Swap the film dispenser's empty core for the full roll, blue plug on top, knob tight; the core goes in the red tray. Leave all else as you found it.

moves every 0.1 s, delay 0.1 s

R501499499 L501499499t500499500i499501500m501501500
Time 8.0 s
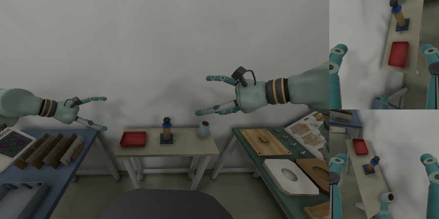C537 R541548332440554559568495574142t500418647i571541647m429541647e625565286 L425578345556565551559512420142t500582647i571459647m429459647e362573262

L507500500499501502500t500491500i492505500m508505500
L516501503498502504500t500488500i490506500m510506500
L531502507495504508500t500489500i490505500m510505500
L546504512493506512500t500492500i490505500m510505500
L559505516491508516500t500494500i490505500m510506500
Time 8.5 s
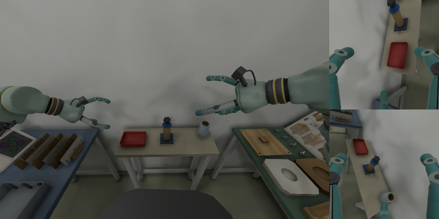C537 R541549332440554559568495573142t500418647i571541647m429541647e625565286 L432579347553571546555512418119t500568647i558466647m442466647e365573271

L567506518490508518500t500495500i491506500m509506500
L571506518489509519500t500495500i491506500m509506500
L572506518489509520500t500493500i490506500m510506500e563475578
L572507518489509520500t500492500i490506500m510505500
L572507518489509520500t500491500i490506500m510506500
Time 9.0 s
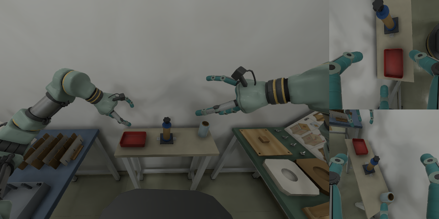C537 R541549331440554559568495573142t500418647i571541647m429541647e625565286 L457583354539587529542511410089t500557647i543475647m457475647e385566300

L572507519489509520500t500491500i490506500m510506500
L572507519489509519500t500492500i496502500m504502500
L572508519489509519500t500491500i496502500m504502500e592465544
L572508518489509519500t500489500e598466535
L567511516489509519500t500494498i489506497m511506497e600469526
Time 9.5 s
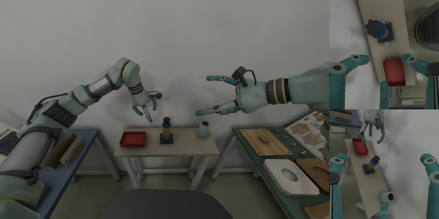C537 R541549331440554559568495573142t500418647i571541647m429541647e625565286 L484587361517598511528506404066t500543647i534480647m466480647e417552320

L560514514490509518500t500497500i499501500m502501500e596470516
L546521511492507514500t500493499i492504498m508504498e579481508
R498498498 L532526508t500498501i504498501m496498501e556498504
L518529505
L509531502
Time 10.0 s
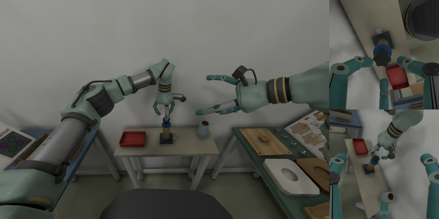C537 R541548331440554559568495574142t500418647i571541647m429541647e624564286 L501595365500600499519499402056t500537647i531482646m469482646e444546324

L503526500501500500500t500501500
hold
hold
hold
hold
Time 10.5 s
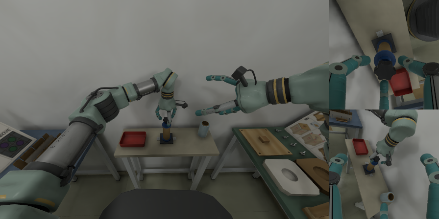C537 R541548331440554559568495574142t500418647i571541647m429541647e624565286 L503602366500600500519500402060t500538647i533481647m467481647e446550324

L499499499
Lt500499500i499500500m501500500
L498498499t500495500i496502500m504502500
L497496498500499500500
L497496498500498500500t500495500i496503500m504503500
L497496498t500495500i496502500m504503500
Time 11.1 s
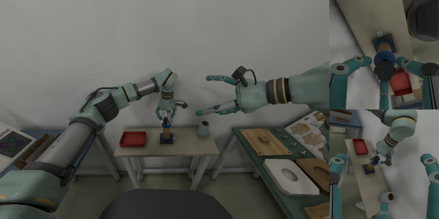C537 R541548331440554559568495574142t500418647i571541647m429541647e624565286 L503601366500600500520500402051t500533647i529483647m471483647e446550324

L498498499500498500500t500495500i496502500m504502500
L498498499500498500500t500495500i496502500m504502500
L498499499500497500500t500495500i496502500m504502500
Lt500495500i496503500m504502500
L499499499500496500500t500499500i496503500m504502500
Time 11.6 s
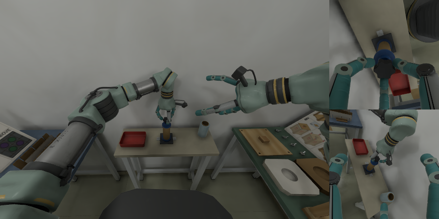C537 R541548331440554559568495574142t500418647i571541647m429541647e624565286 L502601366500600500523500403037t500526647i523486647m477487647e445550324

L499499499500495500500t500500499i496503500m504502500
L499499499500490500500t500497499i498501499m501501499
L499499498500483500500t500485494i486507493m514508493
L499498498500468500500t500475489i474513485m525515485
Re499500500 L499498499501450500500t500471485i468517478m530519479e504511500
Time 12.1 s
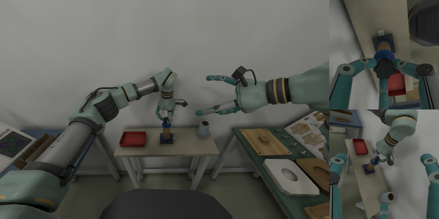C537 R541548331440554559568495574142t500418647i571541647m429541647e625565286 L502601365500600500538500408033t500525646i523489646m481486646e446550324

L499498500501435500500t500473486i466515479m528521480e505510500
L500498500501425500500m526522481e505506500
L499497500501421500500
L499497500500420500500e503498500
L499498499501420500500
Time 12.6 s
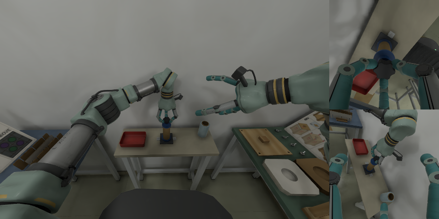C537 R541549331440554559568495574142t500418647i571541647m429541647e624565286 L502601366500600500597500474032t500524646i520488646m479488646e446553324

L499498499501420500500i470517479m530519479e503500500
L499498499501421500500e502498500
L499498499501421500500
L499497499500421500500e502500499
L499498499500420500500e503499500
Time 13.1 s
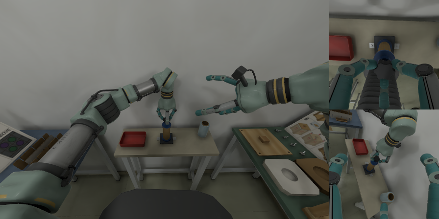C537 R541548331440554559568495574142t500418647i571541647m429541647e625565286 L502601366500600500571500571032t500524646i520488646m479488646e446553324

L499498499500420500500
L499498499501420500500e502500500
L499497499501421500500e502500500
L499497499501421500500
L499497499500421500500e503499500
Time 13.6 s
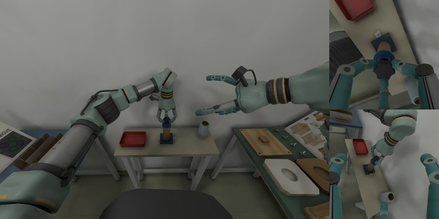C537 R541548331440554559568495574142t500418647i571541647m429541647e625565286 L502601365500600500475500597032t500524646i520488646m479488646e446553324

L499497500500420500500
L499497500500420500500e503496500
L499496500500420500500
L499496500500421500500e503496500
L499496500500421500500e504498500
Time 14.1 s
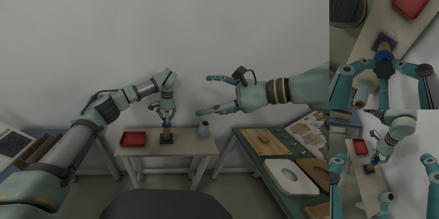C537 R541548331440554559568495574142t500418647i571541647m429541647e624564286 L502601365500600500404500526032t500524646i520488646m479488646e446553324

L499495500500421500500e504498500
L498495500501420500500e504497501
L498495500501420500500e504503500
L498495500501420500500
L498495499500435500500
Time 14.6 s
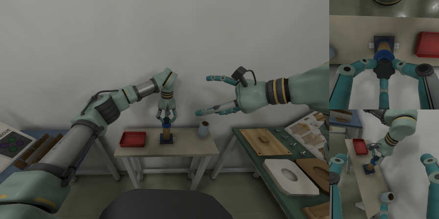C537 R541549331440554559568495574142t500418647i571541647m429541647e624565286 L502601365500600500429500430032t500524646i520488646m479488646e446554324

L498495499500457500500
hold
hold
hold
hold
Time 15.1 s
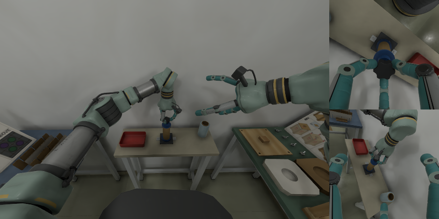C537 R541548331440554559568495574142t500418647i571541647m429541647e624564286 L502601365499600500459500409032t500524646i520488646m479488646e446555324

Lt500475488i471517481m528519481
L498496499500502499500t500487495i485509493m515510493
L498498499500504500500t500501500i500500501m500500501
L498498499500508500500t500501500i501499500m499499500
L498499499500514500500t500502499i502499499m498499499
L499499499500533500500t500503499i502499499m497498499
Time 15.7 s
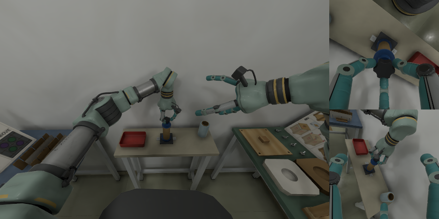C537 R541548331440554559568495574142t500418647i571541647m429541647e624565286 L502601366500600500454500411037t500527646i523486647m477487646e447555324

L499499499500552500500t500506500i505498500m495497500
L499499499500568500500t500504501i505497500
L499499498500575500500i503498500
L499499498500578500500t500501500
L499499498500578500500
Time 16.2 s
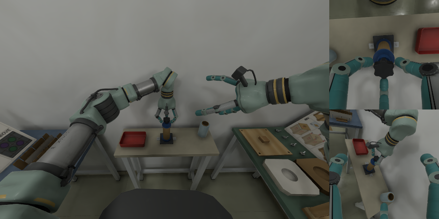C537 R541548331440554559568495574142t500418647i571541647m429541647e625565286 L502601366500600500404500472048t500532647i528484646m473484646e446550324

L499498499500579500500
L499498499499579500500m499500500
L498498499499579500500e502490499
L499499498499579500500
L499499498500579500500
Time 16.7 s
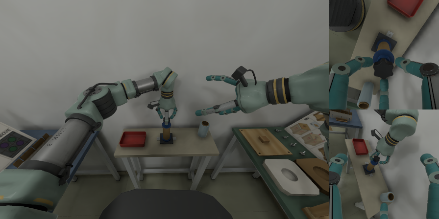C537 R541548331440554559568495574142t500418647i571541647m429541647e625565286 L502601366500600500427500569049t500532646i528484646m472484646e445545324

L499499499500579500500
L499499499500579499500
L498498499500579499500
L499498499500579499500
L498498498500579500500
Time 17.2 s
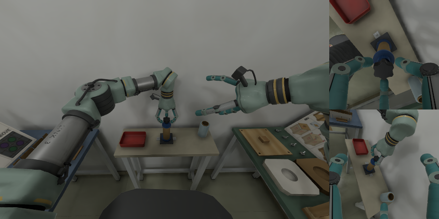C537 R541548331440554559568495574142t500418647i571541647m429541647e625565286 L502601366500600500523500597049t500532646i528484646m472484646e445541324

L499498498500579500500
L499499498500579500500
L499499499500579500500e505497500
L499499499500579500500
L499499499500579500500
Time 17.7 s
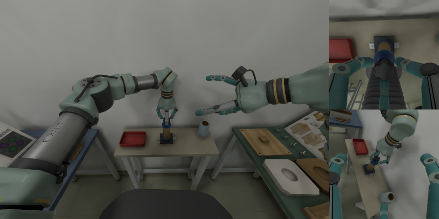C537 R541548331440554559568495574142t500418647i571541647m429541647e624565286 L502601366500600500596500530049t500532646i528484646m472484646e446538323

L499499498500579500500
L499498499500579499500
L499498498500579500500
L499498499500579500500
L499499499500580500500
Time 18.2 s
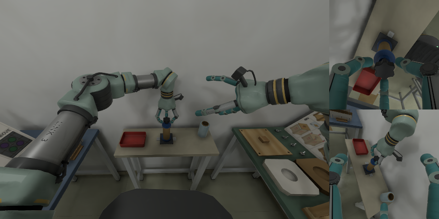C537 R541549331440554559568495574142t500418647i571541647m429541647e625565286 L502601366500600500574500432049t500532646i528484646m472484646e446535323

L499499499500580500500
L498499499500576500500
L498498498500556500500
L498498498500533500500
hold
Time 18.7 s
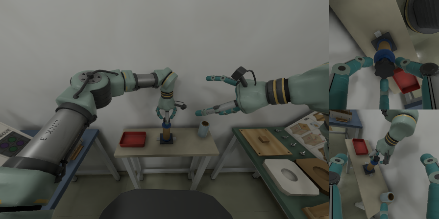C537 R541549331440554559568495574142t500418647i571541647m429541647e625565286 L502601366500600500495500400049t500532646i528484646m472484646e446533323

L499499499
hold
hold
L499499498500499500500t500496500i497502500m503501500
L499499498500498500500t500495500i496503500m504502500
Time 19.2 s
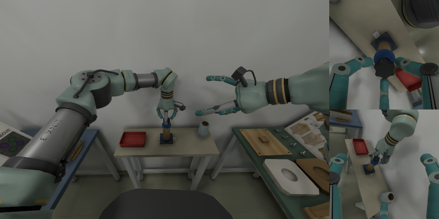C537 R541549331440554559568495574142t500418647i571541647m429541647e625565286 L502601366500600500491500400047t500532646i527484646m472484646e447533322

L499499498500496500500
L499499499500495500500t500495500i496502500m504502500
L499499499500493500500t500501500i496502500m504502500
L499498499500488500500t500501500i500499500m504502500
L499499499500470500500t500492497i491505496m508505497
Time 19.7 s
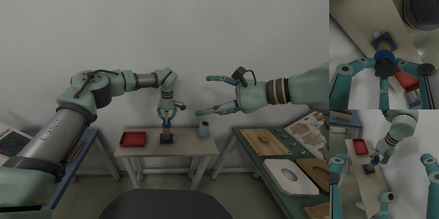C537 R541549331440554559568495574142t500418647i571541647m429541647e625565286 L502601366500600500499500400040t500529647i524487647m477486647e447533323

L499499499500450500500t500484494i482510491m516510492e501508501
L499499498500434499500t500484494i482510491m516510491
L499498498501426499500i483509493m516510492
L499498498501423500500
L499498499501422500500t500484494i481511491m518511491
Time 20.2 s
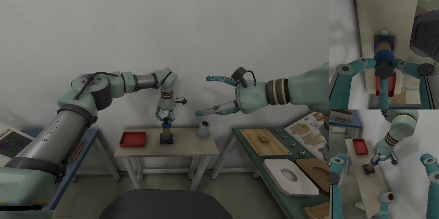C537 R541549331440554559568495574142t500418647i571541647m429541647e625565286 L502601366500600500570500428036t500527646i522487646m478487646e446535323

L499498499500422500500t500482493i479512489m520513489
L499498499500422500500t500480491i477513487m522514487
L499498499500422500500
L499498499500422500500t500481492e501511501
L499498499501422500500
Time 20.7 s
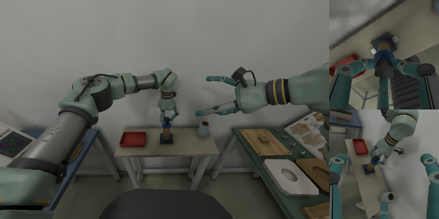C537 R541549331440554559568495574142t500418647i571541647m429541647e625565286 L502601365500600500597500522036t500526646i522487646m478486646e446538323

L499498499501422500500
L499498499501421500500
L499498500500421500500
L499498500500421500500
L499498500500422500500
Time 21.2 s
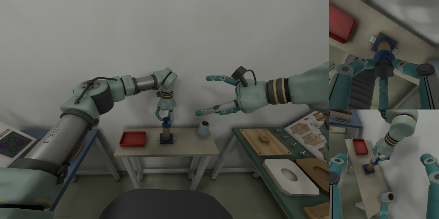C537 R541548331440554559568495574142t500418647i571541647m429541647e625565286 L502601366500600500531500595036t500526646i522487646m478486646e445541324

L498498499500422500500e501514501
L498498499500422500500
L498497499500422500500
L498497499500421500500
L499497499500421500500
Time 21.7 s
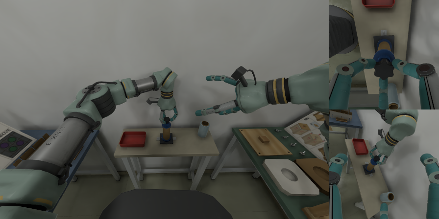C537 R541548331440554559568495574142t500418647i571541647m429541647e624565286 L502601365500600500435500576036t500526646i522487646m479486646e445545324

L499496499501421500500
L499496499500422500500
L499496499500422500500
L498495499500422500500
L498495499500422500500
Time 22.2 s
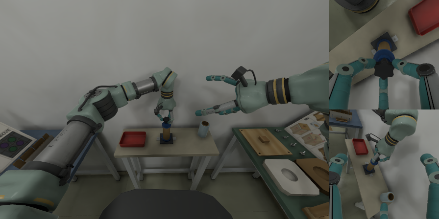C537 R541548331440554559568495574142t500418647i571541647m429541647e624565286 L502601365500600500402500483036t500526646i522487646m479486646e445549324

Re500503500 L499495499500422500500e507514500
L499495499500425500500e507516499
L499495499500444500500e508510500
Le505506499
L499495499501486500500
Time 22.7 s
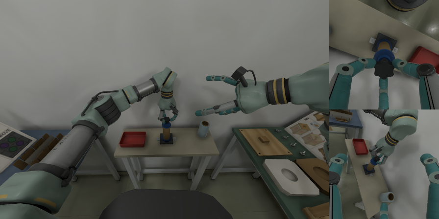C537 R541549331440554559568495574142t500418647i571541647m429541647e624565286 L502601365500600499449499414036t500526646i523487646m479486646e446554324

hold
Li476512488
hold
Lt500485494i481509491m517511491
L499497499500502500500t500495499i493503498m506504498
L499498499500504500500t500501500i501500500m499500500
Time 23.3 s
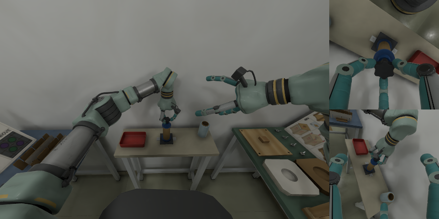C537 R541549331440554559568495574142t500418647i571541647m429541647e624565286 L502601365500600500453500412036t500527646i523487646m479486646e446555324

L499499499500508500500t500502500i502499500m498499500
L498499498500514500500t500503499i503499499m498498499
L498500498500532500500t500503499i503498499m497498499
L498500498500552500500i502499500m498498500
L499500498500567500500t500501500i502499500m497499500
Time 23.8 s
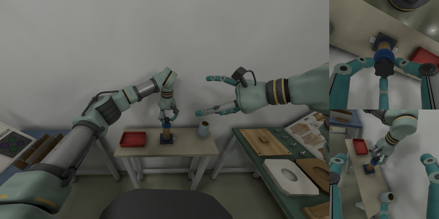C537 R541549331440554559568495574142t500418647i571541647m429541647e624565286 L502601366500600500436500423045t500531646i526485646m475485646e446553324

L499499499500575500500m498499501
L499498499500578500500m498500501
L499499499500579500500i501499501
L499498499500579500500t500501500m499500500
L499499498500579500500
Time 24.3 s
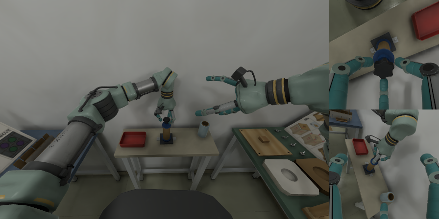C537 R541549331440554559568495574142t500418647i571541647m429541647e624565286 L502601366500600500401500511048t500532646i528484647m472484647e445548324

L499498498500579500500
L498499498500579500500
L498498499500579500500e502491499
L498499499500579500500
L499499499500579500500
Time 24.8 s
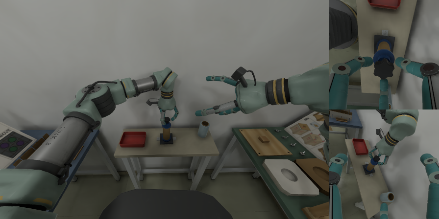C537 R541549331440554559568495574142t500418647i571541647m429541647e624565286 L502601366500600500459500591049t500533646i528484647m472484646e445543324

L499499499500579500500
L499498498500579500500
L499498498500579500500
L499498498500579500500
L499499498500579500500
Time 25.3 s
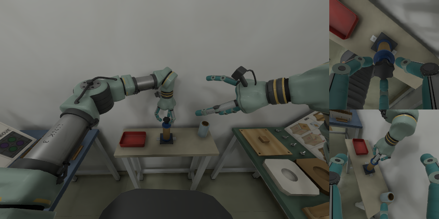C537 R541548331440554559568495574142t500418647i571541647m429541647e624565286 L502601366500600500558500582049t500533646i528484647m472484646e445539323

L499499499500579500500e505497500
L499499499500579500500
L499499499500579500500
L499498499500579500500
L499498498500579500500
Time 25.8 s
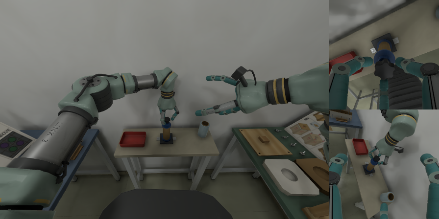C537 R541549331440554559568495574142t500418647i571541647m429541647e624565286 L502601366500600500600500491049t500533646i528484647m472484646e446536323

L499498499500579500500
L499499499500580500500
L499499499500579500500
L499499499500579500500
L499498498500575500500
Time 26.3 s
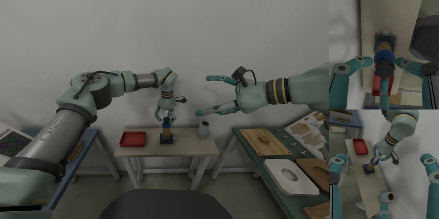C537 R541549331440554559568495574142t500418647i571541647m429541647e624565286 L502601366500600500543500410049t500533646i528484647m472484646e446533323

L499498498500556500500
L498499498500534500500
hold
hold
hold
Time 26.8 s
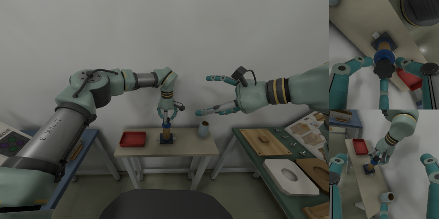C537 R541549331440554559568495574142t500418647i571541647m429541647e624565286 L502601366500600500484500401049t500533646i528484647m472484646e446532322

L499498499
hold
Lt500497500i496502499m503502500
L499499498500499500500t500496500i495503499m504503500
L499499498500497500500i495503500
L499499498500496500500t500496500i496502500m504502500
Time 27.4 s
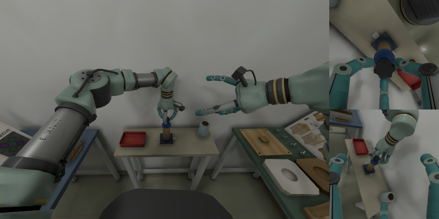C537 R541549331440554559568495574142t500418647i571541647m429541647e624565286 L502601366500600500485500401041t500529646i524486646m475486646e446532322

L499499499500495500500t500496500i496502500m504502500
L499499499500493500500t500496500i496502500m504502500
L499499499500488500500t500501500i501500500m504502500
L499499499500470500500t500494498i491505497m508505497
L499499499500450500500t500486494i482510491m516510491e501509501
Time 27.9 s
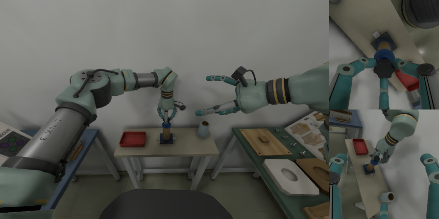C537 R541548331440554559568495574142t500418647i571541647m429541647e624565286 L502601366500600500498500400035t500527646i523488647m479487647e447533323

L499499498500434500500t500485494i481509491
L499498498500425500500t500487495i483508492
L499498498501422500500
L499498499501421500500t500485494i482510490m517511491
L499498499501421500500t500484493i479512489m520513489
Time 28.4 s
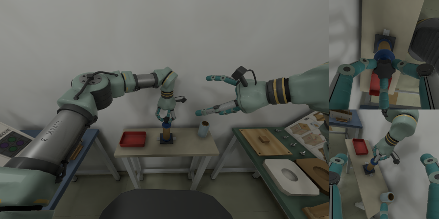C537 R541548331440554559568495574142t500418647i571541647m429541647e624565286 L502601366500600500579500439033t500525646i521488646m480488646e446535323

L499498499500421500500t500482492i477513487m522514487
L499498499500421500500
L499498499501421500500
L499498499501421500500
L499498499501421500500e501511502
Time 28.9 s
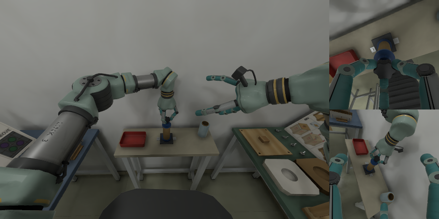C537 R541548331440554559568495574142t500418647i571541647m429541647e624565286 L502601365500600500593500537032t500525646i520488646m479488646e446537323

L499498500501421500500
L499498500500421500500
L499498500500420500500
L499498500500420500500
L499498500501420500500
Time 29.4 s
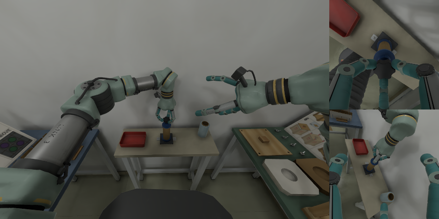C537 R541549331440554559568495574142t500418647i571541647m429541647e625565286 L502601365500600499515501599032t500525645i520488646m480487646e445541324

L499497500501421500500
L498497500501421500500m521516487e501514501
L498497500500421500500
L498497500500421500500
L498496500500421500500
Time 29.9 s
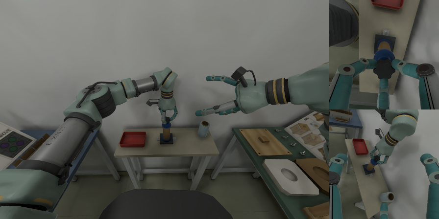C537 R541549331440554559568495574142t500418647i571541647m429541647e624565286 L502601365500600500422500563032t500525645i521488646m480488646e445546324

L498496500501421500500
L498496500501421500500
L498495499501420500500
L498495499500420500500
L498495499500420500500
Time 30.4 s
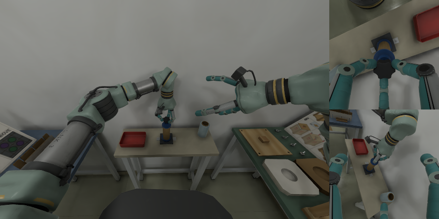C537 R541549331440554559568495574142t500418647i571541647m429541647e624565286 L502601365500600500406500465032t500525646i521488646m480488646e445550324

L498495499500425500500
L498495499500444500500
hold
L498495499501485500500
hold
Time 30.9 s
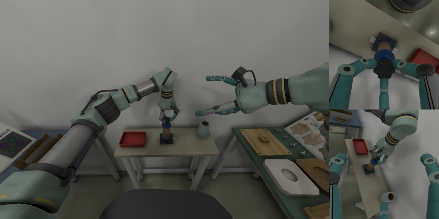C537 R541549331440554559568495574142t500418647i571541647m429541647e624565286 L502601365500600500450500413032t500525646i521488646m480488646e446553324

hold
L498495499500500500500
hold
hold
hold
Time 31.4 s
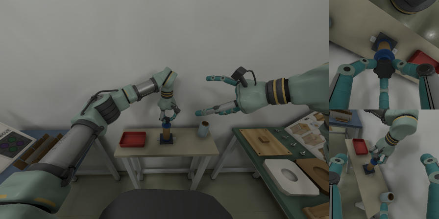C537 R541549331440554559568495574142t500418647i571541647m429541647e624565286 L502601365500600500452500412032t500525646i521488646m480488646e446553324

L498497498500502500500t500486494i483510491m516512491
L498498498501504500500t500495499i494504498m506504498
L498498498501508500500t500501500i501500500m499500500
L498498499500515500500t500502500i502499500m498499500
L499499499500533500500t500503500i502499500m498499500e504498500
L499499499500552500500t500504500i503499500m497498500
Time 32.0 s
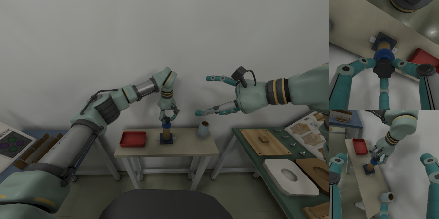C537 R541549331440554559568495574142t500418647i571541647m429541647e624565286 L502600366500600500444500417038t500527646i523486647m478487646e446552324

L499500498500568500500t500505500i505498499m495497500
L499499498500575500500t500503500i505498499
L499499498500578500500
L499498499500579500500i501499500m498499500
L499499499500579500500
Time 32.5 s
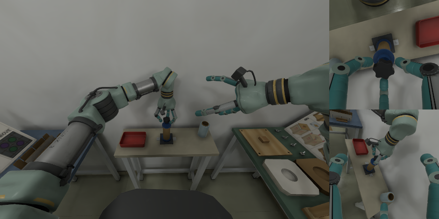C537 R541549331440554559568495574142t500418647i571541647m429541647e624565286 L502601366500600500400500491049t500532646i529484646m473484646e445548324

L499498499500579500500
L499499498500579500500
L498498498500579500500
L498499498500579500500e503493500
L498498499500579500500
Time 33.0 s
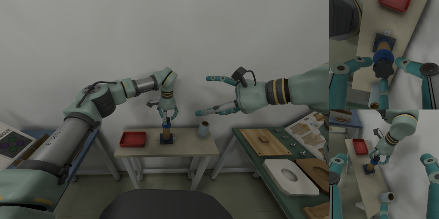C537 R541549331440554559568495574142t500418647i571541647m429541647e624565286 L502601366500600500442500581049t500532646i529483646m472484646e445543324

L499498499500579500500
L499499499500579500500
L499499499500579500500
L499499499500579500500
L499498499500580500500
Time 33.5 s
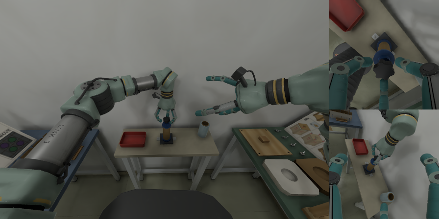C537 R541549331440554559568495574142t500418647i571541647m429541647e624565286 L502601366500600500541500591049t500532646i529483646m472484646e445539324

L499498498500580500500
L499498498500580500500
L499499498500579500500
L499499498500579500500
L499499499500579500500e504497499
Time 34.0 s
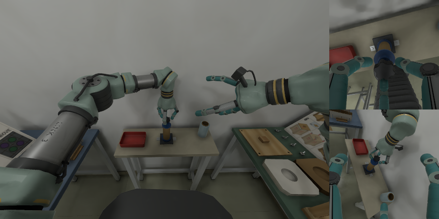C537 R541549331440554559568495574142t500418647i571541647m429541647e624565286 L502601366500600500599500510049t500532646i529483646m472484646e446536323

L499498499500579500500
L499499499500579500500
L499499498499579500500
L499498498500576500500
L499498499500556500500
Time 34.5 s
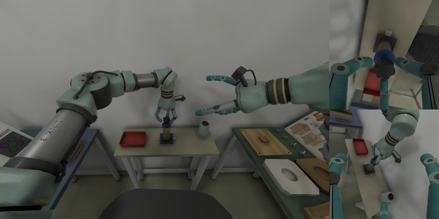C537 R541548331440554559568495574142t500418647i571541647m429541647e624565286 L502600366500600500559500419049t500532646i529483646m472483646e446533323

L499498499500534500500
hold
hold
hold
hold
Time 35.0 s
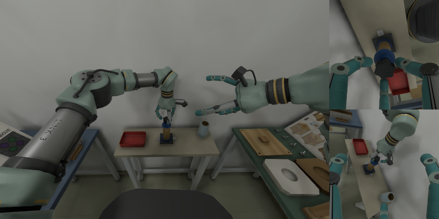C537 R541548331440554559568495574142t500418647i571541647m429541647e624565286 L502600366500600500523500403049t500532646i529483646m472483646e447533322

L498499498500498500500t500497500i497502500m503502500
L498499498500497500500t500496500m504502500
L498499498500496500500t500496500m504502500
L499499499500495499500t500496500i497502500m504502500
L499499499500493499500t500498500m504502500
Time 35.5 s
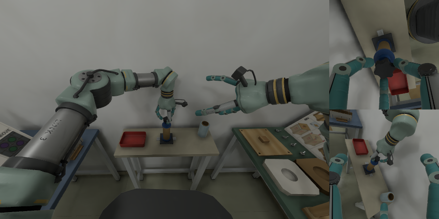C537 R541548331440554559568495574142t500418647i571541647m429541647e624565286 L502600366499600500526500404041t500528646i525485646m476486646e447533323

L499499499500488500500t500501500i497502500m504503500
L499499499500470500500i497502501m499500500
L499499499500450500500i497502501
L499498498500433500500i496502500e501509502
L499498498501425500500i495503500
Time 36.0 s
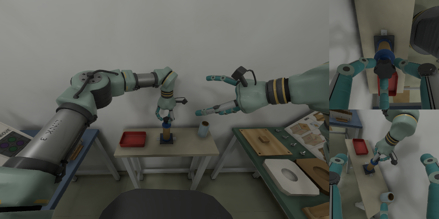C537 R541549331440554559568495574142t500418647i571541647m429541647e624565286 L502600366500600500564500423039t500529647i522488647m476486647e446534323

L498498498501422500500t500496499i494503498m505503498
L498499498501421500500t500489496i485507493m515509494
L498499498500421500500t500482493i476511487m523514489
L499498498500421500500t500481492i474512485m524514487
L499498498500421500500
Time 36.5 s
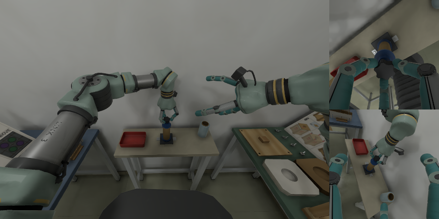C537 R541549331440554559568495574142t500418647i571541647m429541647e625565286 L502601366500600500599500516034t500526646i521490647m478487646e446537323

L500498498500420500500
L500498498501420500500t500483493e501512501
L499498499501420500500
L500498499501421500500
L500498499500421500500
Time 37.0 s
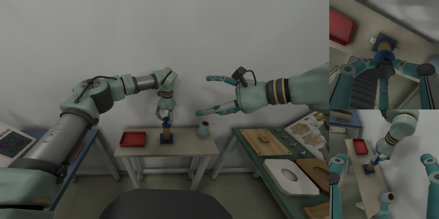C537 R541549331440554559568495574142t500418647i571541647m429541647e625565286 L502600365500600500536500593034t500526646i521490647m478487646e445540324

L500498499500421500500
L499498499500421500500
L499497500501421500500
L499497500501420500500
L499497500501420500500
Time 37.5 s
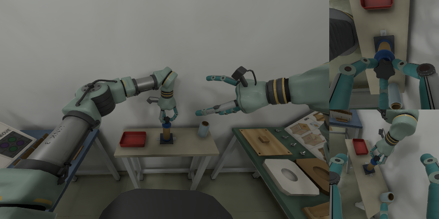C537 R541548331440554559568495574142t500418647i571541647m429541647e625565286 L502600365500600500438500578034t500526646i521490647m478487646e445543324

L499496500501420500500e504513501
L499496500501421500500e504514501
L499496501501421500500e506516501
L499495501501421500500e505514500
L498495500501420500500e506513501
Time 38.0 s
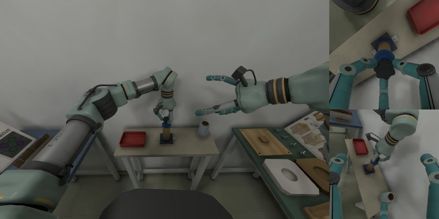C537 R541548331440554559568495574142t500418647i571541647m429541647e624565286 L503600365500600500401500486034t500526646i521490647m479487646e445548324

L498495500501420500500e505510501
Re499501500 L498495500500424500500e505510500
L498495500500443500500
hold
L498495500501485500500
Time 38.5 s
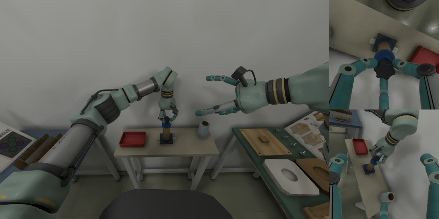C537 R541549331440554559568495574142t500418647i571541647m429541647e624565286 L502600365500600499448499415034t500526646i521490647m478487646e446553324

hold
hold
hold
L497497499500502500500t500487495i481510490m518510491
L497498499500504500500t500496499i493503498m506503498
L497498499500508500500t500501500i501500500m499500500
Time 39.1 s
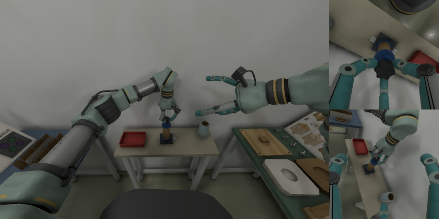C537 R541549331440554559568495574142t500418647i571541647m429541647e624565286 L503600365500600500451500413034t500526646i521490647m478487646e446553324

L497498499501515500500t500502500i502499500m498499500
L498499500501533500500t500503500i502499500m498499500
L499499499500552500500t500504500i502499499m497498500
L499499499500568500500i505497499m496498500
L499499499500575500500t500502500i504496499
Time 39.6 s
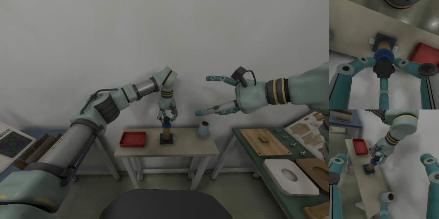C537 R541549331440554559568495574142t500418647i571541647m429541647e624565286 L502600366500600500424500436043t500530646i525487647m475485646e446550324

L499498499500578500500i503497500
L499498498500579500500t500501500
L499498498500579500500m499500500
L499499499500579500500
L498499499500579500500
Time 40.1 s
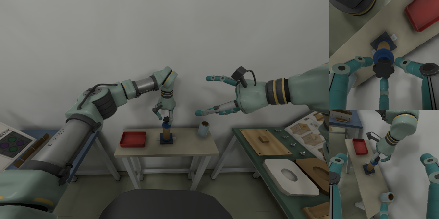C537 R541549331440554559568495574142t500418647i571541647m429541647e624565286 L502600366500600500405500532049t500532646i528484647m472484646e445545324

L498499499500579500500e503494500
L499499498499579500500
L499498498500579500500
L499498499500579500500
L499498499500579500500
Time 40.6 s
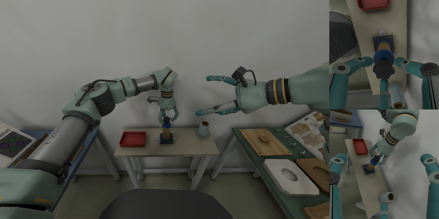C537 R541549331440554559568495574142t500418647i571541647m429541647e624565286 L502600366500600500480500598049t500532646i528484647m472484646e445541324

L499499499500579500500
L499498499500580500500
L499499498500580500500
L499498498500580500500
L499499498500579500500
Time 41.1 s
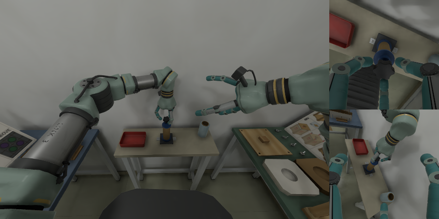C537 R541549331440554559568495574142t500418647i571541647m429541647e624565286 L502600366500600500575500567049t500532646i528484647m472484646e446537323

L499499498500579500500
L499499499500579500500
L498498499500579500500
L499498499499579500500
L498499499499579500500e504501500
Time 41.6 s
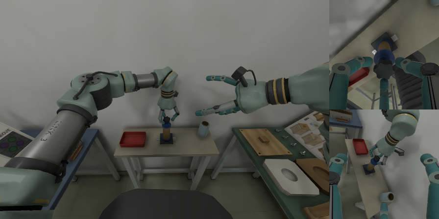C537 R541549331440554559568495574142t500418647i571541647m429541647e624565286 L502600366500600500595501469049t500532646i528484647m472484646e446534323

L499499499500579500500
L499499499500576500500
L499499498500556500500
L499498498500534500500
hold
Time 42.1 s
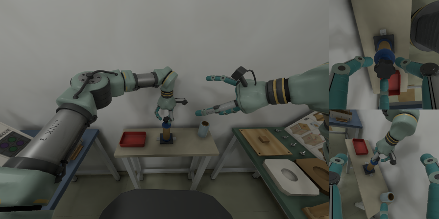C537 R541549331440554559568495574142t500418647i571541647m429541647e624565286 L502600366500600500531500405049t500532646i528484647m472484646e446533323

hold
hold
hold
L498499499500499500500t500497500i496502500m503502500
L498499499500497500500t500496500m504502500
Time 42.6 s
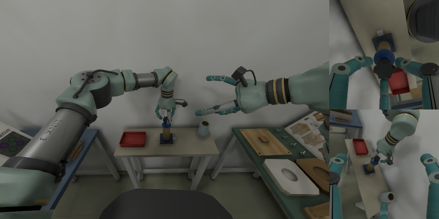C537 R541549331440554559568495574142t500418647i571541647m429541647e624565286 L502600366500600500523500403048t500532646i528484647m472484646e446533323

L499499499500496500500t500496500i495502500
L499499499500495500500t500496500i495502500m504502500
L499499498500493500500t500496500i496503500m504502500
L499498498500488499500t500499500i496503500m504502500
L499498499500470499500t500501500i500501500m504502500
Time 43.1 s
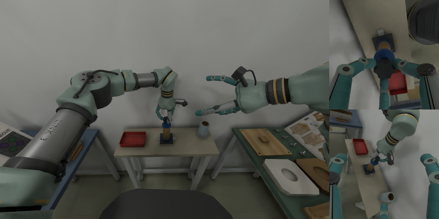C537 R541549331440554559568495574142t500418647i571541647m429541647e624565286 L502600366500600500531500405036t500527646i522487647m478487647e446533323

L499499499500450500500t500496499i494503498m504503499
L499499499500433500500t500488496i484507493m513509494
L499499498500425500500t500485494i481509491m516511491
L499498498501422500500
L499498498501421500500t500486494i482510491m517512491
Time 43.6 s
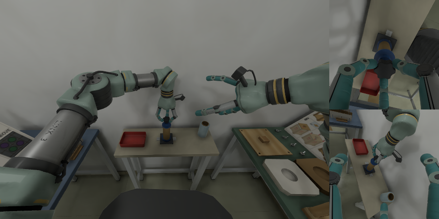C537 R541549331440554559568495574142t500418647i571541647m429541647e624565286 L502600366500600500589500455033t500525646i520488646m479487646e446535323

L499498498500421500500t500484493i480511489m519513489
L499498499500420500500t500482492i478512487m521515487
L499498499500420500500i477513487m522515487e503511502
L499498499501420500500t500482492
L499498499501421500500
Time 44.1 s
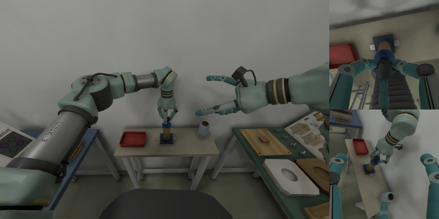C537 R541548331440554559568495574142t500418647i571541647m429541647e624565286 L502600366500600500584500555032t500525646i520488646m479487646e446537323

L499498499501421500500
L499498499500421500500
L499498500500420500500
L499498500500420500500
L499498500501420500500
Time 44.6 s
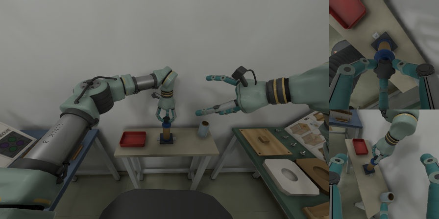C537 R541548331440554559568495574142t500418647i571541647m429541647e624565286 L502600365500600500495500600032t500525646i520488646m480487646e445540324

L499498500501421500500m522516486e503514502
L499497500501421500500
L499497500500421500500
L498497500500420500500
L498498500500420500500
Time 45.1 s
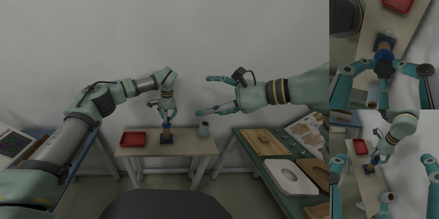C537 R541549331440554559568495574142t500418647i571541647m429541647e624565286 L503600366500600500411500546032t500525646i520488646m479488646e445545324

L498498499500420500500
L498498499501421500500
L498497499501421500500
L498498499500421500500
L499498499500424500500
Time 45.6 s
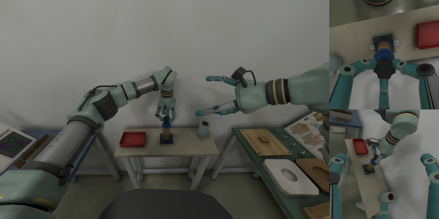C537 R541549331440554559568495574142t500418647i571541647m429541647e624565286 L502599366500600500416500446032t500525646i520488646m479488646e445549324

L499499499500444500500
L499499499500466500500
hold
Lt500484494i480511490m519515489
Lt500488495i484509492m515513491
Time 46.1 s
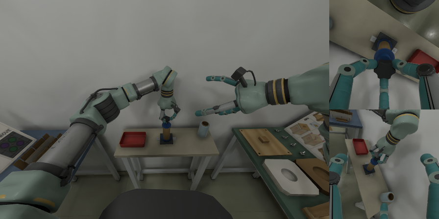C537 R541549331440554559568495574142t500418647i571541647m429541647e624565286 L502599366500600500452500412032t500525646i520488646m479488646e446551324

hold
Rt500504500i497498500m503498500 L498496499t500487495
Rt500512500i490494500m510494500 L498486498i485509493m516511492
R498499500i490494500m510494500 L496475497
R494503503498501498500t500509499i491495499m509495499 L485464494503500501500t500485494i485509492m517511490
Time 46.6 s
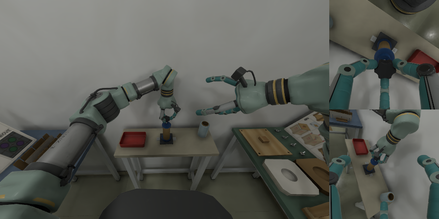C537 R541549331440554559568495574126t500429647i562536647m438536647e624565286 L502597366500600500452500412033t500526646i520488646m478489646e446550324

R489508507494503496500t500506500i491495500m509495500 L471461488505500501500t500486494i486509493m516511491e470483498
R481516514489506493500t500505500i490495500m510495500 L453469483508500502500e448490495
R473523520485508491500t500506500i490494500m510494500 L439479478510500502500t500486495
R468528525482510489500t500507500i490494500m510494500 L431488475511500502500
R466531527480511487500t500508500i490494500m510494500 L428492473512500502500t500484494i484510492m518512490
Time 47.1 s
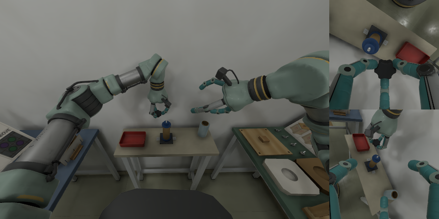C537 R534555337449567554572499569098t500439647i548527647m452527647e617560295 L486585360498599510452508413033t500526646i520489646m478489646e427544322

R466532527480511487500t500508500i490494500m510494500 L428494472512500503500t500482492i482512490m521513488
R466533528480511487500t500508500i490494500m510494500 L428494472512500503500t500480491i479513488m523514486
R466533528480511487500t500508500i490494500m510494500 L428494472512500503500
R466534529480511487500t500509500i489494500m511494500 L428494473512500503500
R466534529480511487500t500511500i495497500m505497500 L427495473512500503500t500486495i486509494m516511492
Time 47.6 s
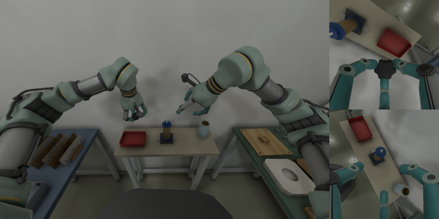C537 R522568348469587539582504558066t500452647i532519647m468519647e599552309 L459583351495596527451521415032t500526646i520489646m479489646e399547311

R466534529480511487500t500512500i495497500m505497500 L428494473512500503500m515511492
R466534529480511487500t500512500 L428494473512500503500
R466534529480511487500t500503499i494497498m506497498 L429494472512500503500i486509493
R468534528480511487500t500510497i484491494m516491494 L429494472512500503500
R471535526481511487500t500504499i497498499m503498499 L429495473512500503500
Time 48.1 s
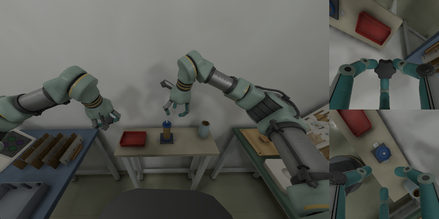C537 R510583359489598516590503544041t500466646i523513645m477513645e576547319 L431582342492590542450533420033t500526646i520489646m479489646e375549290

R477535521484509489500t500510498i492495497m508495497 L431494474512500503500
R483535515488507492500t500498502i509505503m491505503e448509506 L435495475511500503500
R490536510e467520504 L447494478510500503500e468502431
R494538506 L460495483508500502500e478500445
R498538503 L477496489
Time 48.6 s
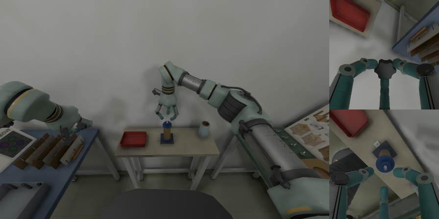C537 R504597365500600500593500536046t500468647i526515646m474515646e558550321 L408581334489583555449542425033t500526646i520489646m479489646e360551262

R499535501
R500524500 L496498498
hold
hold
Li487510493
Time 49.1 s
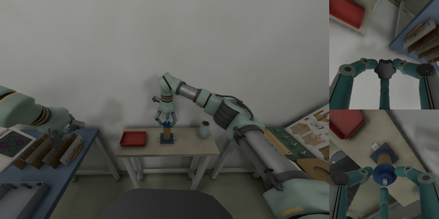C537 R503606366500600500593500536048t500468647i528516646m473516646e557556321 L404580333489582556449544426033t500526646i520489646m479489646e358551257

hold
hold
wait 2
R502498498 L502498498
R502497498 L502497498
hold
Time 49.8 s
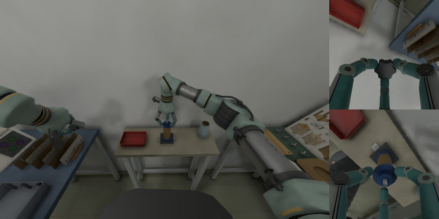C537 R503606366500600500593500536048t500468647i528516646m473516646e558556321 L404580332489582556449544426033t500527646i520489646m479489646e358551258

R502497498
hold
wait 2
R502500499t500506500i496498500m504498500
R503501499
R504502499t500506500i496498500m504498500
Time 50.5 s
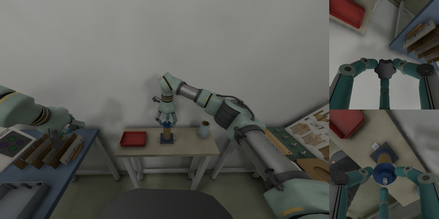C537 R503606365500600500593500536043t500471647i526515647m474515647e558556321 L405580332489582556449544426033t500527646i520489646m479489646e358551258

R503501499t500506500i496498500m504498500
Rt500506500i496498500m504498500
Rt500506500i496498500m504498500
Rt500506500i496497500m504497500 Lt499485493
Rt500501499i496497500m504497500
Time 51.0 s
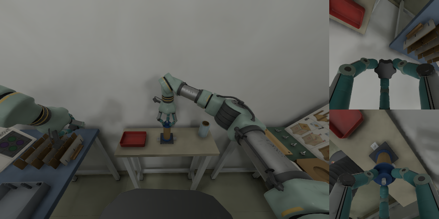C537 R504607366500600500593500536029t500480647i520512647m480512647e558557321 L405580332489582556449544426033t500527646i520489646m479489646e358551258

Rt500500499i496497500m504497500
Rt500505498i496498498m504498498
Rt500512496i491495495m509495495
R501497499t500516494i485492492m515492492
R501487499t500516493i485491492m515491492
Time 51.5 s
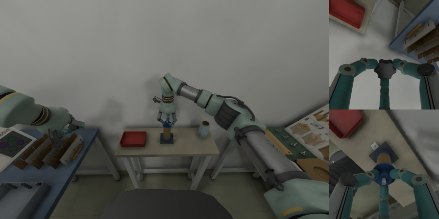C537 R504607366500600500593500536024t500482647i518511646m483510646e558557321 L405580332489582556449544426033t500526646i520489646m479489646e358551258

R501473498
R501457498t500514494i485490492
R498448495500499500500
R488450488500494500500
R475460479500487500500
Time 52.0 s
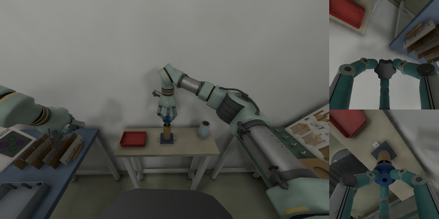C537 R503593365500600500593500537023t500482647i517511646m483511646e558546321 L405580332489582556449544426033t500526646i520489646m479489646e358551258

R464474470500481500500e477485499
R458487465500477500500
R459505465500478500500
R465524470500481500500
R476545478499487500500
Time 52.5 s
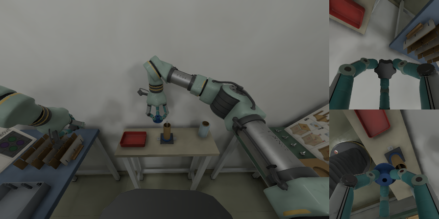C537 R489590354500600501580499560023t500482647i517511646m483511646e550544321 L405580332489582556449544426033t500526646i520489646m479489646e358551258

R486560486
R493569493e494553498
R498573496500499501500e496555497
R500574498e498550495
R501571498i486489492m514489492
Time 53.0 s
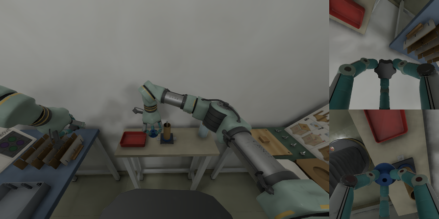C537 R484615350500600499576500565023t500482647i517511646m483511646e548562320 L405580332489582556449544426033t500526646i520489646m479489646e358551258

R501562498
R501550498
R501536498 Lt499485494i488510493
R501525499
R501515499
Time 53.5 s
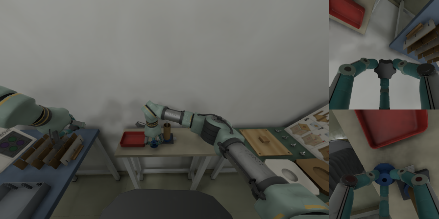C537 R485635350500600500576500565023t500482647i518510646m483510646e547574318 L405580332489582556449544426033t500526646i520489646m479489646e358551258

hold
hold
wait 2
Rt500507497i492494496m507495496
R501498499t500499500i499500500m501500500
R501497499t500498500i501501500m499501500
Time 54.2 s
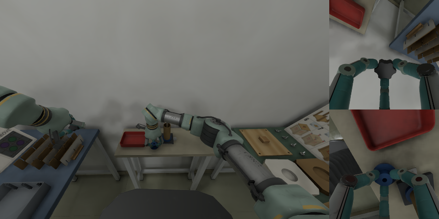C537 R484637350500600500576500565024t500481647i518511646m482511646e547575318 L405580332489582556449544426033t500526646i520489646m479489646e358551258

R501495498501500500500t500498500i502501500m498501500
R501486496503501501500t500497500i503502500m497502500
R502473494506503503500t500491500i507504500m493504500 Lt499484494i488509494
R503456491510506506500t500484499i514507500m486507500e525478506
R506443489513508508500t500478499i519510500m481511500e530472507
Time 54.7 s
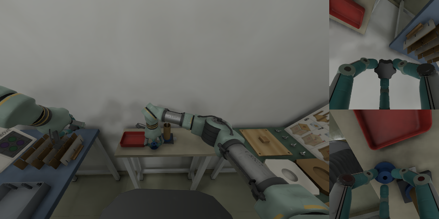C537 R485633350499600503577499564038t500473647i523514647m477514646e551572319 L405580332489582556449544426033t500526646i520489646m479489646e358551258

R512439491516509510500t500480500i518510500m482510500e539471505
R518441495518511511500t500487500e542471503
R525451502519511512500i505503500e546474500
R529461508520512512500i502501500m498501500e547478497
R534471513520511512500e548482494
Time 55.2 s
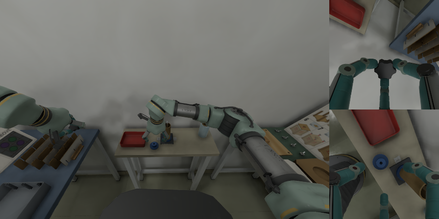C537 R489612349487596526585497552083t500450647i543525647m457525647e568562320 L405580332489582556449544426033t500526646i520489646m479489646e358551258

R537478517520511512500e548486491
R537486519519511512500e548496488
R534493519519511511500e542503487
R527505519515509509500e531507489 Le501501502
R521517519511506506500
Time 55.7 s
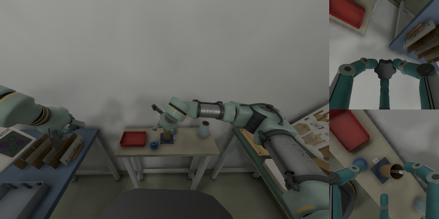C537 R502605357480583552592499538084t500450647i543525647m457525647e585559316 L404580333489582556449544426033t500526646i520489646m479489646e358551258

R512530518
R505538516
R500539513
R498535510
R499524506
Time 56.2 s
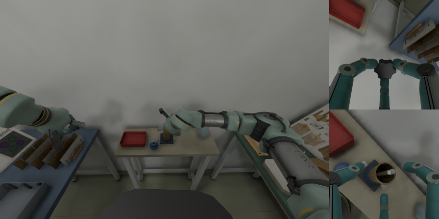C537 R505617364479578559594500535084t500450647i543525647m457525647e586568314 L404580332489582556449544426033t500526646i520489646m479489646e358551258

hold
hold
R500501499
hold
hold
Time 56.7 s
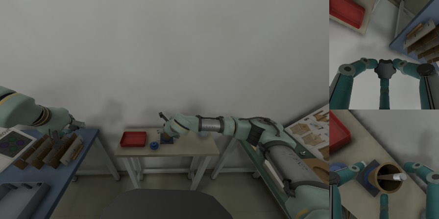C537 R505622365479578559594500535084t500450647i543525647m457525647e586570314 L404580332489582556449544426033t500526646i520489646m479489646e358551258

Lt499484493i489508495
hold
Rt500505500i496498500m504497500
hold
Rt500505500i496498500m504498500
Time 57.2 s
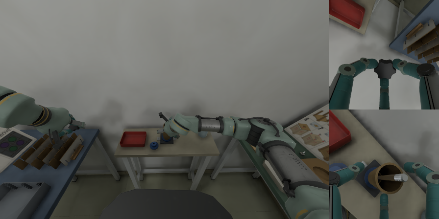C537 R505622365479578559594500535080t500452647i542524647m458524647e586570314 L404580332489582556449544426033t500526646i521489646m479489646e358551258

Rt500505500i496497500m504498500
Rt500505500i496497500m504498500
Rt500505500i496497500m504498500
Rt500505500i495498500m504498500
Rt500505500i495498500m504497500
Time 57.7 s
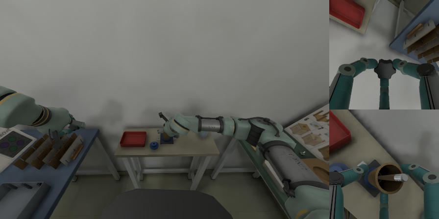C537 R505622365479578559594500535066t500460647i536520647m464521647e586570314 L404580332489582556449544426033t500526646i521489646m479489646e358551258

Rt500505500i495498500m504497500
Rt500505500i495497500m505497500
Rt500505500i495497500m505498500
Rt500505500i495497500m505498500
Rt500505500i495497500m505497500
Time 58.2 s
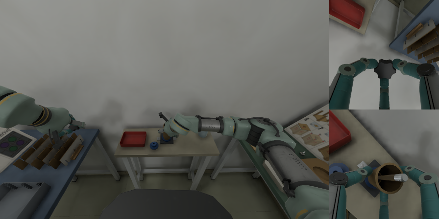C537 R505622365479578559594500535050t500468647i529517647m471517647e586570314 L404580332489582556449544426033t500526646i521489646m479489646e358551258

Rt500501500i500499500m504497500
Rt500502499i498498499m501499499
Rt500506498i493496497m505497498
Rt500509497i489494496m508495497
hold
Ri492494497m508495497
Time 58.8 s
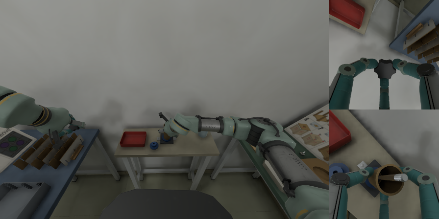C537 R505622365479578559594500535045t500470646i526516646m473516646e586570314 L404580332489582556449544426033t500526646i521489646m479489646e358551258

hold
R501494500
R501486500
R501472500499500500500
R501459499498500500500
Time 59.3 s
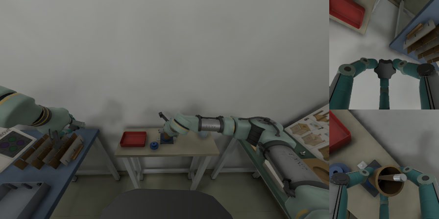C537 R505620365479578559594500535045t500470646i526516646m473515646e586568314 L404580332489582556449544426033t500526646i521489646m479489646e358551258

R501448499497500499500
R501441498497500499500
R501436498497500499500i495495499
R500435498497500499500
R500438499497500499500
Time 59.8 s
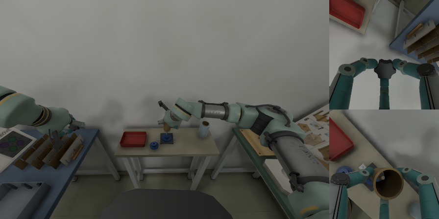C537 R505600365479580556594500535043t500471646i525515646m474516646e586553316 L404580332489582556449544426033t500526646i521489646m479489646e358551258

R501444499
R501456499498500499500
R501472499i494496498m506494498
R501486498
hold
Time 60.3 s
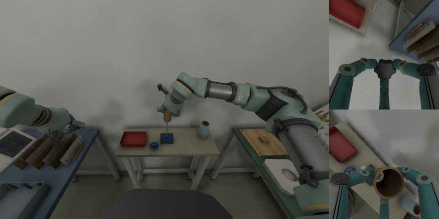C537 R505583365480582554594500535043t500471646i525515646m474515646e584541316 L404580332489582556449544426033t500526646i521489646m479489646e358551258

hold
hold
R491501498500498500500
R480505498500497500500 Lt499484494m515513492
R462510497499494500500
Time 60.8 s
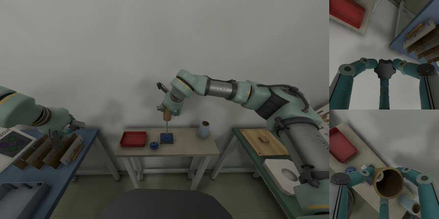C537 R503583365480582553593500536043t500471646i525515646m474515646e582541317 L404580332489582556449544426033t500526646i521489646m479489646e358551258

R449514496498492499500e457512512
R439516495498491499500i494495498m506493498e446516513
R434518494498490499500e442516511
R432518494499489500500
R432520494499489500500
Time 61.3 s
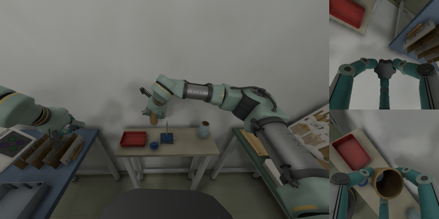C537 R481589364475584548589500546043t500470646i525515646m474515646e564546321 L404580332489582556449544426033t500526646i521489646m479489646e358551258

R434524494498488500500
R437530495498488499500
R445540495498489499500
R455548496499491500500
R469551496499494500500
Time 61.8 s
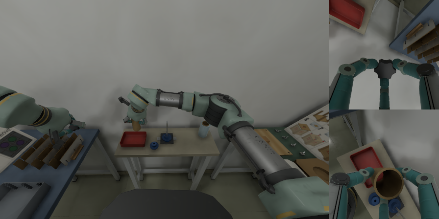C537 R457602362470586542581500559043t500470646i524515646m474515646e544554321 L405580332489582556449544426033t500526646i521489646m479489646e358551258

R482547497500496500500e479537494
R492533498
Ri496495498m507494497
hold
hold
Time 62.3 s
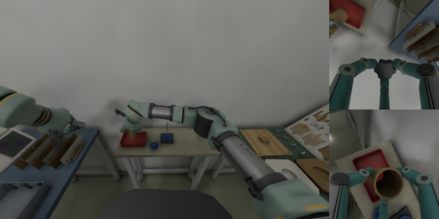C537 R452615362468586540579500562043t500470646i525514646m474515646e539563319 L405580332489582556449544426033t500526646i521489646m479489646e358551258

hold
hold
R501508499
R501517499
R501524499499500500500
R501525499
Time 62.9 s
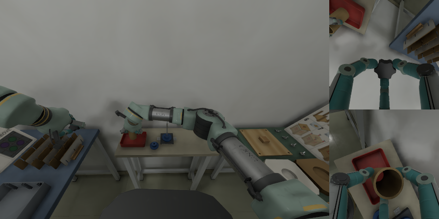C537 R452619362469586540579500562043t500470646i525514646m474515646e539566319 L405580332489582556449544426033t500526646i521489646m479489646e358551258

R500521499
R501517499
R501510499
hold
hold
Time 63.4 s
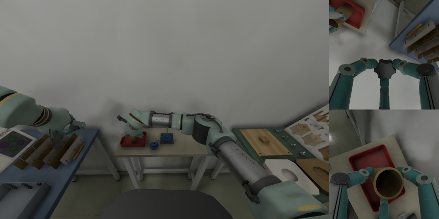C537 R452626362468586540579500562043t500470646i525514646m474515646e538570318 L405580332489582556449544426033t500526646i521489646m479489646e358551258

R501499498500500499500
hold
hold
hold
Rt500505499i497497499m505495498
R501498499t500502500i499499500m502498500
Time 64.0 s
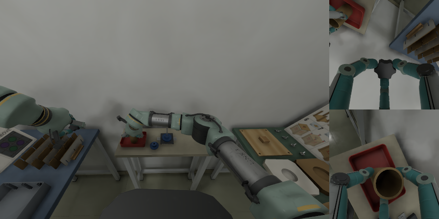C537 R452626362469587540579500562044t500470647i525514646m474515646e538570318 L405580332489582556449544426033t500526646i521489646m479489646e358551258

R501497499t500499500i501500500m499500500
R502495498t500498500i502501500m498501500
R503485496t500497500i503502500m497502500
R505473494t500496500i504502500m496502500
R510457492t500489500i510506500m490506500
R518447490t500482500i517510500m484510500
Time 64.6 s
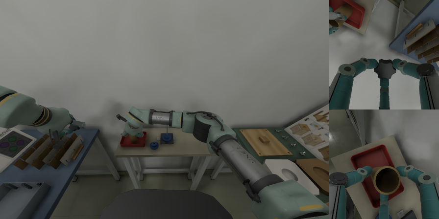C537 R453620360469587540579500562057t500463647i531518647m468518647e540566319 L405580332489582556449544426033t500526646i521489646m479489646e358551258

R533447491501504501500t500480500i518511500m482510500
R548454492502508501500e542472507
R563469496502512501500e553483504
R571481499502514501500e558490501
R576490501502515501500m499501500e561495497 Le500499501
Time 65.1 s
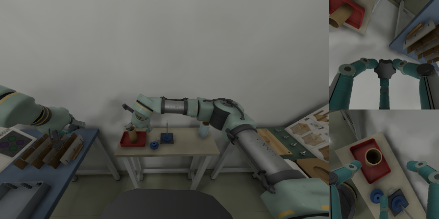C537 R470604359472585544584500554097t500443647i549528647m451528647e556555321 L405580332489582556449544426033t500526646i521489646m479489646e358551258

R577494502503515501500e561496494
R578497502503515500500e563498490
R578498502503514500500e561498487
R578499503503514500500e559499484
R578499504503514500500e560502480
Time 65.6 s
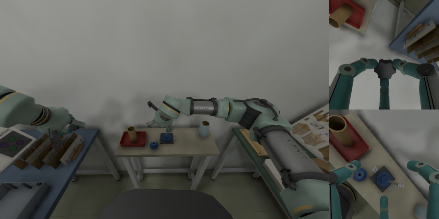C537 R500603360481583552593499536097t500443647i549528647m451528647e581554318 L404580332489582556449544426033t500526646i521489646m479489646e358551258

R577499505502514501500
R577499506503515501500
R577500506503516501500
R577501506503516501500
R577501507503516501500
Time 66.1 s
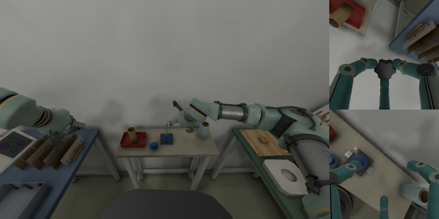C537 R529604363491581558598499517097t500443647i549528647m451528647e602556308 L404581332489582556449544426033t500526646i521489646m479489646e358552258

R577501508503516501500
R576501508503515500500
R572501508503514500500
R562501506502512500500
R549500505502510500500
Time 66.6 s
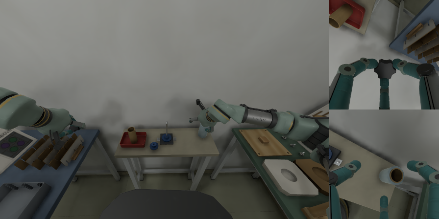C537 R557605366502579562600500498097t500443647i549528647m451528647e618557296 L404581333489582556449544426033t500526646i521489646m479489646e358552258

R531500502
hold
hold
hold
hold
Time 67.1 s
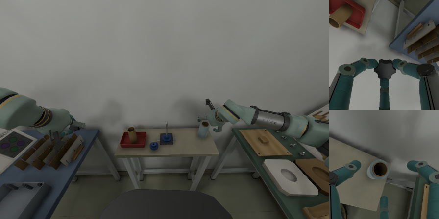C537 R565605367505578563600500492097t500443647i549528647m451528647e621557292 L404581333489582556449544426033t500526646i521489646m479489646e358552258

hold
hold
R500498499
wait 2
R500508502
R500519505
R501532508
R501539510
R502544510
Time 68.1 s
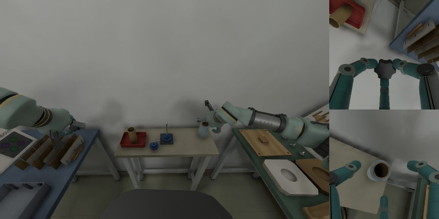C537 R565611369505578562600500492097t500443647i549528647m451528647e620562293 L404581333489582556449544426033t500526646i521489646m479489646e358552258

R501545510
R501541509
R501534508
R501522505
hold
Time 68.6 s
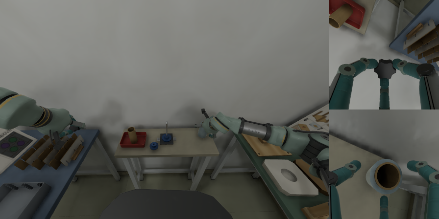C537 R565627373505578562600499493097t500443647i549528647m451528647e617571294 L404581333489582556449544426033t500526646i521489646m479489646e358552258

hold
hold
R501499499
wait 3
R501499499t500505500i496497500m504498500
R502499499
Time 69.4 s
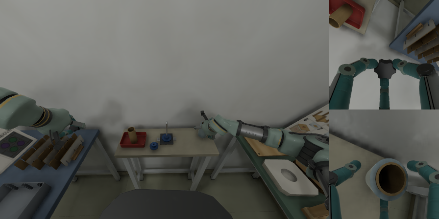C537 R565629374505578563600499493097t500443647i549528647m451528647e617571294 L404581333489582556449544426033t500526646i521489646m479489646e358552258

Ri496497500m504498500
Ri496498500m504498500
Rt500502500i496498500m504498500
Rt500503500i496498500m504497500
Rt500504500i496498500m504497500
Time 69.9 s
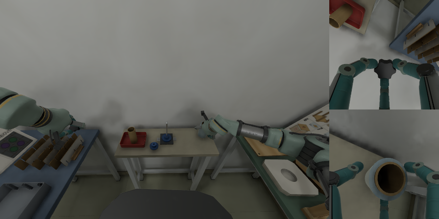C537 R566629374505578563600499493084t500449647i542524647m457525647e617571293 L404581333489582556449544426033t500526646i521489646m479489646e358552258

Rt500505500i496498500m504497500
Rt500505500i496498500m504498500
Rt500505500i496497500m505498500
Rt500505500i496497500m505498500
Rt500505500i496497500m505497500
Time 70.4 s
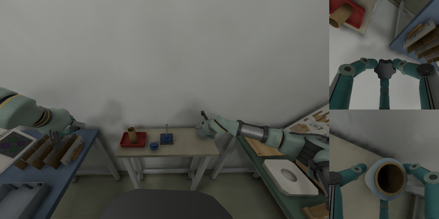C537 R566629374505578563600499493070t500456647i537521647m463521647e617571293 L404581333489582556449544426033t500526646i521489646m479489646e358552258

Rt500505500i495498500m504497500
Rt500506500i495498500m505497500
Rt500500499i495498500m501499500
Rt500504499i496497499m504497499
Rt500509498i490494497m511493497
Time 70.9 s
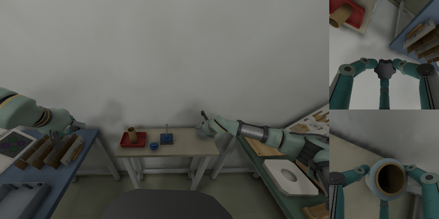C537 R566629374505578562600499493061t500460647i532519647m467519647e617571294 L404581333489582556449544426033t500526646i521489646m479489646e358552258

R501497499t500515496i485491494m517490494
R500488499500498500500t500515496i484490494m518490494
R500476499499496500500m517489494
R497459499498494500500i487490496m514489495
R492445498497492500500
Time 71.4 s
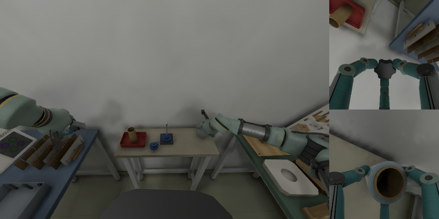C537 R565624373503579562600499495056t500462646i529518645m470519646e618568293 L404581333489582556449544426033t500526646i521489646m479489646e358552257

R484437496497490500500i488490496
R475435495496489500500
R465438494496487500500
R455444493495486499500
R448452492495485499500i488489496m513488495
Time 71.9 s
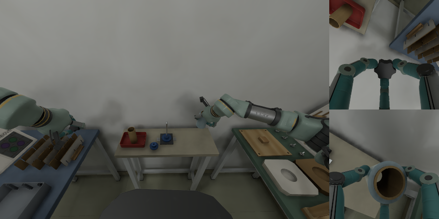C537 R555602372495581558599499510056t500462646i529518646m470518646e616555297 L404581333489582556449544426033t500526646i521489646m479489646e357552258

R442459491495485499500
R438465491495486500500
R437468491496486500500
R441472491496488500500
R448476492497489500500
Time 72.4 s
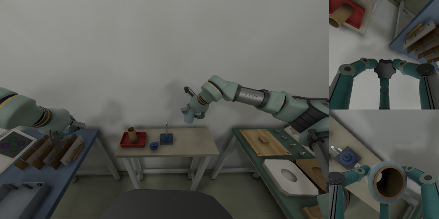C537 R532588369485585551596499529056t500461646i529518646m470518646e603545307 L404581332489582556449544426033t500526646i521489646m479489646e358552257

R464484493
R481490496499496500500i489488496m512488495
hold
hold
hold
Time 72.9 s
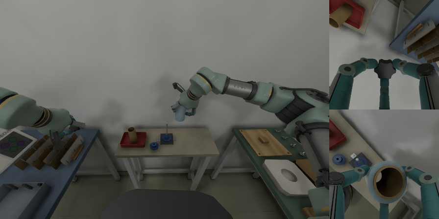C537 R523585368483586548594500535056t500461646i529517646m470517646e597542310 L404581332489582556449544426033t500526646i521489646m479489646e358552258

hold
R489498497501500500500
R476498495502500500500
R461498493504500499500
R453499492505500499500i490489496m511488495
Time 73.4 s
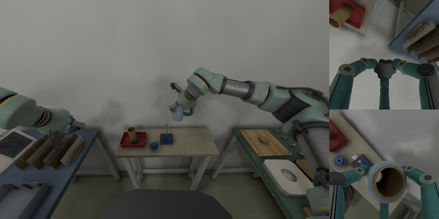C537 R517585367483585549594499535056t500461646i529517646m470517646e593541312 L404581332489582556449544426033t500526646i521489646m479489646e358552257

R457507492
R467517494503500500500
R482531496
R492543498
R498555498
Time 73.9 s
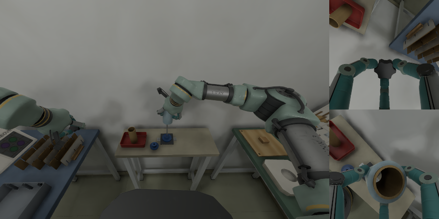C537 R505592366483584552594497534056t500461646i529517646m470517646e583545317 L405581332489582556449544426033t500526646i521489646m479489646e358552258

R500563498
R500565498
R501562498e498547498
R501550498i491489496m510487495
R502538498
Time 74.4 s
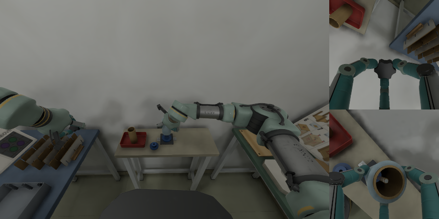C537 R505616366483584552594497535056t500461646i529517646m470517646e583561316 L404581332489582556449544426033t500526646i521489646m479489646e358552258

R501526499
R501518499
R501511499
hold
Ri492489497m510488496
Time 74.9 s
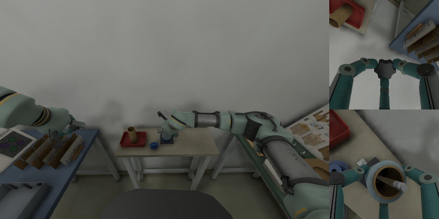C537 R505623366483583552594497535056t500460647i529516646m470517646e582566316 L404580332489582556449544426033t500526646i521489646m479489646e358551258

R501500498
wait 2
R501499499t500512497i493493497m508492497
R501498499t500504499i498497499m502497499
Rt500499500i501500500m499500500
R501495498t500498500i502501500m498501500
R502487496t500497500i503502500m497501500
R502476493t500496500i503502500m496502500
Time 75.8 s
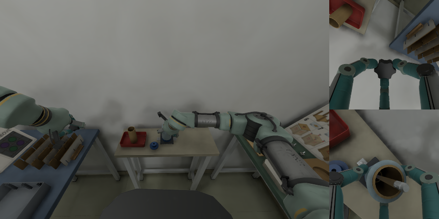C537 R505623366483584552594497535060t500457647i532517646m469518646e583565316 L404580332489582556449544426033t500526646i521489646m479489646e358551258

R502463488t500489500i512507500m488507500
R500454483500500499500t500489500i513508500m487508500
R494455479496499498500t500493500i511507500m489507500
R487463477491499496500t500498500
R479477476485498494500
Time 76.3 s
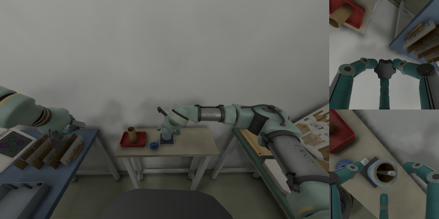C537 R505609361484584551594497535090t500446647i546526646m455526646e582554317 L404580332489582556449544426033t500526646i521489646m479489646e358551258

R474489477481497493500
R470499477478497492500
R468505477477497492500
R469510480477497492500
R472516484478497492500
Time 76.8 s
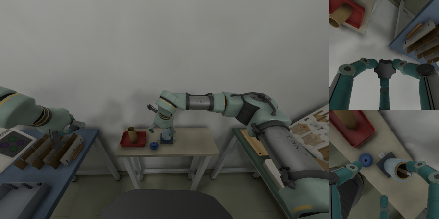C537 R494607352491596528592497539092t500446647i547527646m453527646e566548321 L404580332489582556449544426033t500526646i521489646m479489646e358551258

R475526491480497493500
R478535498482498494500
R484538504487498496500
R490534508491499497500
R496523506
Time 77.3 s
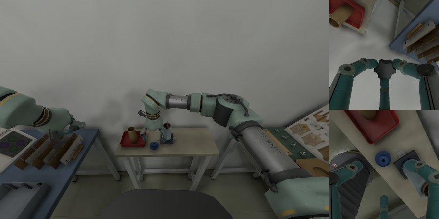C537 R486619349499600503591499542092t500446647i547527646m453527646e551554321 L405580332489582556449544426033t500526646i521489646m479489646e358551258

hold
hold
hold
hold
hold
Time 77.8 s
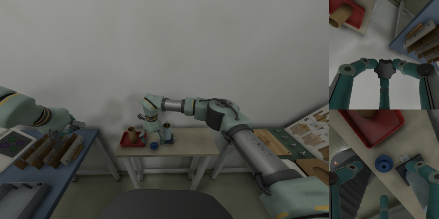C537 R485623351500600500590499543092t500446647i547527646m453527646e548556321 L405580332489582556449544426033t500526646i521489646m479489646e358551258

hold
R501507500t500508500i492496501m508496501
R501515499t500512500i489494501m511494501
R501525499t500512500i489494500m511494500e495522498 Lt499484493i488507495m514512492
R501530499t500512500i489494500m510494500
R501530499
R501526499t500504499i494497499m506496499
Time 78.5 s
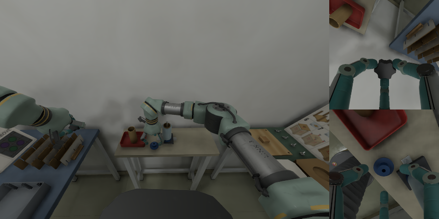C537 R485631351500600500591499543061t500462647i533519647m466520647e548562321 L405580332489582556449544426033t500526646i520488646m479489646e358551258

R501517499t500503500i497498500m503498500
R501509499t500503499i496498499m504498499
Rt500508498i490494497m509495497
Rt500501500i498499500m502499500
Rt500505499i494496498m506496498
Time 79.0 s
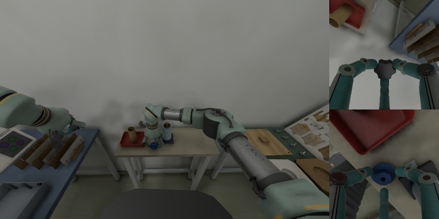C537 R485637351500600500591499543042t500470645i524514645m475515645e547565320 L405580332489582556449544426033t500526646i520488646m479489646e358551258

Rt500498502i504502502m497502502
Rt500501501i499499501m501500501
R501499498t500503501i498499502m501499502
R501499497t500505500i496498500m503498500 Lt499484493i489509494m515512492
Rt500505500i496498500m504498500
Rt500505500i495497500m504498500
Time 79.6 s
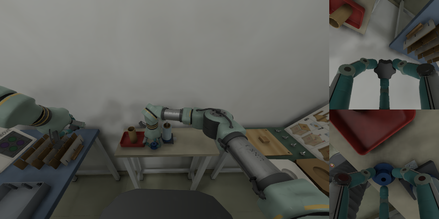C537 R485637351500600500590499543035t500474647i522512647m477513646e547565320 L405580332489582556449544426033t500526646i520489646m479489646e358551258

Rt500505500m504498500
Rt500505500i495497500m504497500
Rt500505500i495497500m504497500
Rt500499500i499500500m504497500
Rt500503499i495497498m503498499
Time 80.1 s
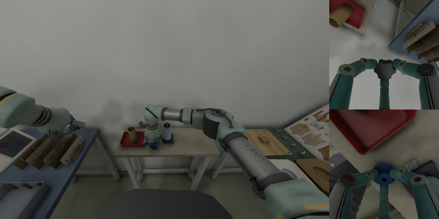C537 R485637351500600500590499543026t500479647i518510648m482510647e547565320 L405580332489582556449544426033t500526646i520489646m479489646e358551258

Rt500509496i489493494m509495495
Rt500511495i487492493m511494494
R501497499
R501488499m511495495
R501476499
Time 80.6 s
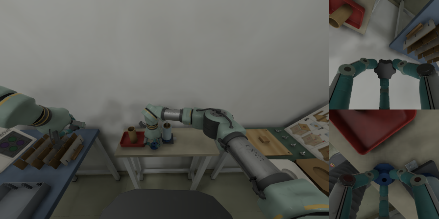C537 R485636350500600500590499543023t500480646i517510647m483509646e547565320 L405580332489582556449544426033t500526646i520489646m479489646e358551258

R501459499
R501446499
R502436500
R505431501
R511432506499501500500e504457500
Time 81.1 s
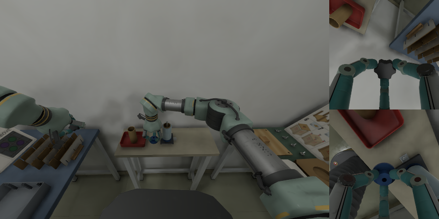C537 R485618351500600501590499543023t500480646i517510647m483510646e549552321 L405580332489582556449544426033t500526646i520489646m479489646e358551258

R518435511499502500500e507462499
R527444519499503500500e513467497
R535452525500504500500
R540461529500505500500
R541470529500505500500
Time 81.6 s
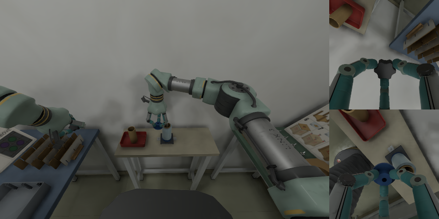C537 R494597358500600500592500539023t500480646i517510647m483510646e555539321 L405580332489582556449544426033t500526646i520489646m479489646e358551258

R535484525500505500500
R526496518
R516503510
hold
hold
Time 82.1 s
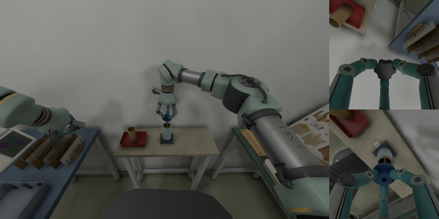C537 R504594365500600500594500535023t500480646i517510647m483510646e558536320 L404580332489582556449544426033t500526646i520489646m479489646e358551258

hold
Rt500508497i488491494m511496495
hold
Lt499484494
hold
hold
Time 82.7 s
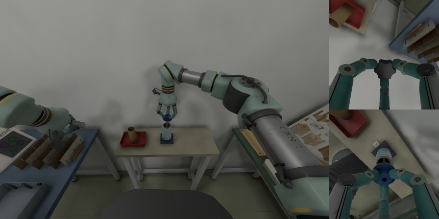C537 R504594366500600500594500535023t500480646i517509647m483510646e558537320 L404580332489582556449544426033t500526646i520489646m479489646e358551258

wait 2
R501499498
R501501498
R501503498
R501505498
R501506498
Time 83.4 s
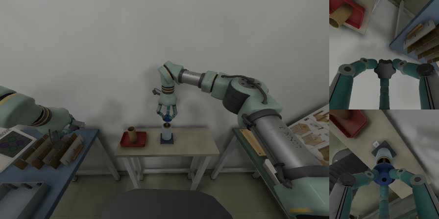C537 R504595365500600500594500535023t500480646i517509647m483510646e559537320 L405580332489582556449544426033t500526646i520489646m479489646e358551258

R501506498
R501506498
R501506499
R501507499
R501507499
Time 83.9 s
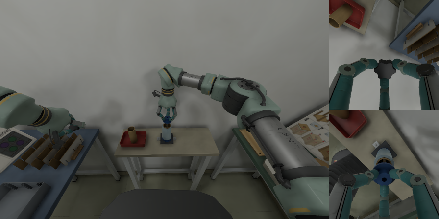C537 R504598365500600500594500535023t500480646i517509647m483510646e559539321 L405580332489582556449544426033t500526646i520489646m479489646e358551258

R501507498
R501507498i487492493m510495495
R501507498
R501507499
R501507499
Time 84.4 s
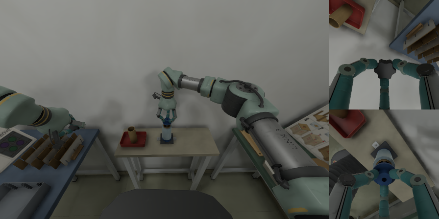C537 R504601365500600500594500535023t500480646i517509647m483510646e559541321 L405580332489582556449544426033t500526646i520489646m479489646e358551258

R501506498 Lt499484493i489510494m515511492
R501506498
R501506498
R501507499
R501507499
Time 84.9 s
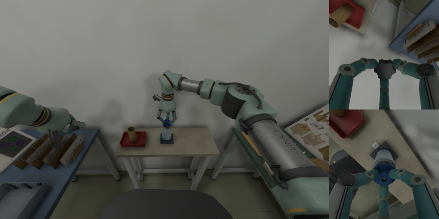C537 R504604365500600500594500535023t500480646i517509647m483510646e559543321 L405580332489582556449544426033t500526646i521489646m479488646e358551258

R501507499
R501507498
R501506498
R502505498
hold
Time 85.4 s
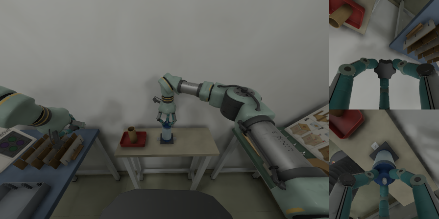C537 R504607365500600500594500535023t500480646i517509647m483510646e559545321 L405580332489582556449544426033t500526646i521489646m479488646e358551258

hold
Rt501509496m510495495 L503498499
R501500499t500504498i494496497m505498498 L511499502499500500500
R501499499t500499500i500500501m499500500 L522499506497500499500
R501498499t500498500i501501500m499501500 L538501512494500499500
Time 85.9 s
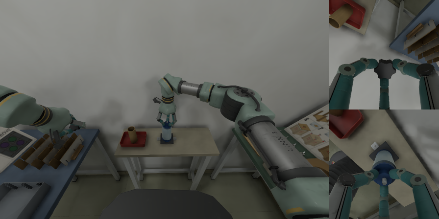C537 R504607366500600500594500535025t500479646i518510647m482510646e559545321 L407580333489583555449543426033t500526646i521489646m479488646e359552261

R501496499t500497500i502501500m498501500 L552502518491500498500
R501486499t500496500i503502499m497502500 L564502522489500498500
R502474498t500492500i508505499m493505500 L570502523488500498500
R507458496501501500500t500488500i512507500m489507500 L572502523488500498500t499484493i489509494
R515449493503502501500 L573502522488500498500
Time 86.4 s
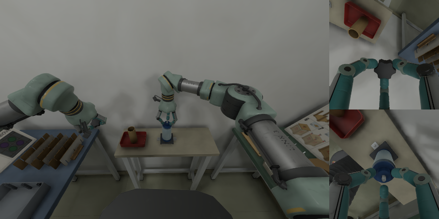C537 R504602365500600500594500535043t500469647i526514647m475515646e559541320 L429582341492590543450534420033t500526646i521489646m479488646e373551288

R530452487508506501500e540476492 L573502523488500498500
R545462481514509502500 L574503523488500498500
R559474477518512503500 L574503524488500498500
R567481474520514503500m499500500 L574504524488500498500
R570485473521514503500 L573503524488500497500
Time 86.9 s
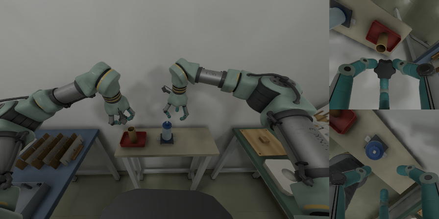C537 R520588360499599517597497524055t500464646i531518647m469518646e582534315 L456584350494596528451522416033t500526646i521489646m479488646e398549310

R570487471521515503500 L572503524488500497500
R570488471521514503500 L572503524488500497500
R570488471521515503500 L572504523488500497500t499484493i487509494m516513492
R569489472520514503500 L572504524488500497500t499484493
R565489474519513503500 L570506523489500497500t499482492i484510492m518514490
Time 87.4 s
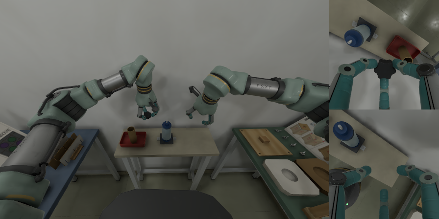C537 R547583350501590544600497504056t500464646i531518647m469518646e611535299 L484586359497599511452509413033t500526646i521489646m479488646e425548322

R555491478516511502500 L561511520490500497500t499480491i482512491m520516488
R542493482513509502500 L550517516492500498500t499479490i481513490m521516487
R525495488 L533524511t499479490
R512496494504503500500 L518527506t499480491
L507521503
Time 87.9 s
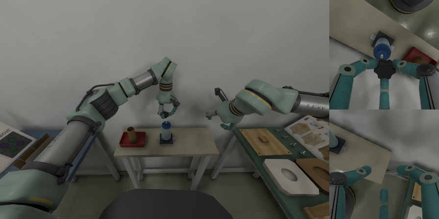C537 R562581345504581558600501492056t500464646i531518647m469518646e625537285 L502593365499600500452500412032t500525646i520489646m479489646e446550324

R499498499 L501512500500500499500t499486495i489509495m516512492
Lt499486495i489508495m515512492
Lt499485494
Lt499484494
hold
hold
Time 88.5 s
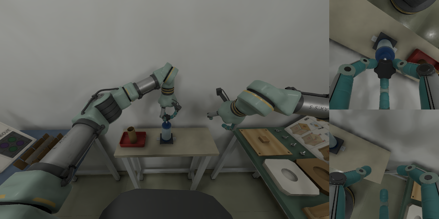C537 R563581345505581558600500492056t500464646i531518647m469518646e625537285 L503596365500600500452500412033t500526646i521489646m479489646e447552324

hold
L498498499
R497498499 L497498499
hold
L497499498
hold
L498499498
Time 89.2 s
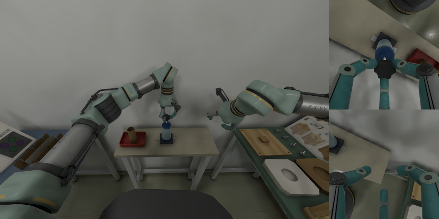C537 R563581345505581558600500492056t500464646i531518647m469518646e625537285 L503596366500600500452500412033t500526646i521489646m479489646e447552324

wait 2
L499500499
L499502499
L499505499
L499507499
L499508499
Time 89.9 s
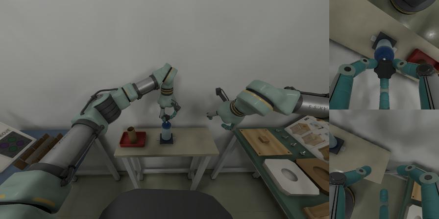C537 R563581345505581558600500492056t500464646i531518647m469518646e625537285 L502597366500600500452500412033t500526646i521489646m479489646e447553324

L499509499500502500500
L499507499500511500500
L499505499500524500500
L498501499500543500500
L498500499500559500500t499484493i487510494m516513491
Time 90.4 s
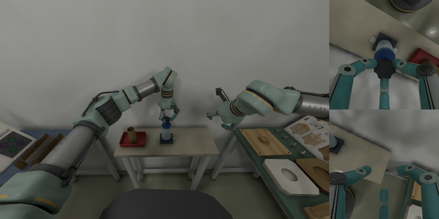C537 R563581345505581558600500492056t500464646i531518647m469518646e625537285 L503600366500600500441500420033t500526646i521488647m479489646e446554324

L498500499500570500500t499482492i485511492m518514490
L498500499500575500500t499480491i482513491m521515488
L498500499500577500500t499479490i481513489m522516487
L498499500500578500500t499480491
L498499500500578500500t499480491
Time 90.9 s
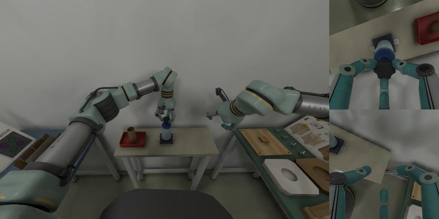C537 R562581345505581558600500492056t500464646i531518647m469518646e625537286 L503600366500600500400500498032t500525646i520488646m479488646e446548324

L498499500500578500500
L498499500501578499500
L498499500501578499500
L499499500500578499500e502492499
L499499500500578500500
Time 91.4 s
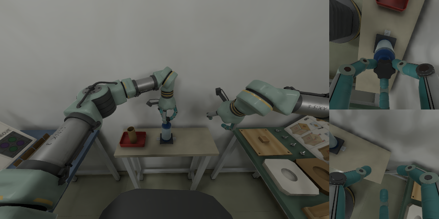C537 R563581345505581558600500492056t500464646i531518647m469518646e625537286 L502600365500600500447500585032t500525646i520488646m479488646e445543324

L499499500500578500500
L499499500501578500500
L499499500501578500500
L499499500500578500500
L500499500500578500500t499480491i482514490m521515488
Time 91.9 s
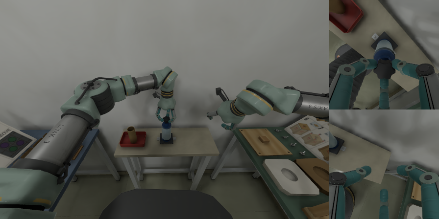C537 R563581345505581558600500492056t500464646i531518647m469518646e625537286 L502600366500600500545500589032t500525646i520488646m479488646e445539324

L500499500500578500500
L500499499500578499500
L500499499500578499500e503498500
L500499499500578500500t499481491m522516487
L500499499500579500500
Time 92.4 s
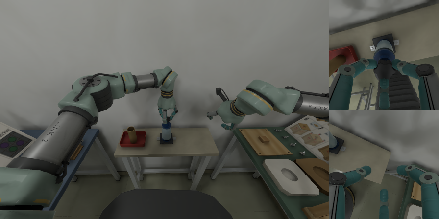C537 R563581345505581558600500492056t500464646i531518647m469518646e625537285 L502600366500600500600500509032t500525646i520488646m479488646e446537323

R499499499 L500499499500579500500
L499499499500579500500
L499499499500578500500
L499500499500578500500
L499499498500578500500
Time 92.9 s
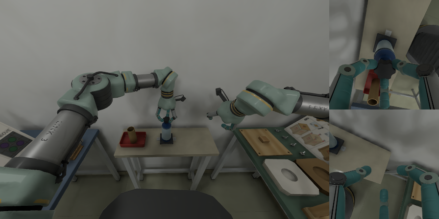C537 R563581345505581558600500492056t500464646i531518647m469518646e625537285 L502600366500600500558500419032t500525646i520488646m479489646e447534323

L499499498500574500500t499481491m523515486
L499499499500555500500
L499499499500533500500
Lt499483493i485512492m520514489
Lt499487495i489509495m516512492
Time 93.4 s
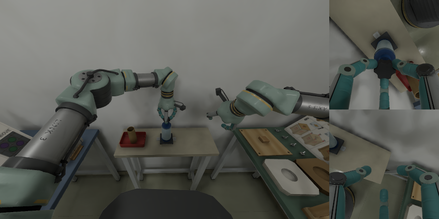C537 R563581345505581558600500492056t500464646i531518647m469518646e625537285 L503600366500600500485500401032t500525646i520489646m479488646e447533322

Lt499486494
Lt499485494
Lt499489496i492507496m512509494
L498499498500498500500t500496499i497502499m504503499
L498498498500496500500t500501500i501500500m499500500
L498498498500492500500t500502500i502499500m498499500
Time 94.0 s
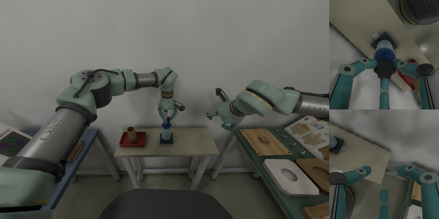C537 R563581345505581558600500492056t500464646i531518647m469518646e625537285 L503600366500600500484500401035t500527646i522488647m478488647e447532322

L498498499500486500500t500503500i502499500m497499500
L499499499500468500500t500504500i503498500m497499500
L499499499500449500500t500504500i506496500m496497500
L499499498500433500500i504497500e502510502
L499499498500425500500
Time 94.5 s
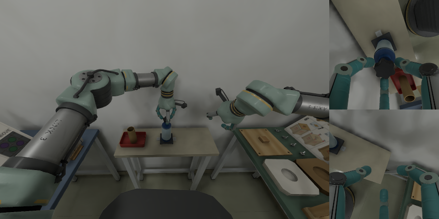C537 R563581345505581558600500492056t500464646i531518647m469518646e625537285 L503600366500600500528500404047t500532646i527484647m473485647e447533323

L499499498500422500500
L499498499501421500500m499499500
L499498499501421500500
L499498499501421500500
L499499498501421500500
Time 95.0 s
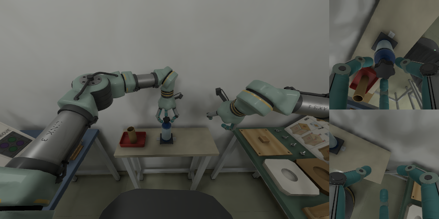C537 R563581345505581558600500492056t500464646i531518647m469518646e625537285 L502600366500600500597500475049t500532646i528484647m472484647e446536323

L499499498500421500500
L499499498500421500500
L499499499500421500500e501513501
L499499499501421500500
L499499498501421500500
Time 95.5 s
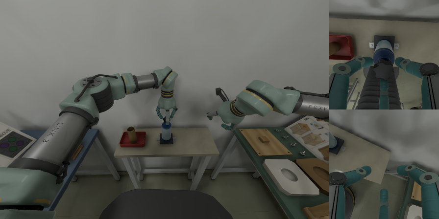C537 R563581345505581558600500492056t500464646i531518647m469518646e625537285 L503600366500600500571500571049t500532646i528484647m472484647e446539323

L499499498501421500500
L499499498500421500500
L498499499500420500500
L498498499500420500500
L499499499500421500500
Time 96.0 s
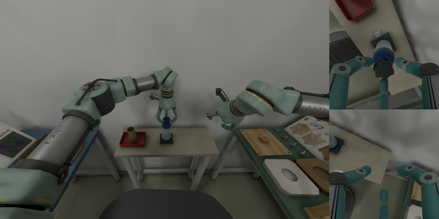C537 R563581345505581558600500492056t500464646i531518647m469518646e625537285 L502600366500600500474500597049t500532646i528484647m472483647e445542324

L499499498500421500500
L499499498501421500500e503515501
L499498498501421500500
L499499499501421500500
L499498499500421500500
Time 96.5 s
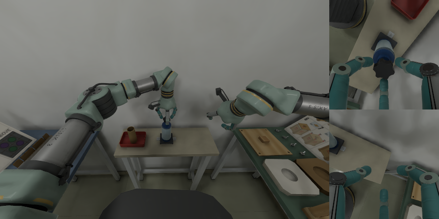C537 R563581345505581558600500492056t500464646i531518647m469518646e625537285 L503600366500600500404500526049t500532646i528484647m472483647e445547324

L499499499500421500500
L499499498500421500500
L499499498500421500500
L499499498500424500500e506517499
L499499499501444500500
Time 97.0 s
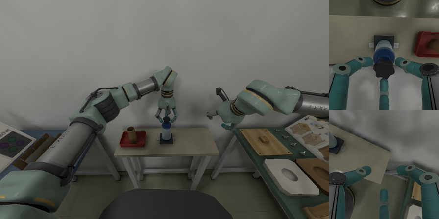C537 R563581345505581558600500492056t500464646i531518647m469518646e625537285 L502600366500600500428499430049t500532646i528484647m472483647e446551324

L499499499501466500500
hold
hold
L499498499500499499500
hold
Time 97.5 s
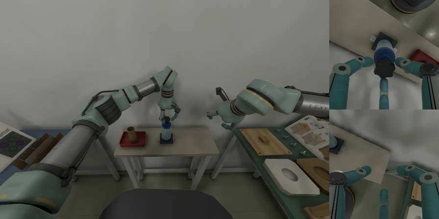C537 R563580345505581558600500492056t500464646i531518647m469518646e625537285 L503600366499600500452500412049t500532646i528484647m472483647e447554324

hold
L498499498500501500500t500496500i496503500m504502500
L499499498500503500500i495503500m504503500
L499499498500504500500t500496500i495503500m504503500
L499499499500505500500t500496500i495503500m504503500
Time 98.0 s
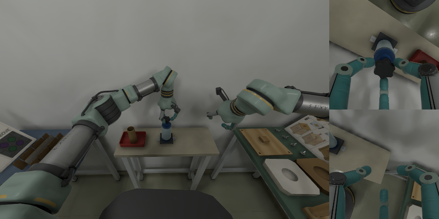C537 R563580345505581558600500492056t500464646i531518647m469518646e625537285 L503600366500600500450500413040t500529646i524486647m475486647e447554324

L499498499500507500500t500498500i495503500m504502500
L499499499500512500500t500499500i498501499m501500500
L499499499500530500500t500490497i487507494m512506495
L498499499500550500500t500481492i477514487m523512488
L498499499500567500500t500476488i471518481m529516482
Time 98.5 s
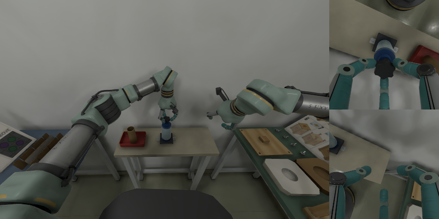C537 R563580345505581558600500492056t500464646i531518647m469518646e625537285 L503600366500600500429500429035t500526646i521488647m478487646e446552324

L498498499500575500500t500482492i478513487m521512488
L499498499500578500500t500483493m520513489
L499498499500579500500t500481491i474514485m522515487
L498498499500579499500t500479490i472516483m525516485
L498498499500579499500t500478490i471516482m526517484
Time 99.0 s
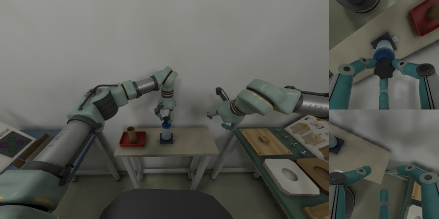C537 R563580345505581558600500492056t500464646i531518647m469518646e625537285 L503600366499600500402500522034t500526646i522488646m479487646e446546324

L498498499500579499500
L498498499500579500500
L499498500501579500500e502492499
L499498500501579500500
L499498500500579500500
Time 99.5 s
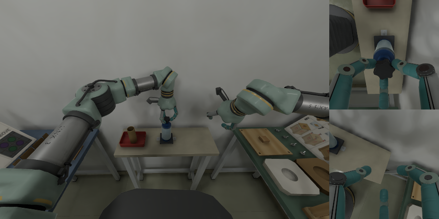C537 R563581345505581558600500492056t500464646i531518647m469518646e625537286 L503600365500600500469500595034t500525646i521488646m479487646e445543324

L499498500500579500500
L499498500500579500500
L499498500500579499500
L499498499500580499500
L499498499500580500500
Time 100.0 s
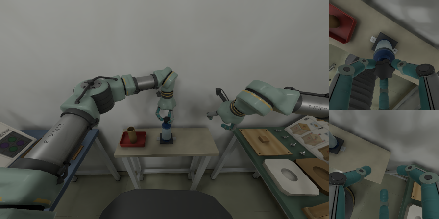C537 R563581345505581558600500492056t500464646i531518647m469518646e625537286 L503601366500600500567500575034t500525646i521487646m479487646e446539324

L499498499500580500500
L499498499500579500500
L499498499500579500500
L499498499500579499500e503499500
L499498499500579499500
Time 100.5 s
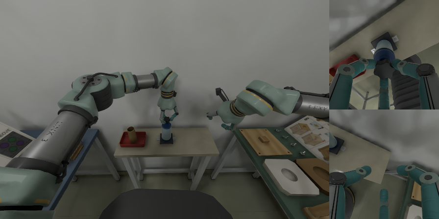C537 R563581345505581558600500492056t500464646i531518647m469518646e625537285 L502601365500600500598500480034t500525646i521487646m478487646e446536323

L499498499500579499500
L499498499500580500500
L499498499500580500500
L499498499500580500500
L499498499500575500500
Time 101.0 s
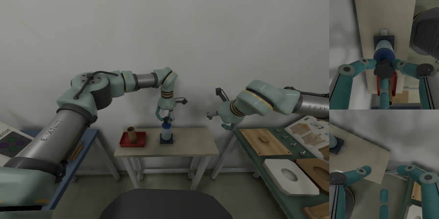C537 R563581345505581558600500492056t500464646i531518647m469518646e625537285 L502601366500600500532500405034t500525646i521488646m478488646e446534323

L499498499500556500500
hold
L499498499500515500500t500480491i475516485m524515486
Lt500485493i480513489m519512490
hold
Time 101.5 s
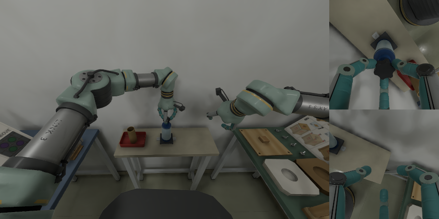C537 R563581345505581558600500492056t500464646i531518647m469518646e625537285 L503601366500600500483500401034t500526646i521488646m478488646e447533322

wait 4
L499497498
hold
hold
L499497498500498500500t500492497i489506496m510506496
L499497498500496500500t500501500i499500500m501500500
L499497498500492500500t500501500i501499500m499499500
L499498498500486500500t500502500i502499500m498499500
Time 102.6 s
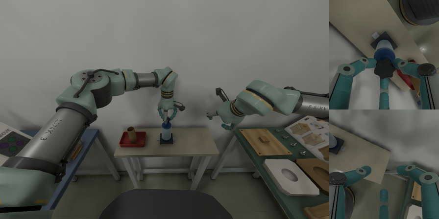C537 R563581345505581558600500492056t500464646i531518647m469518646e625537285 L503600366500600500486500401038t500528646i523488647m477486647e447533322

L499498498501468500500t500503500i503498500m497499500
L499499498501449500500t500504500
L499500498501433500500t500502500i504498500m497498500
L499500498500425499500t500501500i503498500m497498500
L499499499500422499500e500511502
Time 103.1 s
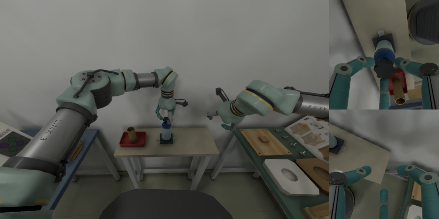C537 R563581345505581558600500492056t500464646i531518647m469518646e625537285 L503600365500600500547500412046t500532646i527485647m473485647e447533323

L498498499500421499500
L498498499500421500500
L499499498500421500500
L499499498500421500500
L499499498500421500500
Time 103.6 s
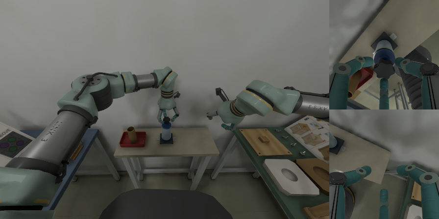C537 R563581345505581558600500492056t500464646i531518647m469518646e625537285 L503600365500600500600500495048t500532646i528484647m472484647e446536323

L499499499500421500500
L499499499500421500500
L499499499500420500500e503512502
L499499498500420500500
L499499498500421500500
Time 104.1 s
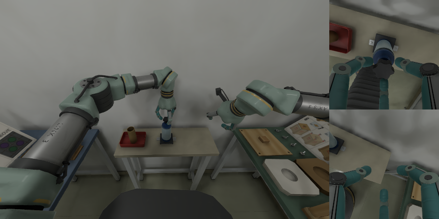C537 R563581345505581558600500492056t500464646i531518647m469518646e625537285 L503600366500600500554500584048t500532646i528484647m472484647e445539324

L499498498500421500500
L499499499500421500500
L499498499500421500500
L498499499500421501500e504513501
L499499498500421500500
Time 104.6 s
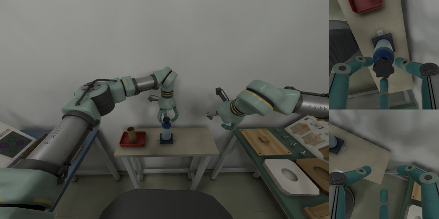C537 R563581345505581558600500492056t500464646i531518647m469518646e625537285 L503600366500600500455500589048t500532646i528484647m472484647e445543324

L499499498500421500500
L499499499500421500500
L498499499500420500500
L499499499500420500500
L499499498500421500500
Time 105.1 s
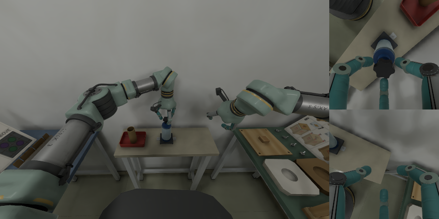C537 R563581345505581558600500492056t500464646i531518647m469518646e625537285 L503600366500600500400500505048t500532646i528484647m472484647e445547324

L499499498500421500500e505516501
L499498498500421500500
L499499499500425500500
L499498499500444500500
hold
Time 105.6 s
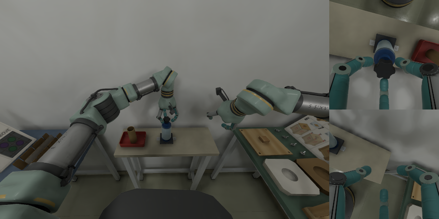C537 R563580345505581558600500492056t500464646i531518647m469518646e625537285 L503600366500600500441500419048t500532646i528484647m472484647e446552324

hold
L499499498500495500500
hold
hold
hold
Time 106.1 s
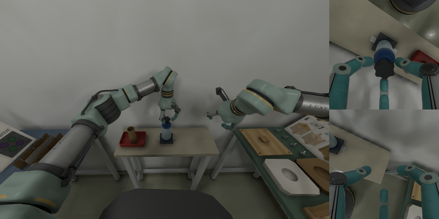C537 R563580345505581558600500492056t500464646i531518647m469518646e625537285 L503600365500600500452500412048t500532646i528484647m472484647e446553324

L499498499501501500500t500497501i495502500m504502500
L499498499501503500500t500496501m505503500
L499498499500504500500t500495500i495503500
L498498499500505500500t500494500i495503500m505503500
L499499499500507500500t500499500i495503500m501500500
L499499499500512500500t500490496i489507495m511506495
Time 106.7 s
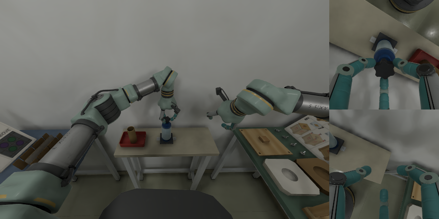C537 R563580345505581558600500492056t500464646i531518647m469518646e625537285 L503600365500600500447500415039t500528648i523487648m476486647e446552324

L499499499500530500500t500481491i478513487m522513488
L498499499500550500500t500480491i478513487m523513488
L498498499500567500500t500482492i480512489m521512489
L498498499500575500500t500481492i479513488m522512488
L498498500500578500500t500479491i477515486m525514486
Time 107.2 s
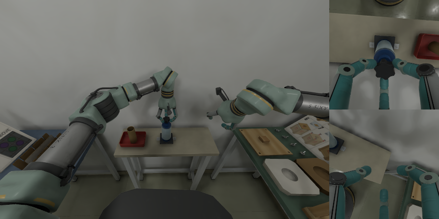C537 R563580345505581558600500492056t500464646i531518647m469518646e625537285 L503600365499600500408499461036t500526647i521487646m477487646e446549324

L499498500500579499500t500477489i474517483m528516484e502489500
L499498500500579499500t500476488i473517482m528517483
L499498500500579499500
L499498500500580500500
L499498500500580500500
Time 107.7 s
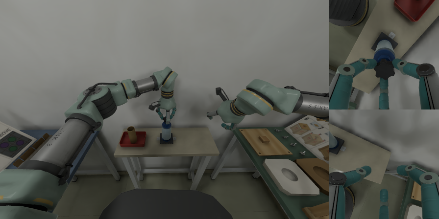C537 R563580345505581558600500492056t500464646i531518647m469518646e625537286 L503600365500600500419500559035t500526646i521487646m478487646e445545324

L500498500500580500500
L500498500500579499500
L500498499500579499500
L500498499500580499500
L500498499501580500500t500477489i472519481e502494499
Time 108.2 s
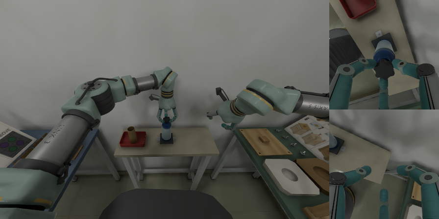C537 R563580345505581558600500492056t500464646i531518647m469518646e625537285 L503600365500600499510501599035t500526646i521487646m478486646e446540324

L500498499501580500500
L500498499500580500500
L500498499500580500500
L500498498500580500500
L500498498500579499500
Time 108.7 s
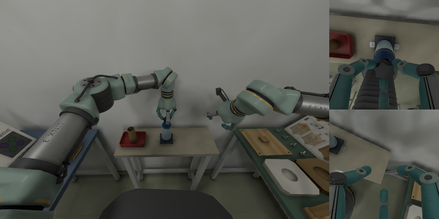C537 R563581345505581558600500492056t500464646i531518647m469518646e625537285 L502601366499600500591501541035t500526646i521487646m478486646e446537323

L500498498500579499500
L500498498500579500500
L500498498500579500500
L500498498500580500500
L499498498500579500500
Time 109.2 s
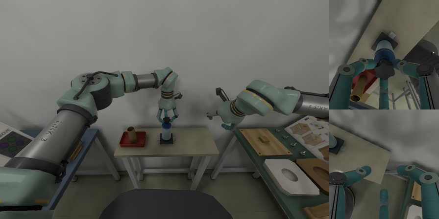C537 R563581345505581558600500492056t500464646i531518647m469518646e625537285 L503601365500600500581500442035t500526646i521487646m478486646e446534323

L499498498500579500500
L499498498500579500500i473519482m527518483
L499498498500576500500e504502501
L499498498500557500500
hold
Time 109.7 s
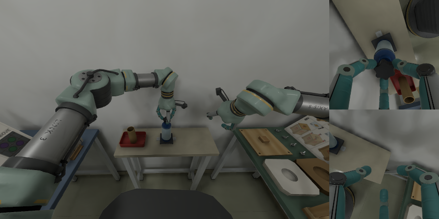C537 R563581345505581558600500492056t500464646i531518647m469518646e625537285 L503601365500600500495500400035t500526646i521487646m478487646e447533322

hold
hold
hold
hold
L498498499500499500500t500482493i479515488m522514489
L498498499500496500500t500494498i493505497m508505497
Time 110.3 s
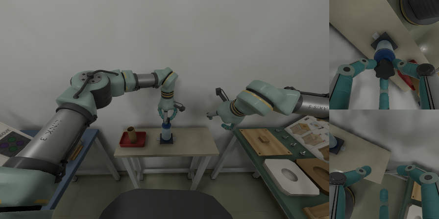C537 R563581345505581558600500492056t500464646i531518647m469518646e625537285 L503601365500600500483500401035t500526646i521487646m478487646e447533322

L498498499500493500500t500501500i501500500m499500500
L498498499500486500500t500502500i501499500m498499500
L499498499500468500500t500503500i502498500m498499500
L499499498500448500500t500503500i502498500m497499500
L499499498500433500500i502498500
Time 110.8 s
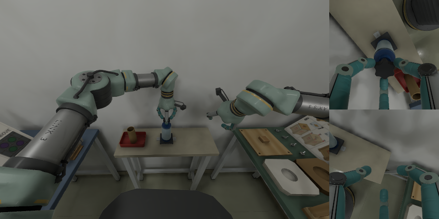C537 R563581345505581558600500492056t500464646i531518647m469518646e625537285 L503601366500600500510500401043t500530647i524485647m475485647e447534323

L499499498500425500500i504498500m498499500
L499498499501422500500t500501500
L499499499501421500500m499499500
L499499499501421500500i501500500
L499499498500421499500
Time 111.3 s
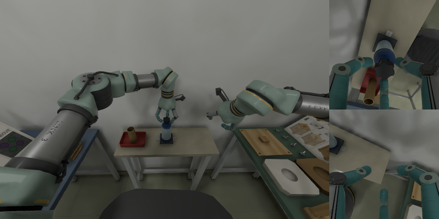C537 R563581345505581558600500492056t500464646i531518647m469518646e625537285 L503601366499600500590501456048t500532647i528483647m472484647e446535323

L499499498500421499500
L498499498500421500500
L499498498500421500500
L499498498500421500500e502512502
L499499499500421500500
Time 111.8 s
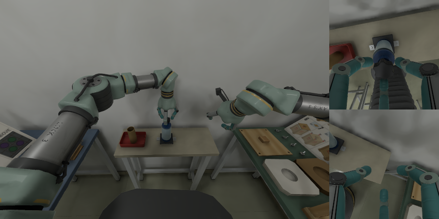C537 R563581345505581558600500492056t500464646i531518647m469518646e625537285 L503600365500600500584500555048t500532647i528484647m472484647e446537323

L499499499500421500500
L498499499500421500500
L498499499500420500500
L499499498500421500500
L499499498500420501500
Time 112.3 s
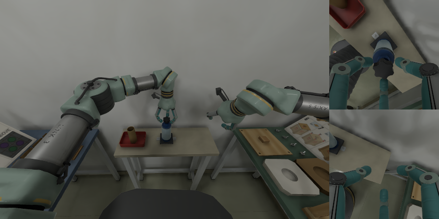C537 R563581345505581558600500492056t500464646i531518647m469518646e625537285 L503600365500600500495500600048t500532647i528484647m472484647e445541324

L499498499500421501500
L499499498500421500500e504515502
L499499499501421500500
L499499498501421500500
L499499499500421500500
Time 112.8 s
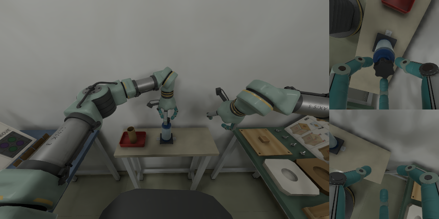C537 R563581345505581558600500492056t500464646i531518647m469518646e625537285 L503601365500600500411500546048t500532647i528484647m472484647e445546324

L499498499500421500500
L499499499500421500500
L499499498500421500500
L499499498500421500500
L499499498500424500500
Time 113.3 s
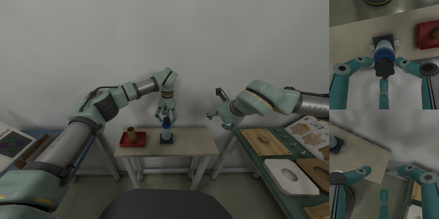C537 R563581345505581558600500492056t500464646i531518647m469518646e625537285 L503601365500600500416500446048t500532647i528484647m472484647e446550324

L499499499500444500500
L499498499501466500500
hold
hold
L498499499500499500500
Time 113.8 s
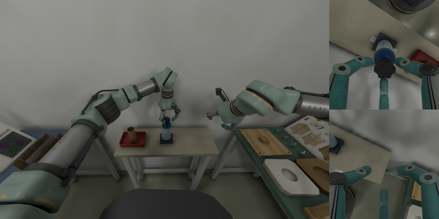C537 R563581345505581558600500492056t500464646i531518647m469518646e625537285 L503601365500600500452500412048t500532647i528484647m472484647e446553324

hold
hold
L499499498500501500500t500496500i496503500m504502500
L499498498500503500500t500495500i495503500m504503500
L499498498500504500500t500495500i495503500m504503500
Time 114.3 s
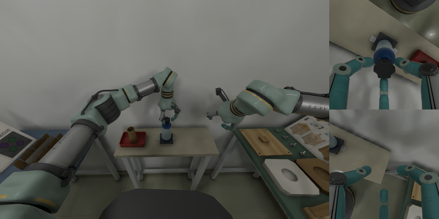C537 R563581345505581558600500492056t500464646i531518647m469518646e625537285 L503601365500600500451500413042t500529647i525485647m475485647e446553324

L499498499500505500500t500495500i495503500m504503500
L499499499500507500500t500495500i495503500m504503500
L499499499500512500500t500499500i495503500m505503500
L499499499500530500500t500494498i493504497m507503497
L499499499500550499500t500485493i483511490m518509491
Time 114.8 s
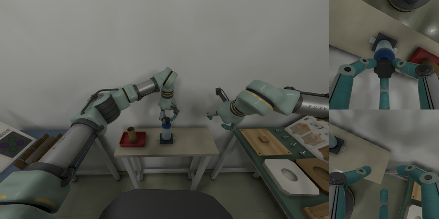C537 R563581345505581558600500492056t500464646i531518647m469518646e625537285 L503601366499600500440499420035t500526647i521488647m478488647e446552324

L499499499500567499500t500476488i473516482m527515483e500492500
Re499504502 L499499499500575499500t500475488i472517482m529515482
L499498499500578500500t500476488
L499498499500579500500m528515483
L499498499500579500500
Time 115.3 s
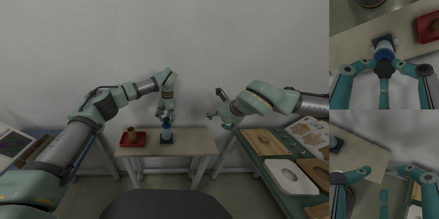C537 R563581345505581558600500492056t500464646i531518647m469518646e625538286 L503601365500600500400500501032t500524646i520488646m479488646e446548324

L499498499500579499500
L499498499500579499500
L499498499500579499500
L499498499500579500500
L499498499501579500500
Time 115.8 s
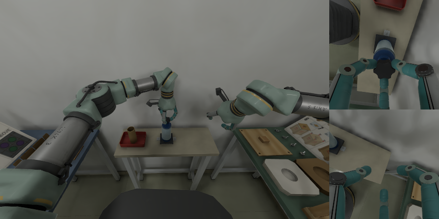C537 R563581345505581558600500492056t500464646i531518647m469518646e625538286 L503601365500600500450500587032t500524646i520488646m479488646e445543324

L500498499500579500500e504494499
L500498499500580500500
L500498499500580500500
L500498499500580499500
L500498499500579499500
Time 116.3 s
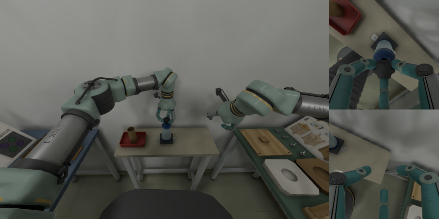C537 R563581345505581558600500492056t500464646i531518647m469518646e625538285 L503601365499600500550500587032t500524646i520488646m479488646e446540324

L500498499500579499500
L500498499500579500500
L500498499500579500500
L500498499500579500500
L499498498500579500500
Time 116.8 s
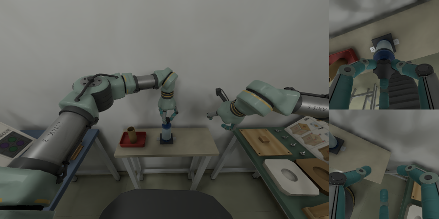C537 R563581345505581558600500492056t500464646i531518647m469518646e625538285 L503601366499600500600501501032t500524646i520487646m479488646e446536323

L499498498500580499500
L499498498500580500500t500478489i473518481
L499498499500580500500
L499498499500579500500
L499498499500579500500e504500500
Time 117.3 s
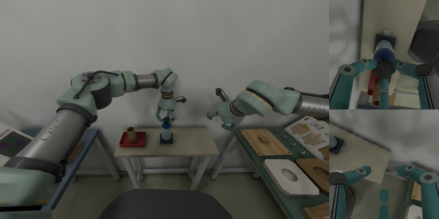C537 R563581345505581558600500492056t500464646i531518647m469518646e625538285 L503601365500600500551500414032t500524646i520488646m479488646e447533323

L499498499500575500500
L499498499500556500500
L499498499500534500500
hold
hold
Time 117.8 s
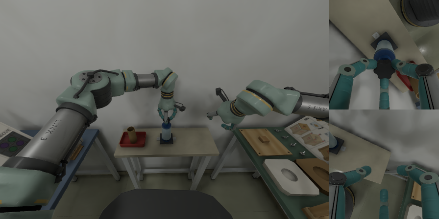C537 R563581345505581558600500492056t500464646i531518647m469518646e625538286 L503601365500600500484500401032t500524646i520488646m479488646e447533322

hold
hold
L499498499500498500500t500482492i479514488m522512488
L499498499500496500500t500494498i493505497m508504497
L499498499500492500500t500501500i500499500m499500500
L499498498500486500500t500502500i501499500m498499500
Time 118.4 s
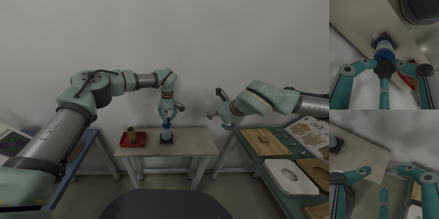C537 R563581345505581558600500492056t500464646i531518647m469518646e625538286 L503601366500600500485500401034t500526646i521488646m478488646e447533322

L499498498500468500500t500502500i502498500m497499500
L499499498500448500500t500503500i503498500m497498500
L499499498500433500500t500505500i506496500m495497500
L498499498500425499500i505497500
L498499498501422500500t500502500
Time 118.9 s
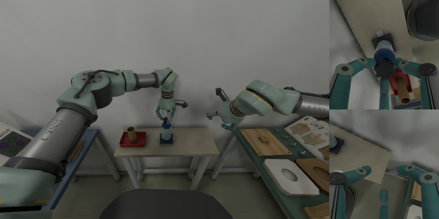C537 R563581345505581558600500492056t500464646i531518647m469518646e625538286 L503601365499600500538500407045t500531647i526485647m473485647e447534323

L498499499501421500500m499499500
L499499499500421500500e501510501
L499499499500421500500
L499499499500421500500
L499499498500421500500
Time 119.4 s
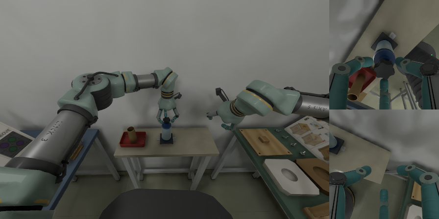C537 R563581345505581558600500492056t500464646i531518647m469518646e625538286 L503601366500600500599500485049t500532647i528484647m472484647e446536323

L499498498501421500500
L499498498501421500500
L499499498501421500500
L499499499500421500500e501513501
L499499499500421500500
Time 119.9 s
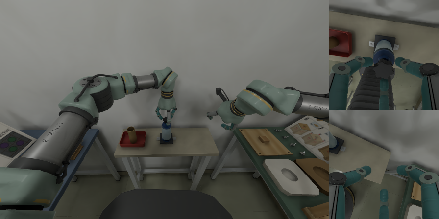C537 R563581345505581558600500492056t500464646i531518647m469518646e625538286 L503601366500600500563500578049t500532647i528484647m472484647e446538323

L499499499500420500500
L499499498500420500500
L499499498500421500500
L499498498501421500500
L498499499500421500500
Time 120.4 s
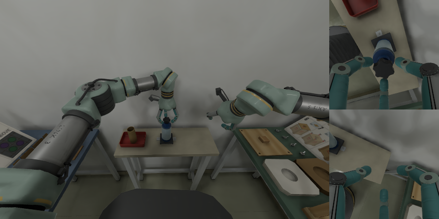C537 R563581345505581558600500492056t500464646i531518647m469518646e625538285 L503601365500600500464500593049t500532647i528484647m472484647e445543324

L499499499500421500500
L498499499500421500500e503515501
L499499499500421500500
L499499498500421500500
L499499498500421500500
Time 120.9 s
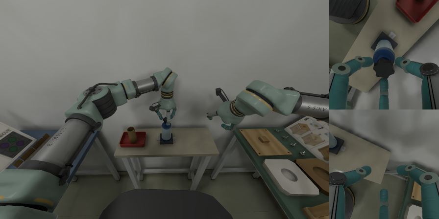C537 R563581345505581558600500492056t500464646i531518647m469518646e625538286 L503601366500600500401500516049t500532647i528484647m472484647e445548324

L499499498500421500500
L499498499501421500500
L499499499501424500500
L499498499500444500500
L499499498500466500500
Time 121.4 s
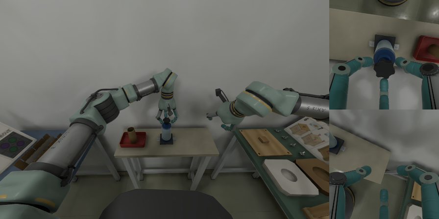C537 R563582345505581558600500492056t500464646i531518647m469518646e625538286 L503602366500600500435500424049t500532647i528484647m472484647e446553324

hold
hold
hold
hold
L499499499500502500500t500496500i496502500m504502500
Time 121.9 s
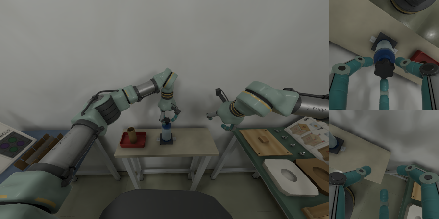C537 R563582345505581558600500492056t500464646i531518647m469518646e625538286 L503602365500600500452500412049t500532647i528484647m472484647e446553324

L499499499500503500500t500495500
L499499499500504500500t500495500i496503500m504503500
L499498499500505500500t500495500i496503500m504503500
L499498499500507500500t500500499i496503500m504503500
L499498499500512500500t500499500i499500500m501500500
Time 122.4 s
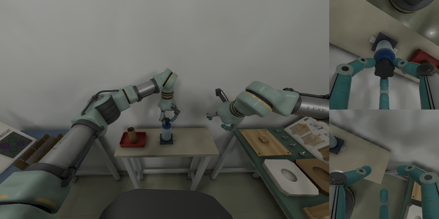C537 R563582345505581558600500492056t500464646i531518647m469518646e625538286 L503602366500600500447500415039t500528647i523487647m476486647e446553324

L499499499500530500500t500489496i489506495m512506495
L499499498500550499500t500480492i478513488m522512488
L498499499500567499500t500474488i472517482m529516482e500492500
L499498499500575499500i473517483
L499498499500578500500
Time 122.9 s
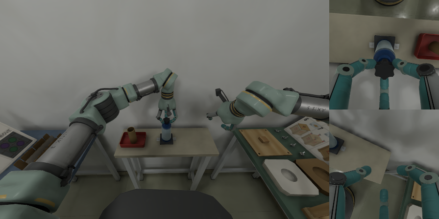C537 R563581345505581558600500492056t500464646i531518647m469518646e625538286 L503601365500600500408500461035t500526646i521487646m478488646e446550324

L499498499500578500500t500476489m528515484
L499498499500579500500i473518483
L499498499500579499500
L499498499500579499500
L499498499500579499500
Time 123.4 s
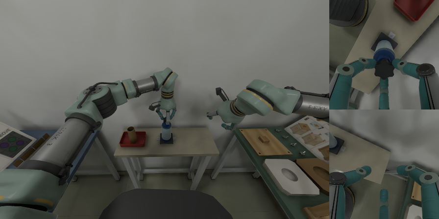C537 R563580345505581558600500492056t500464646i531518647m469518646e625538286 L503601365500600500419500559035t500526646i522487646m478487646e445544324

L499498499500579500500
L499498499500580500500
L499498499500580500500e503493499
L499498499500580499500
L500498499500579499500
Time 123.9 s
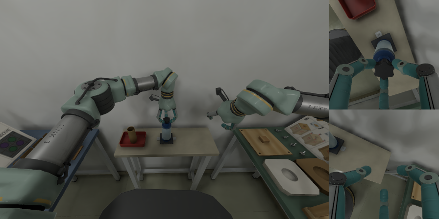C537 R563581345505581558600500492056t500464646i531518647m469518646e625538286 L503601365500600500511500599035t500526646i521486646m478487646e445540324

L500498499500579500500
L500498499500579500500t500477489i475520483
L499499498500498500500
Li478523483m531513483
Li480524484m533511483
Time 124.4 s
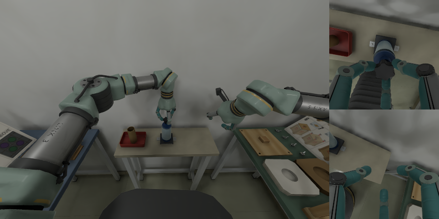C537 R563581345505581558600500492056t500464646i531518647m469518646e625538285 L502601366500600500567500574035t500525646i519485646m476488646e446538323

hold
Li473519483m527517483
Li471517483m524518484
L497498500500504500500
L497498501500511500500i470515483m523520484
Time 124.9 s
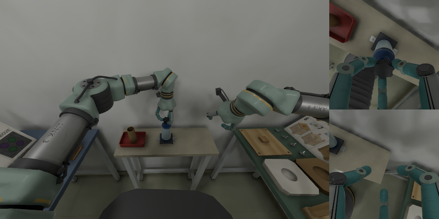C537 R562581345505581558600500492056t500464646i531518647m469518646e625538286 L502601365500600500549500587035t500526646i525490646m481485646e445539324

L497498501500520500500
L497499501500527500500
L498499501500532500500
L498499500500534500500
L499498499500528500500i477521483m530514483
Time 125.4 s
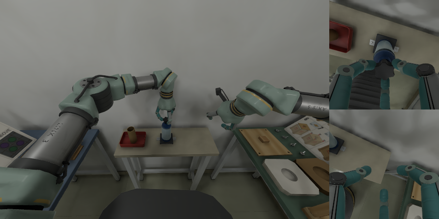C537 R563581345505581558600500492056t500464646i531518647m469518646e625538286 L502601366500600500574500567035t500525646i517484646m474490646e446538323

Li480523484m533512483
Li483525485m535509483
hold
Li483526485m536508483
hold
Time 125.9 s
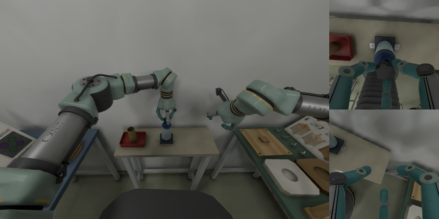C537 R563581345505581558600500492056t500464646i531518647m469518646e625538285 L502601366500600500583500556035t500525646i516484645m473491646e446537323

L500498498500502500500t500479490i482523485m533510483
Lt500490496i491509495m515505495
Lt500501500i500499500m500500501
L500497498t500502500i502500500m499499500
L500496497t500503500i503500500m498499500
L499489498t500503500i503500500m497498500
L498479498t500509500i511497500m493494500
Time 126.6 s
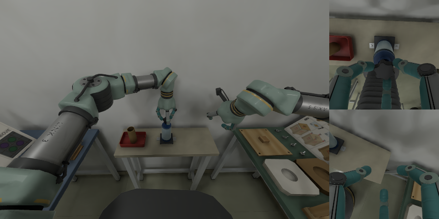C537 R563581345505581558600500492056t500464646i531518647m469518646e625538285 L502601366500600500584500555042t500529646i519481646m470490647e446537323

L495467496502500499500t500517500i521493500m488488500
L490459492505500499500t500516500i520494500m490489500
L482460485511500498500i513497500m494492500
L474464479517500496500e446482491
L469470474521500495500m499498500
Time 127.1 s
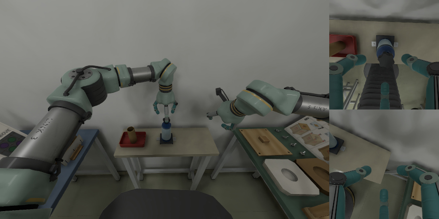C537 R562581345505581558600500492056t500464646i531518647m469518646e625538285 L499589364501600506584496554078t500547646i541475646m459478647e437528321

L466474471523500494500t500501500
L465475469524500494500
L465477468524500494500
L465477468523500494500
L466478470522501494500
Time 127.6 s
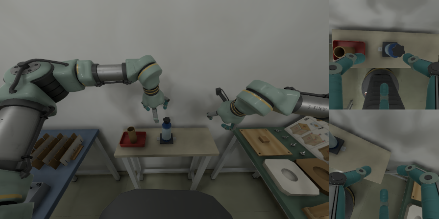C537 R563581345505581558600500492056t500464646i531518647m469518646e625538285 L487579354508593536583473550080t500548646i542476646m459477647e412524314

L470481474519501495500
L476485479516500496500
L484490486511500498500
hold
L496497496
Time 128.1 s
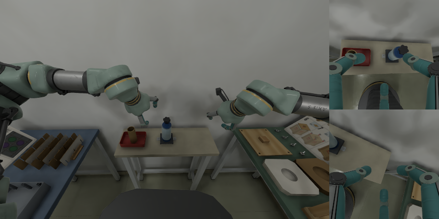C537 R563581345505581558600500492056t500464646i531518647m469518646e625538286 L478573347514581557581458541080t500548646i542476646m459477647e400523307

hold
hold
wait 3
L500500499
hold
hold
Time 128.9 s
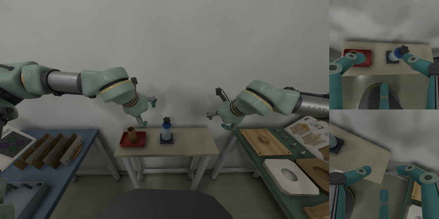C537 R563581345505581558600500492056t500464646i531518647m469518646e625538286 L477573346513581557581458541080t500548646i542476646m459477647e400523307

hold
hold
hold
hold
hold
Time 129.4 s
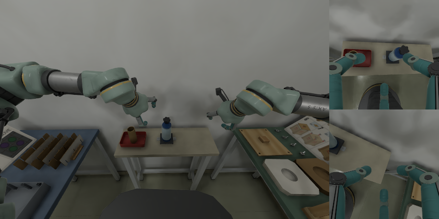C537 R563581345505581558600500492056t500464646i531518647m469518646e625538286 L477573346513581557581458541080t500548646i542476646m459477647e400523307

hold
hold
hold
hold
hold
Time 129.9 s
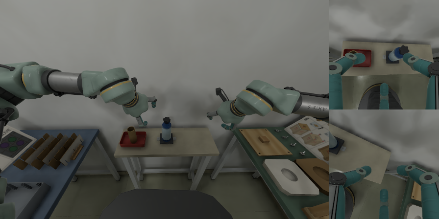C537 R563581345505581558600500492056t500464646i531518647m469518646e625538286 L477573346513581557581458541080t500548646i542476646m459477647e400523307

done
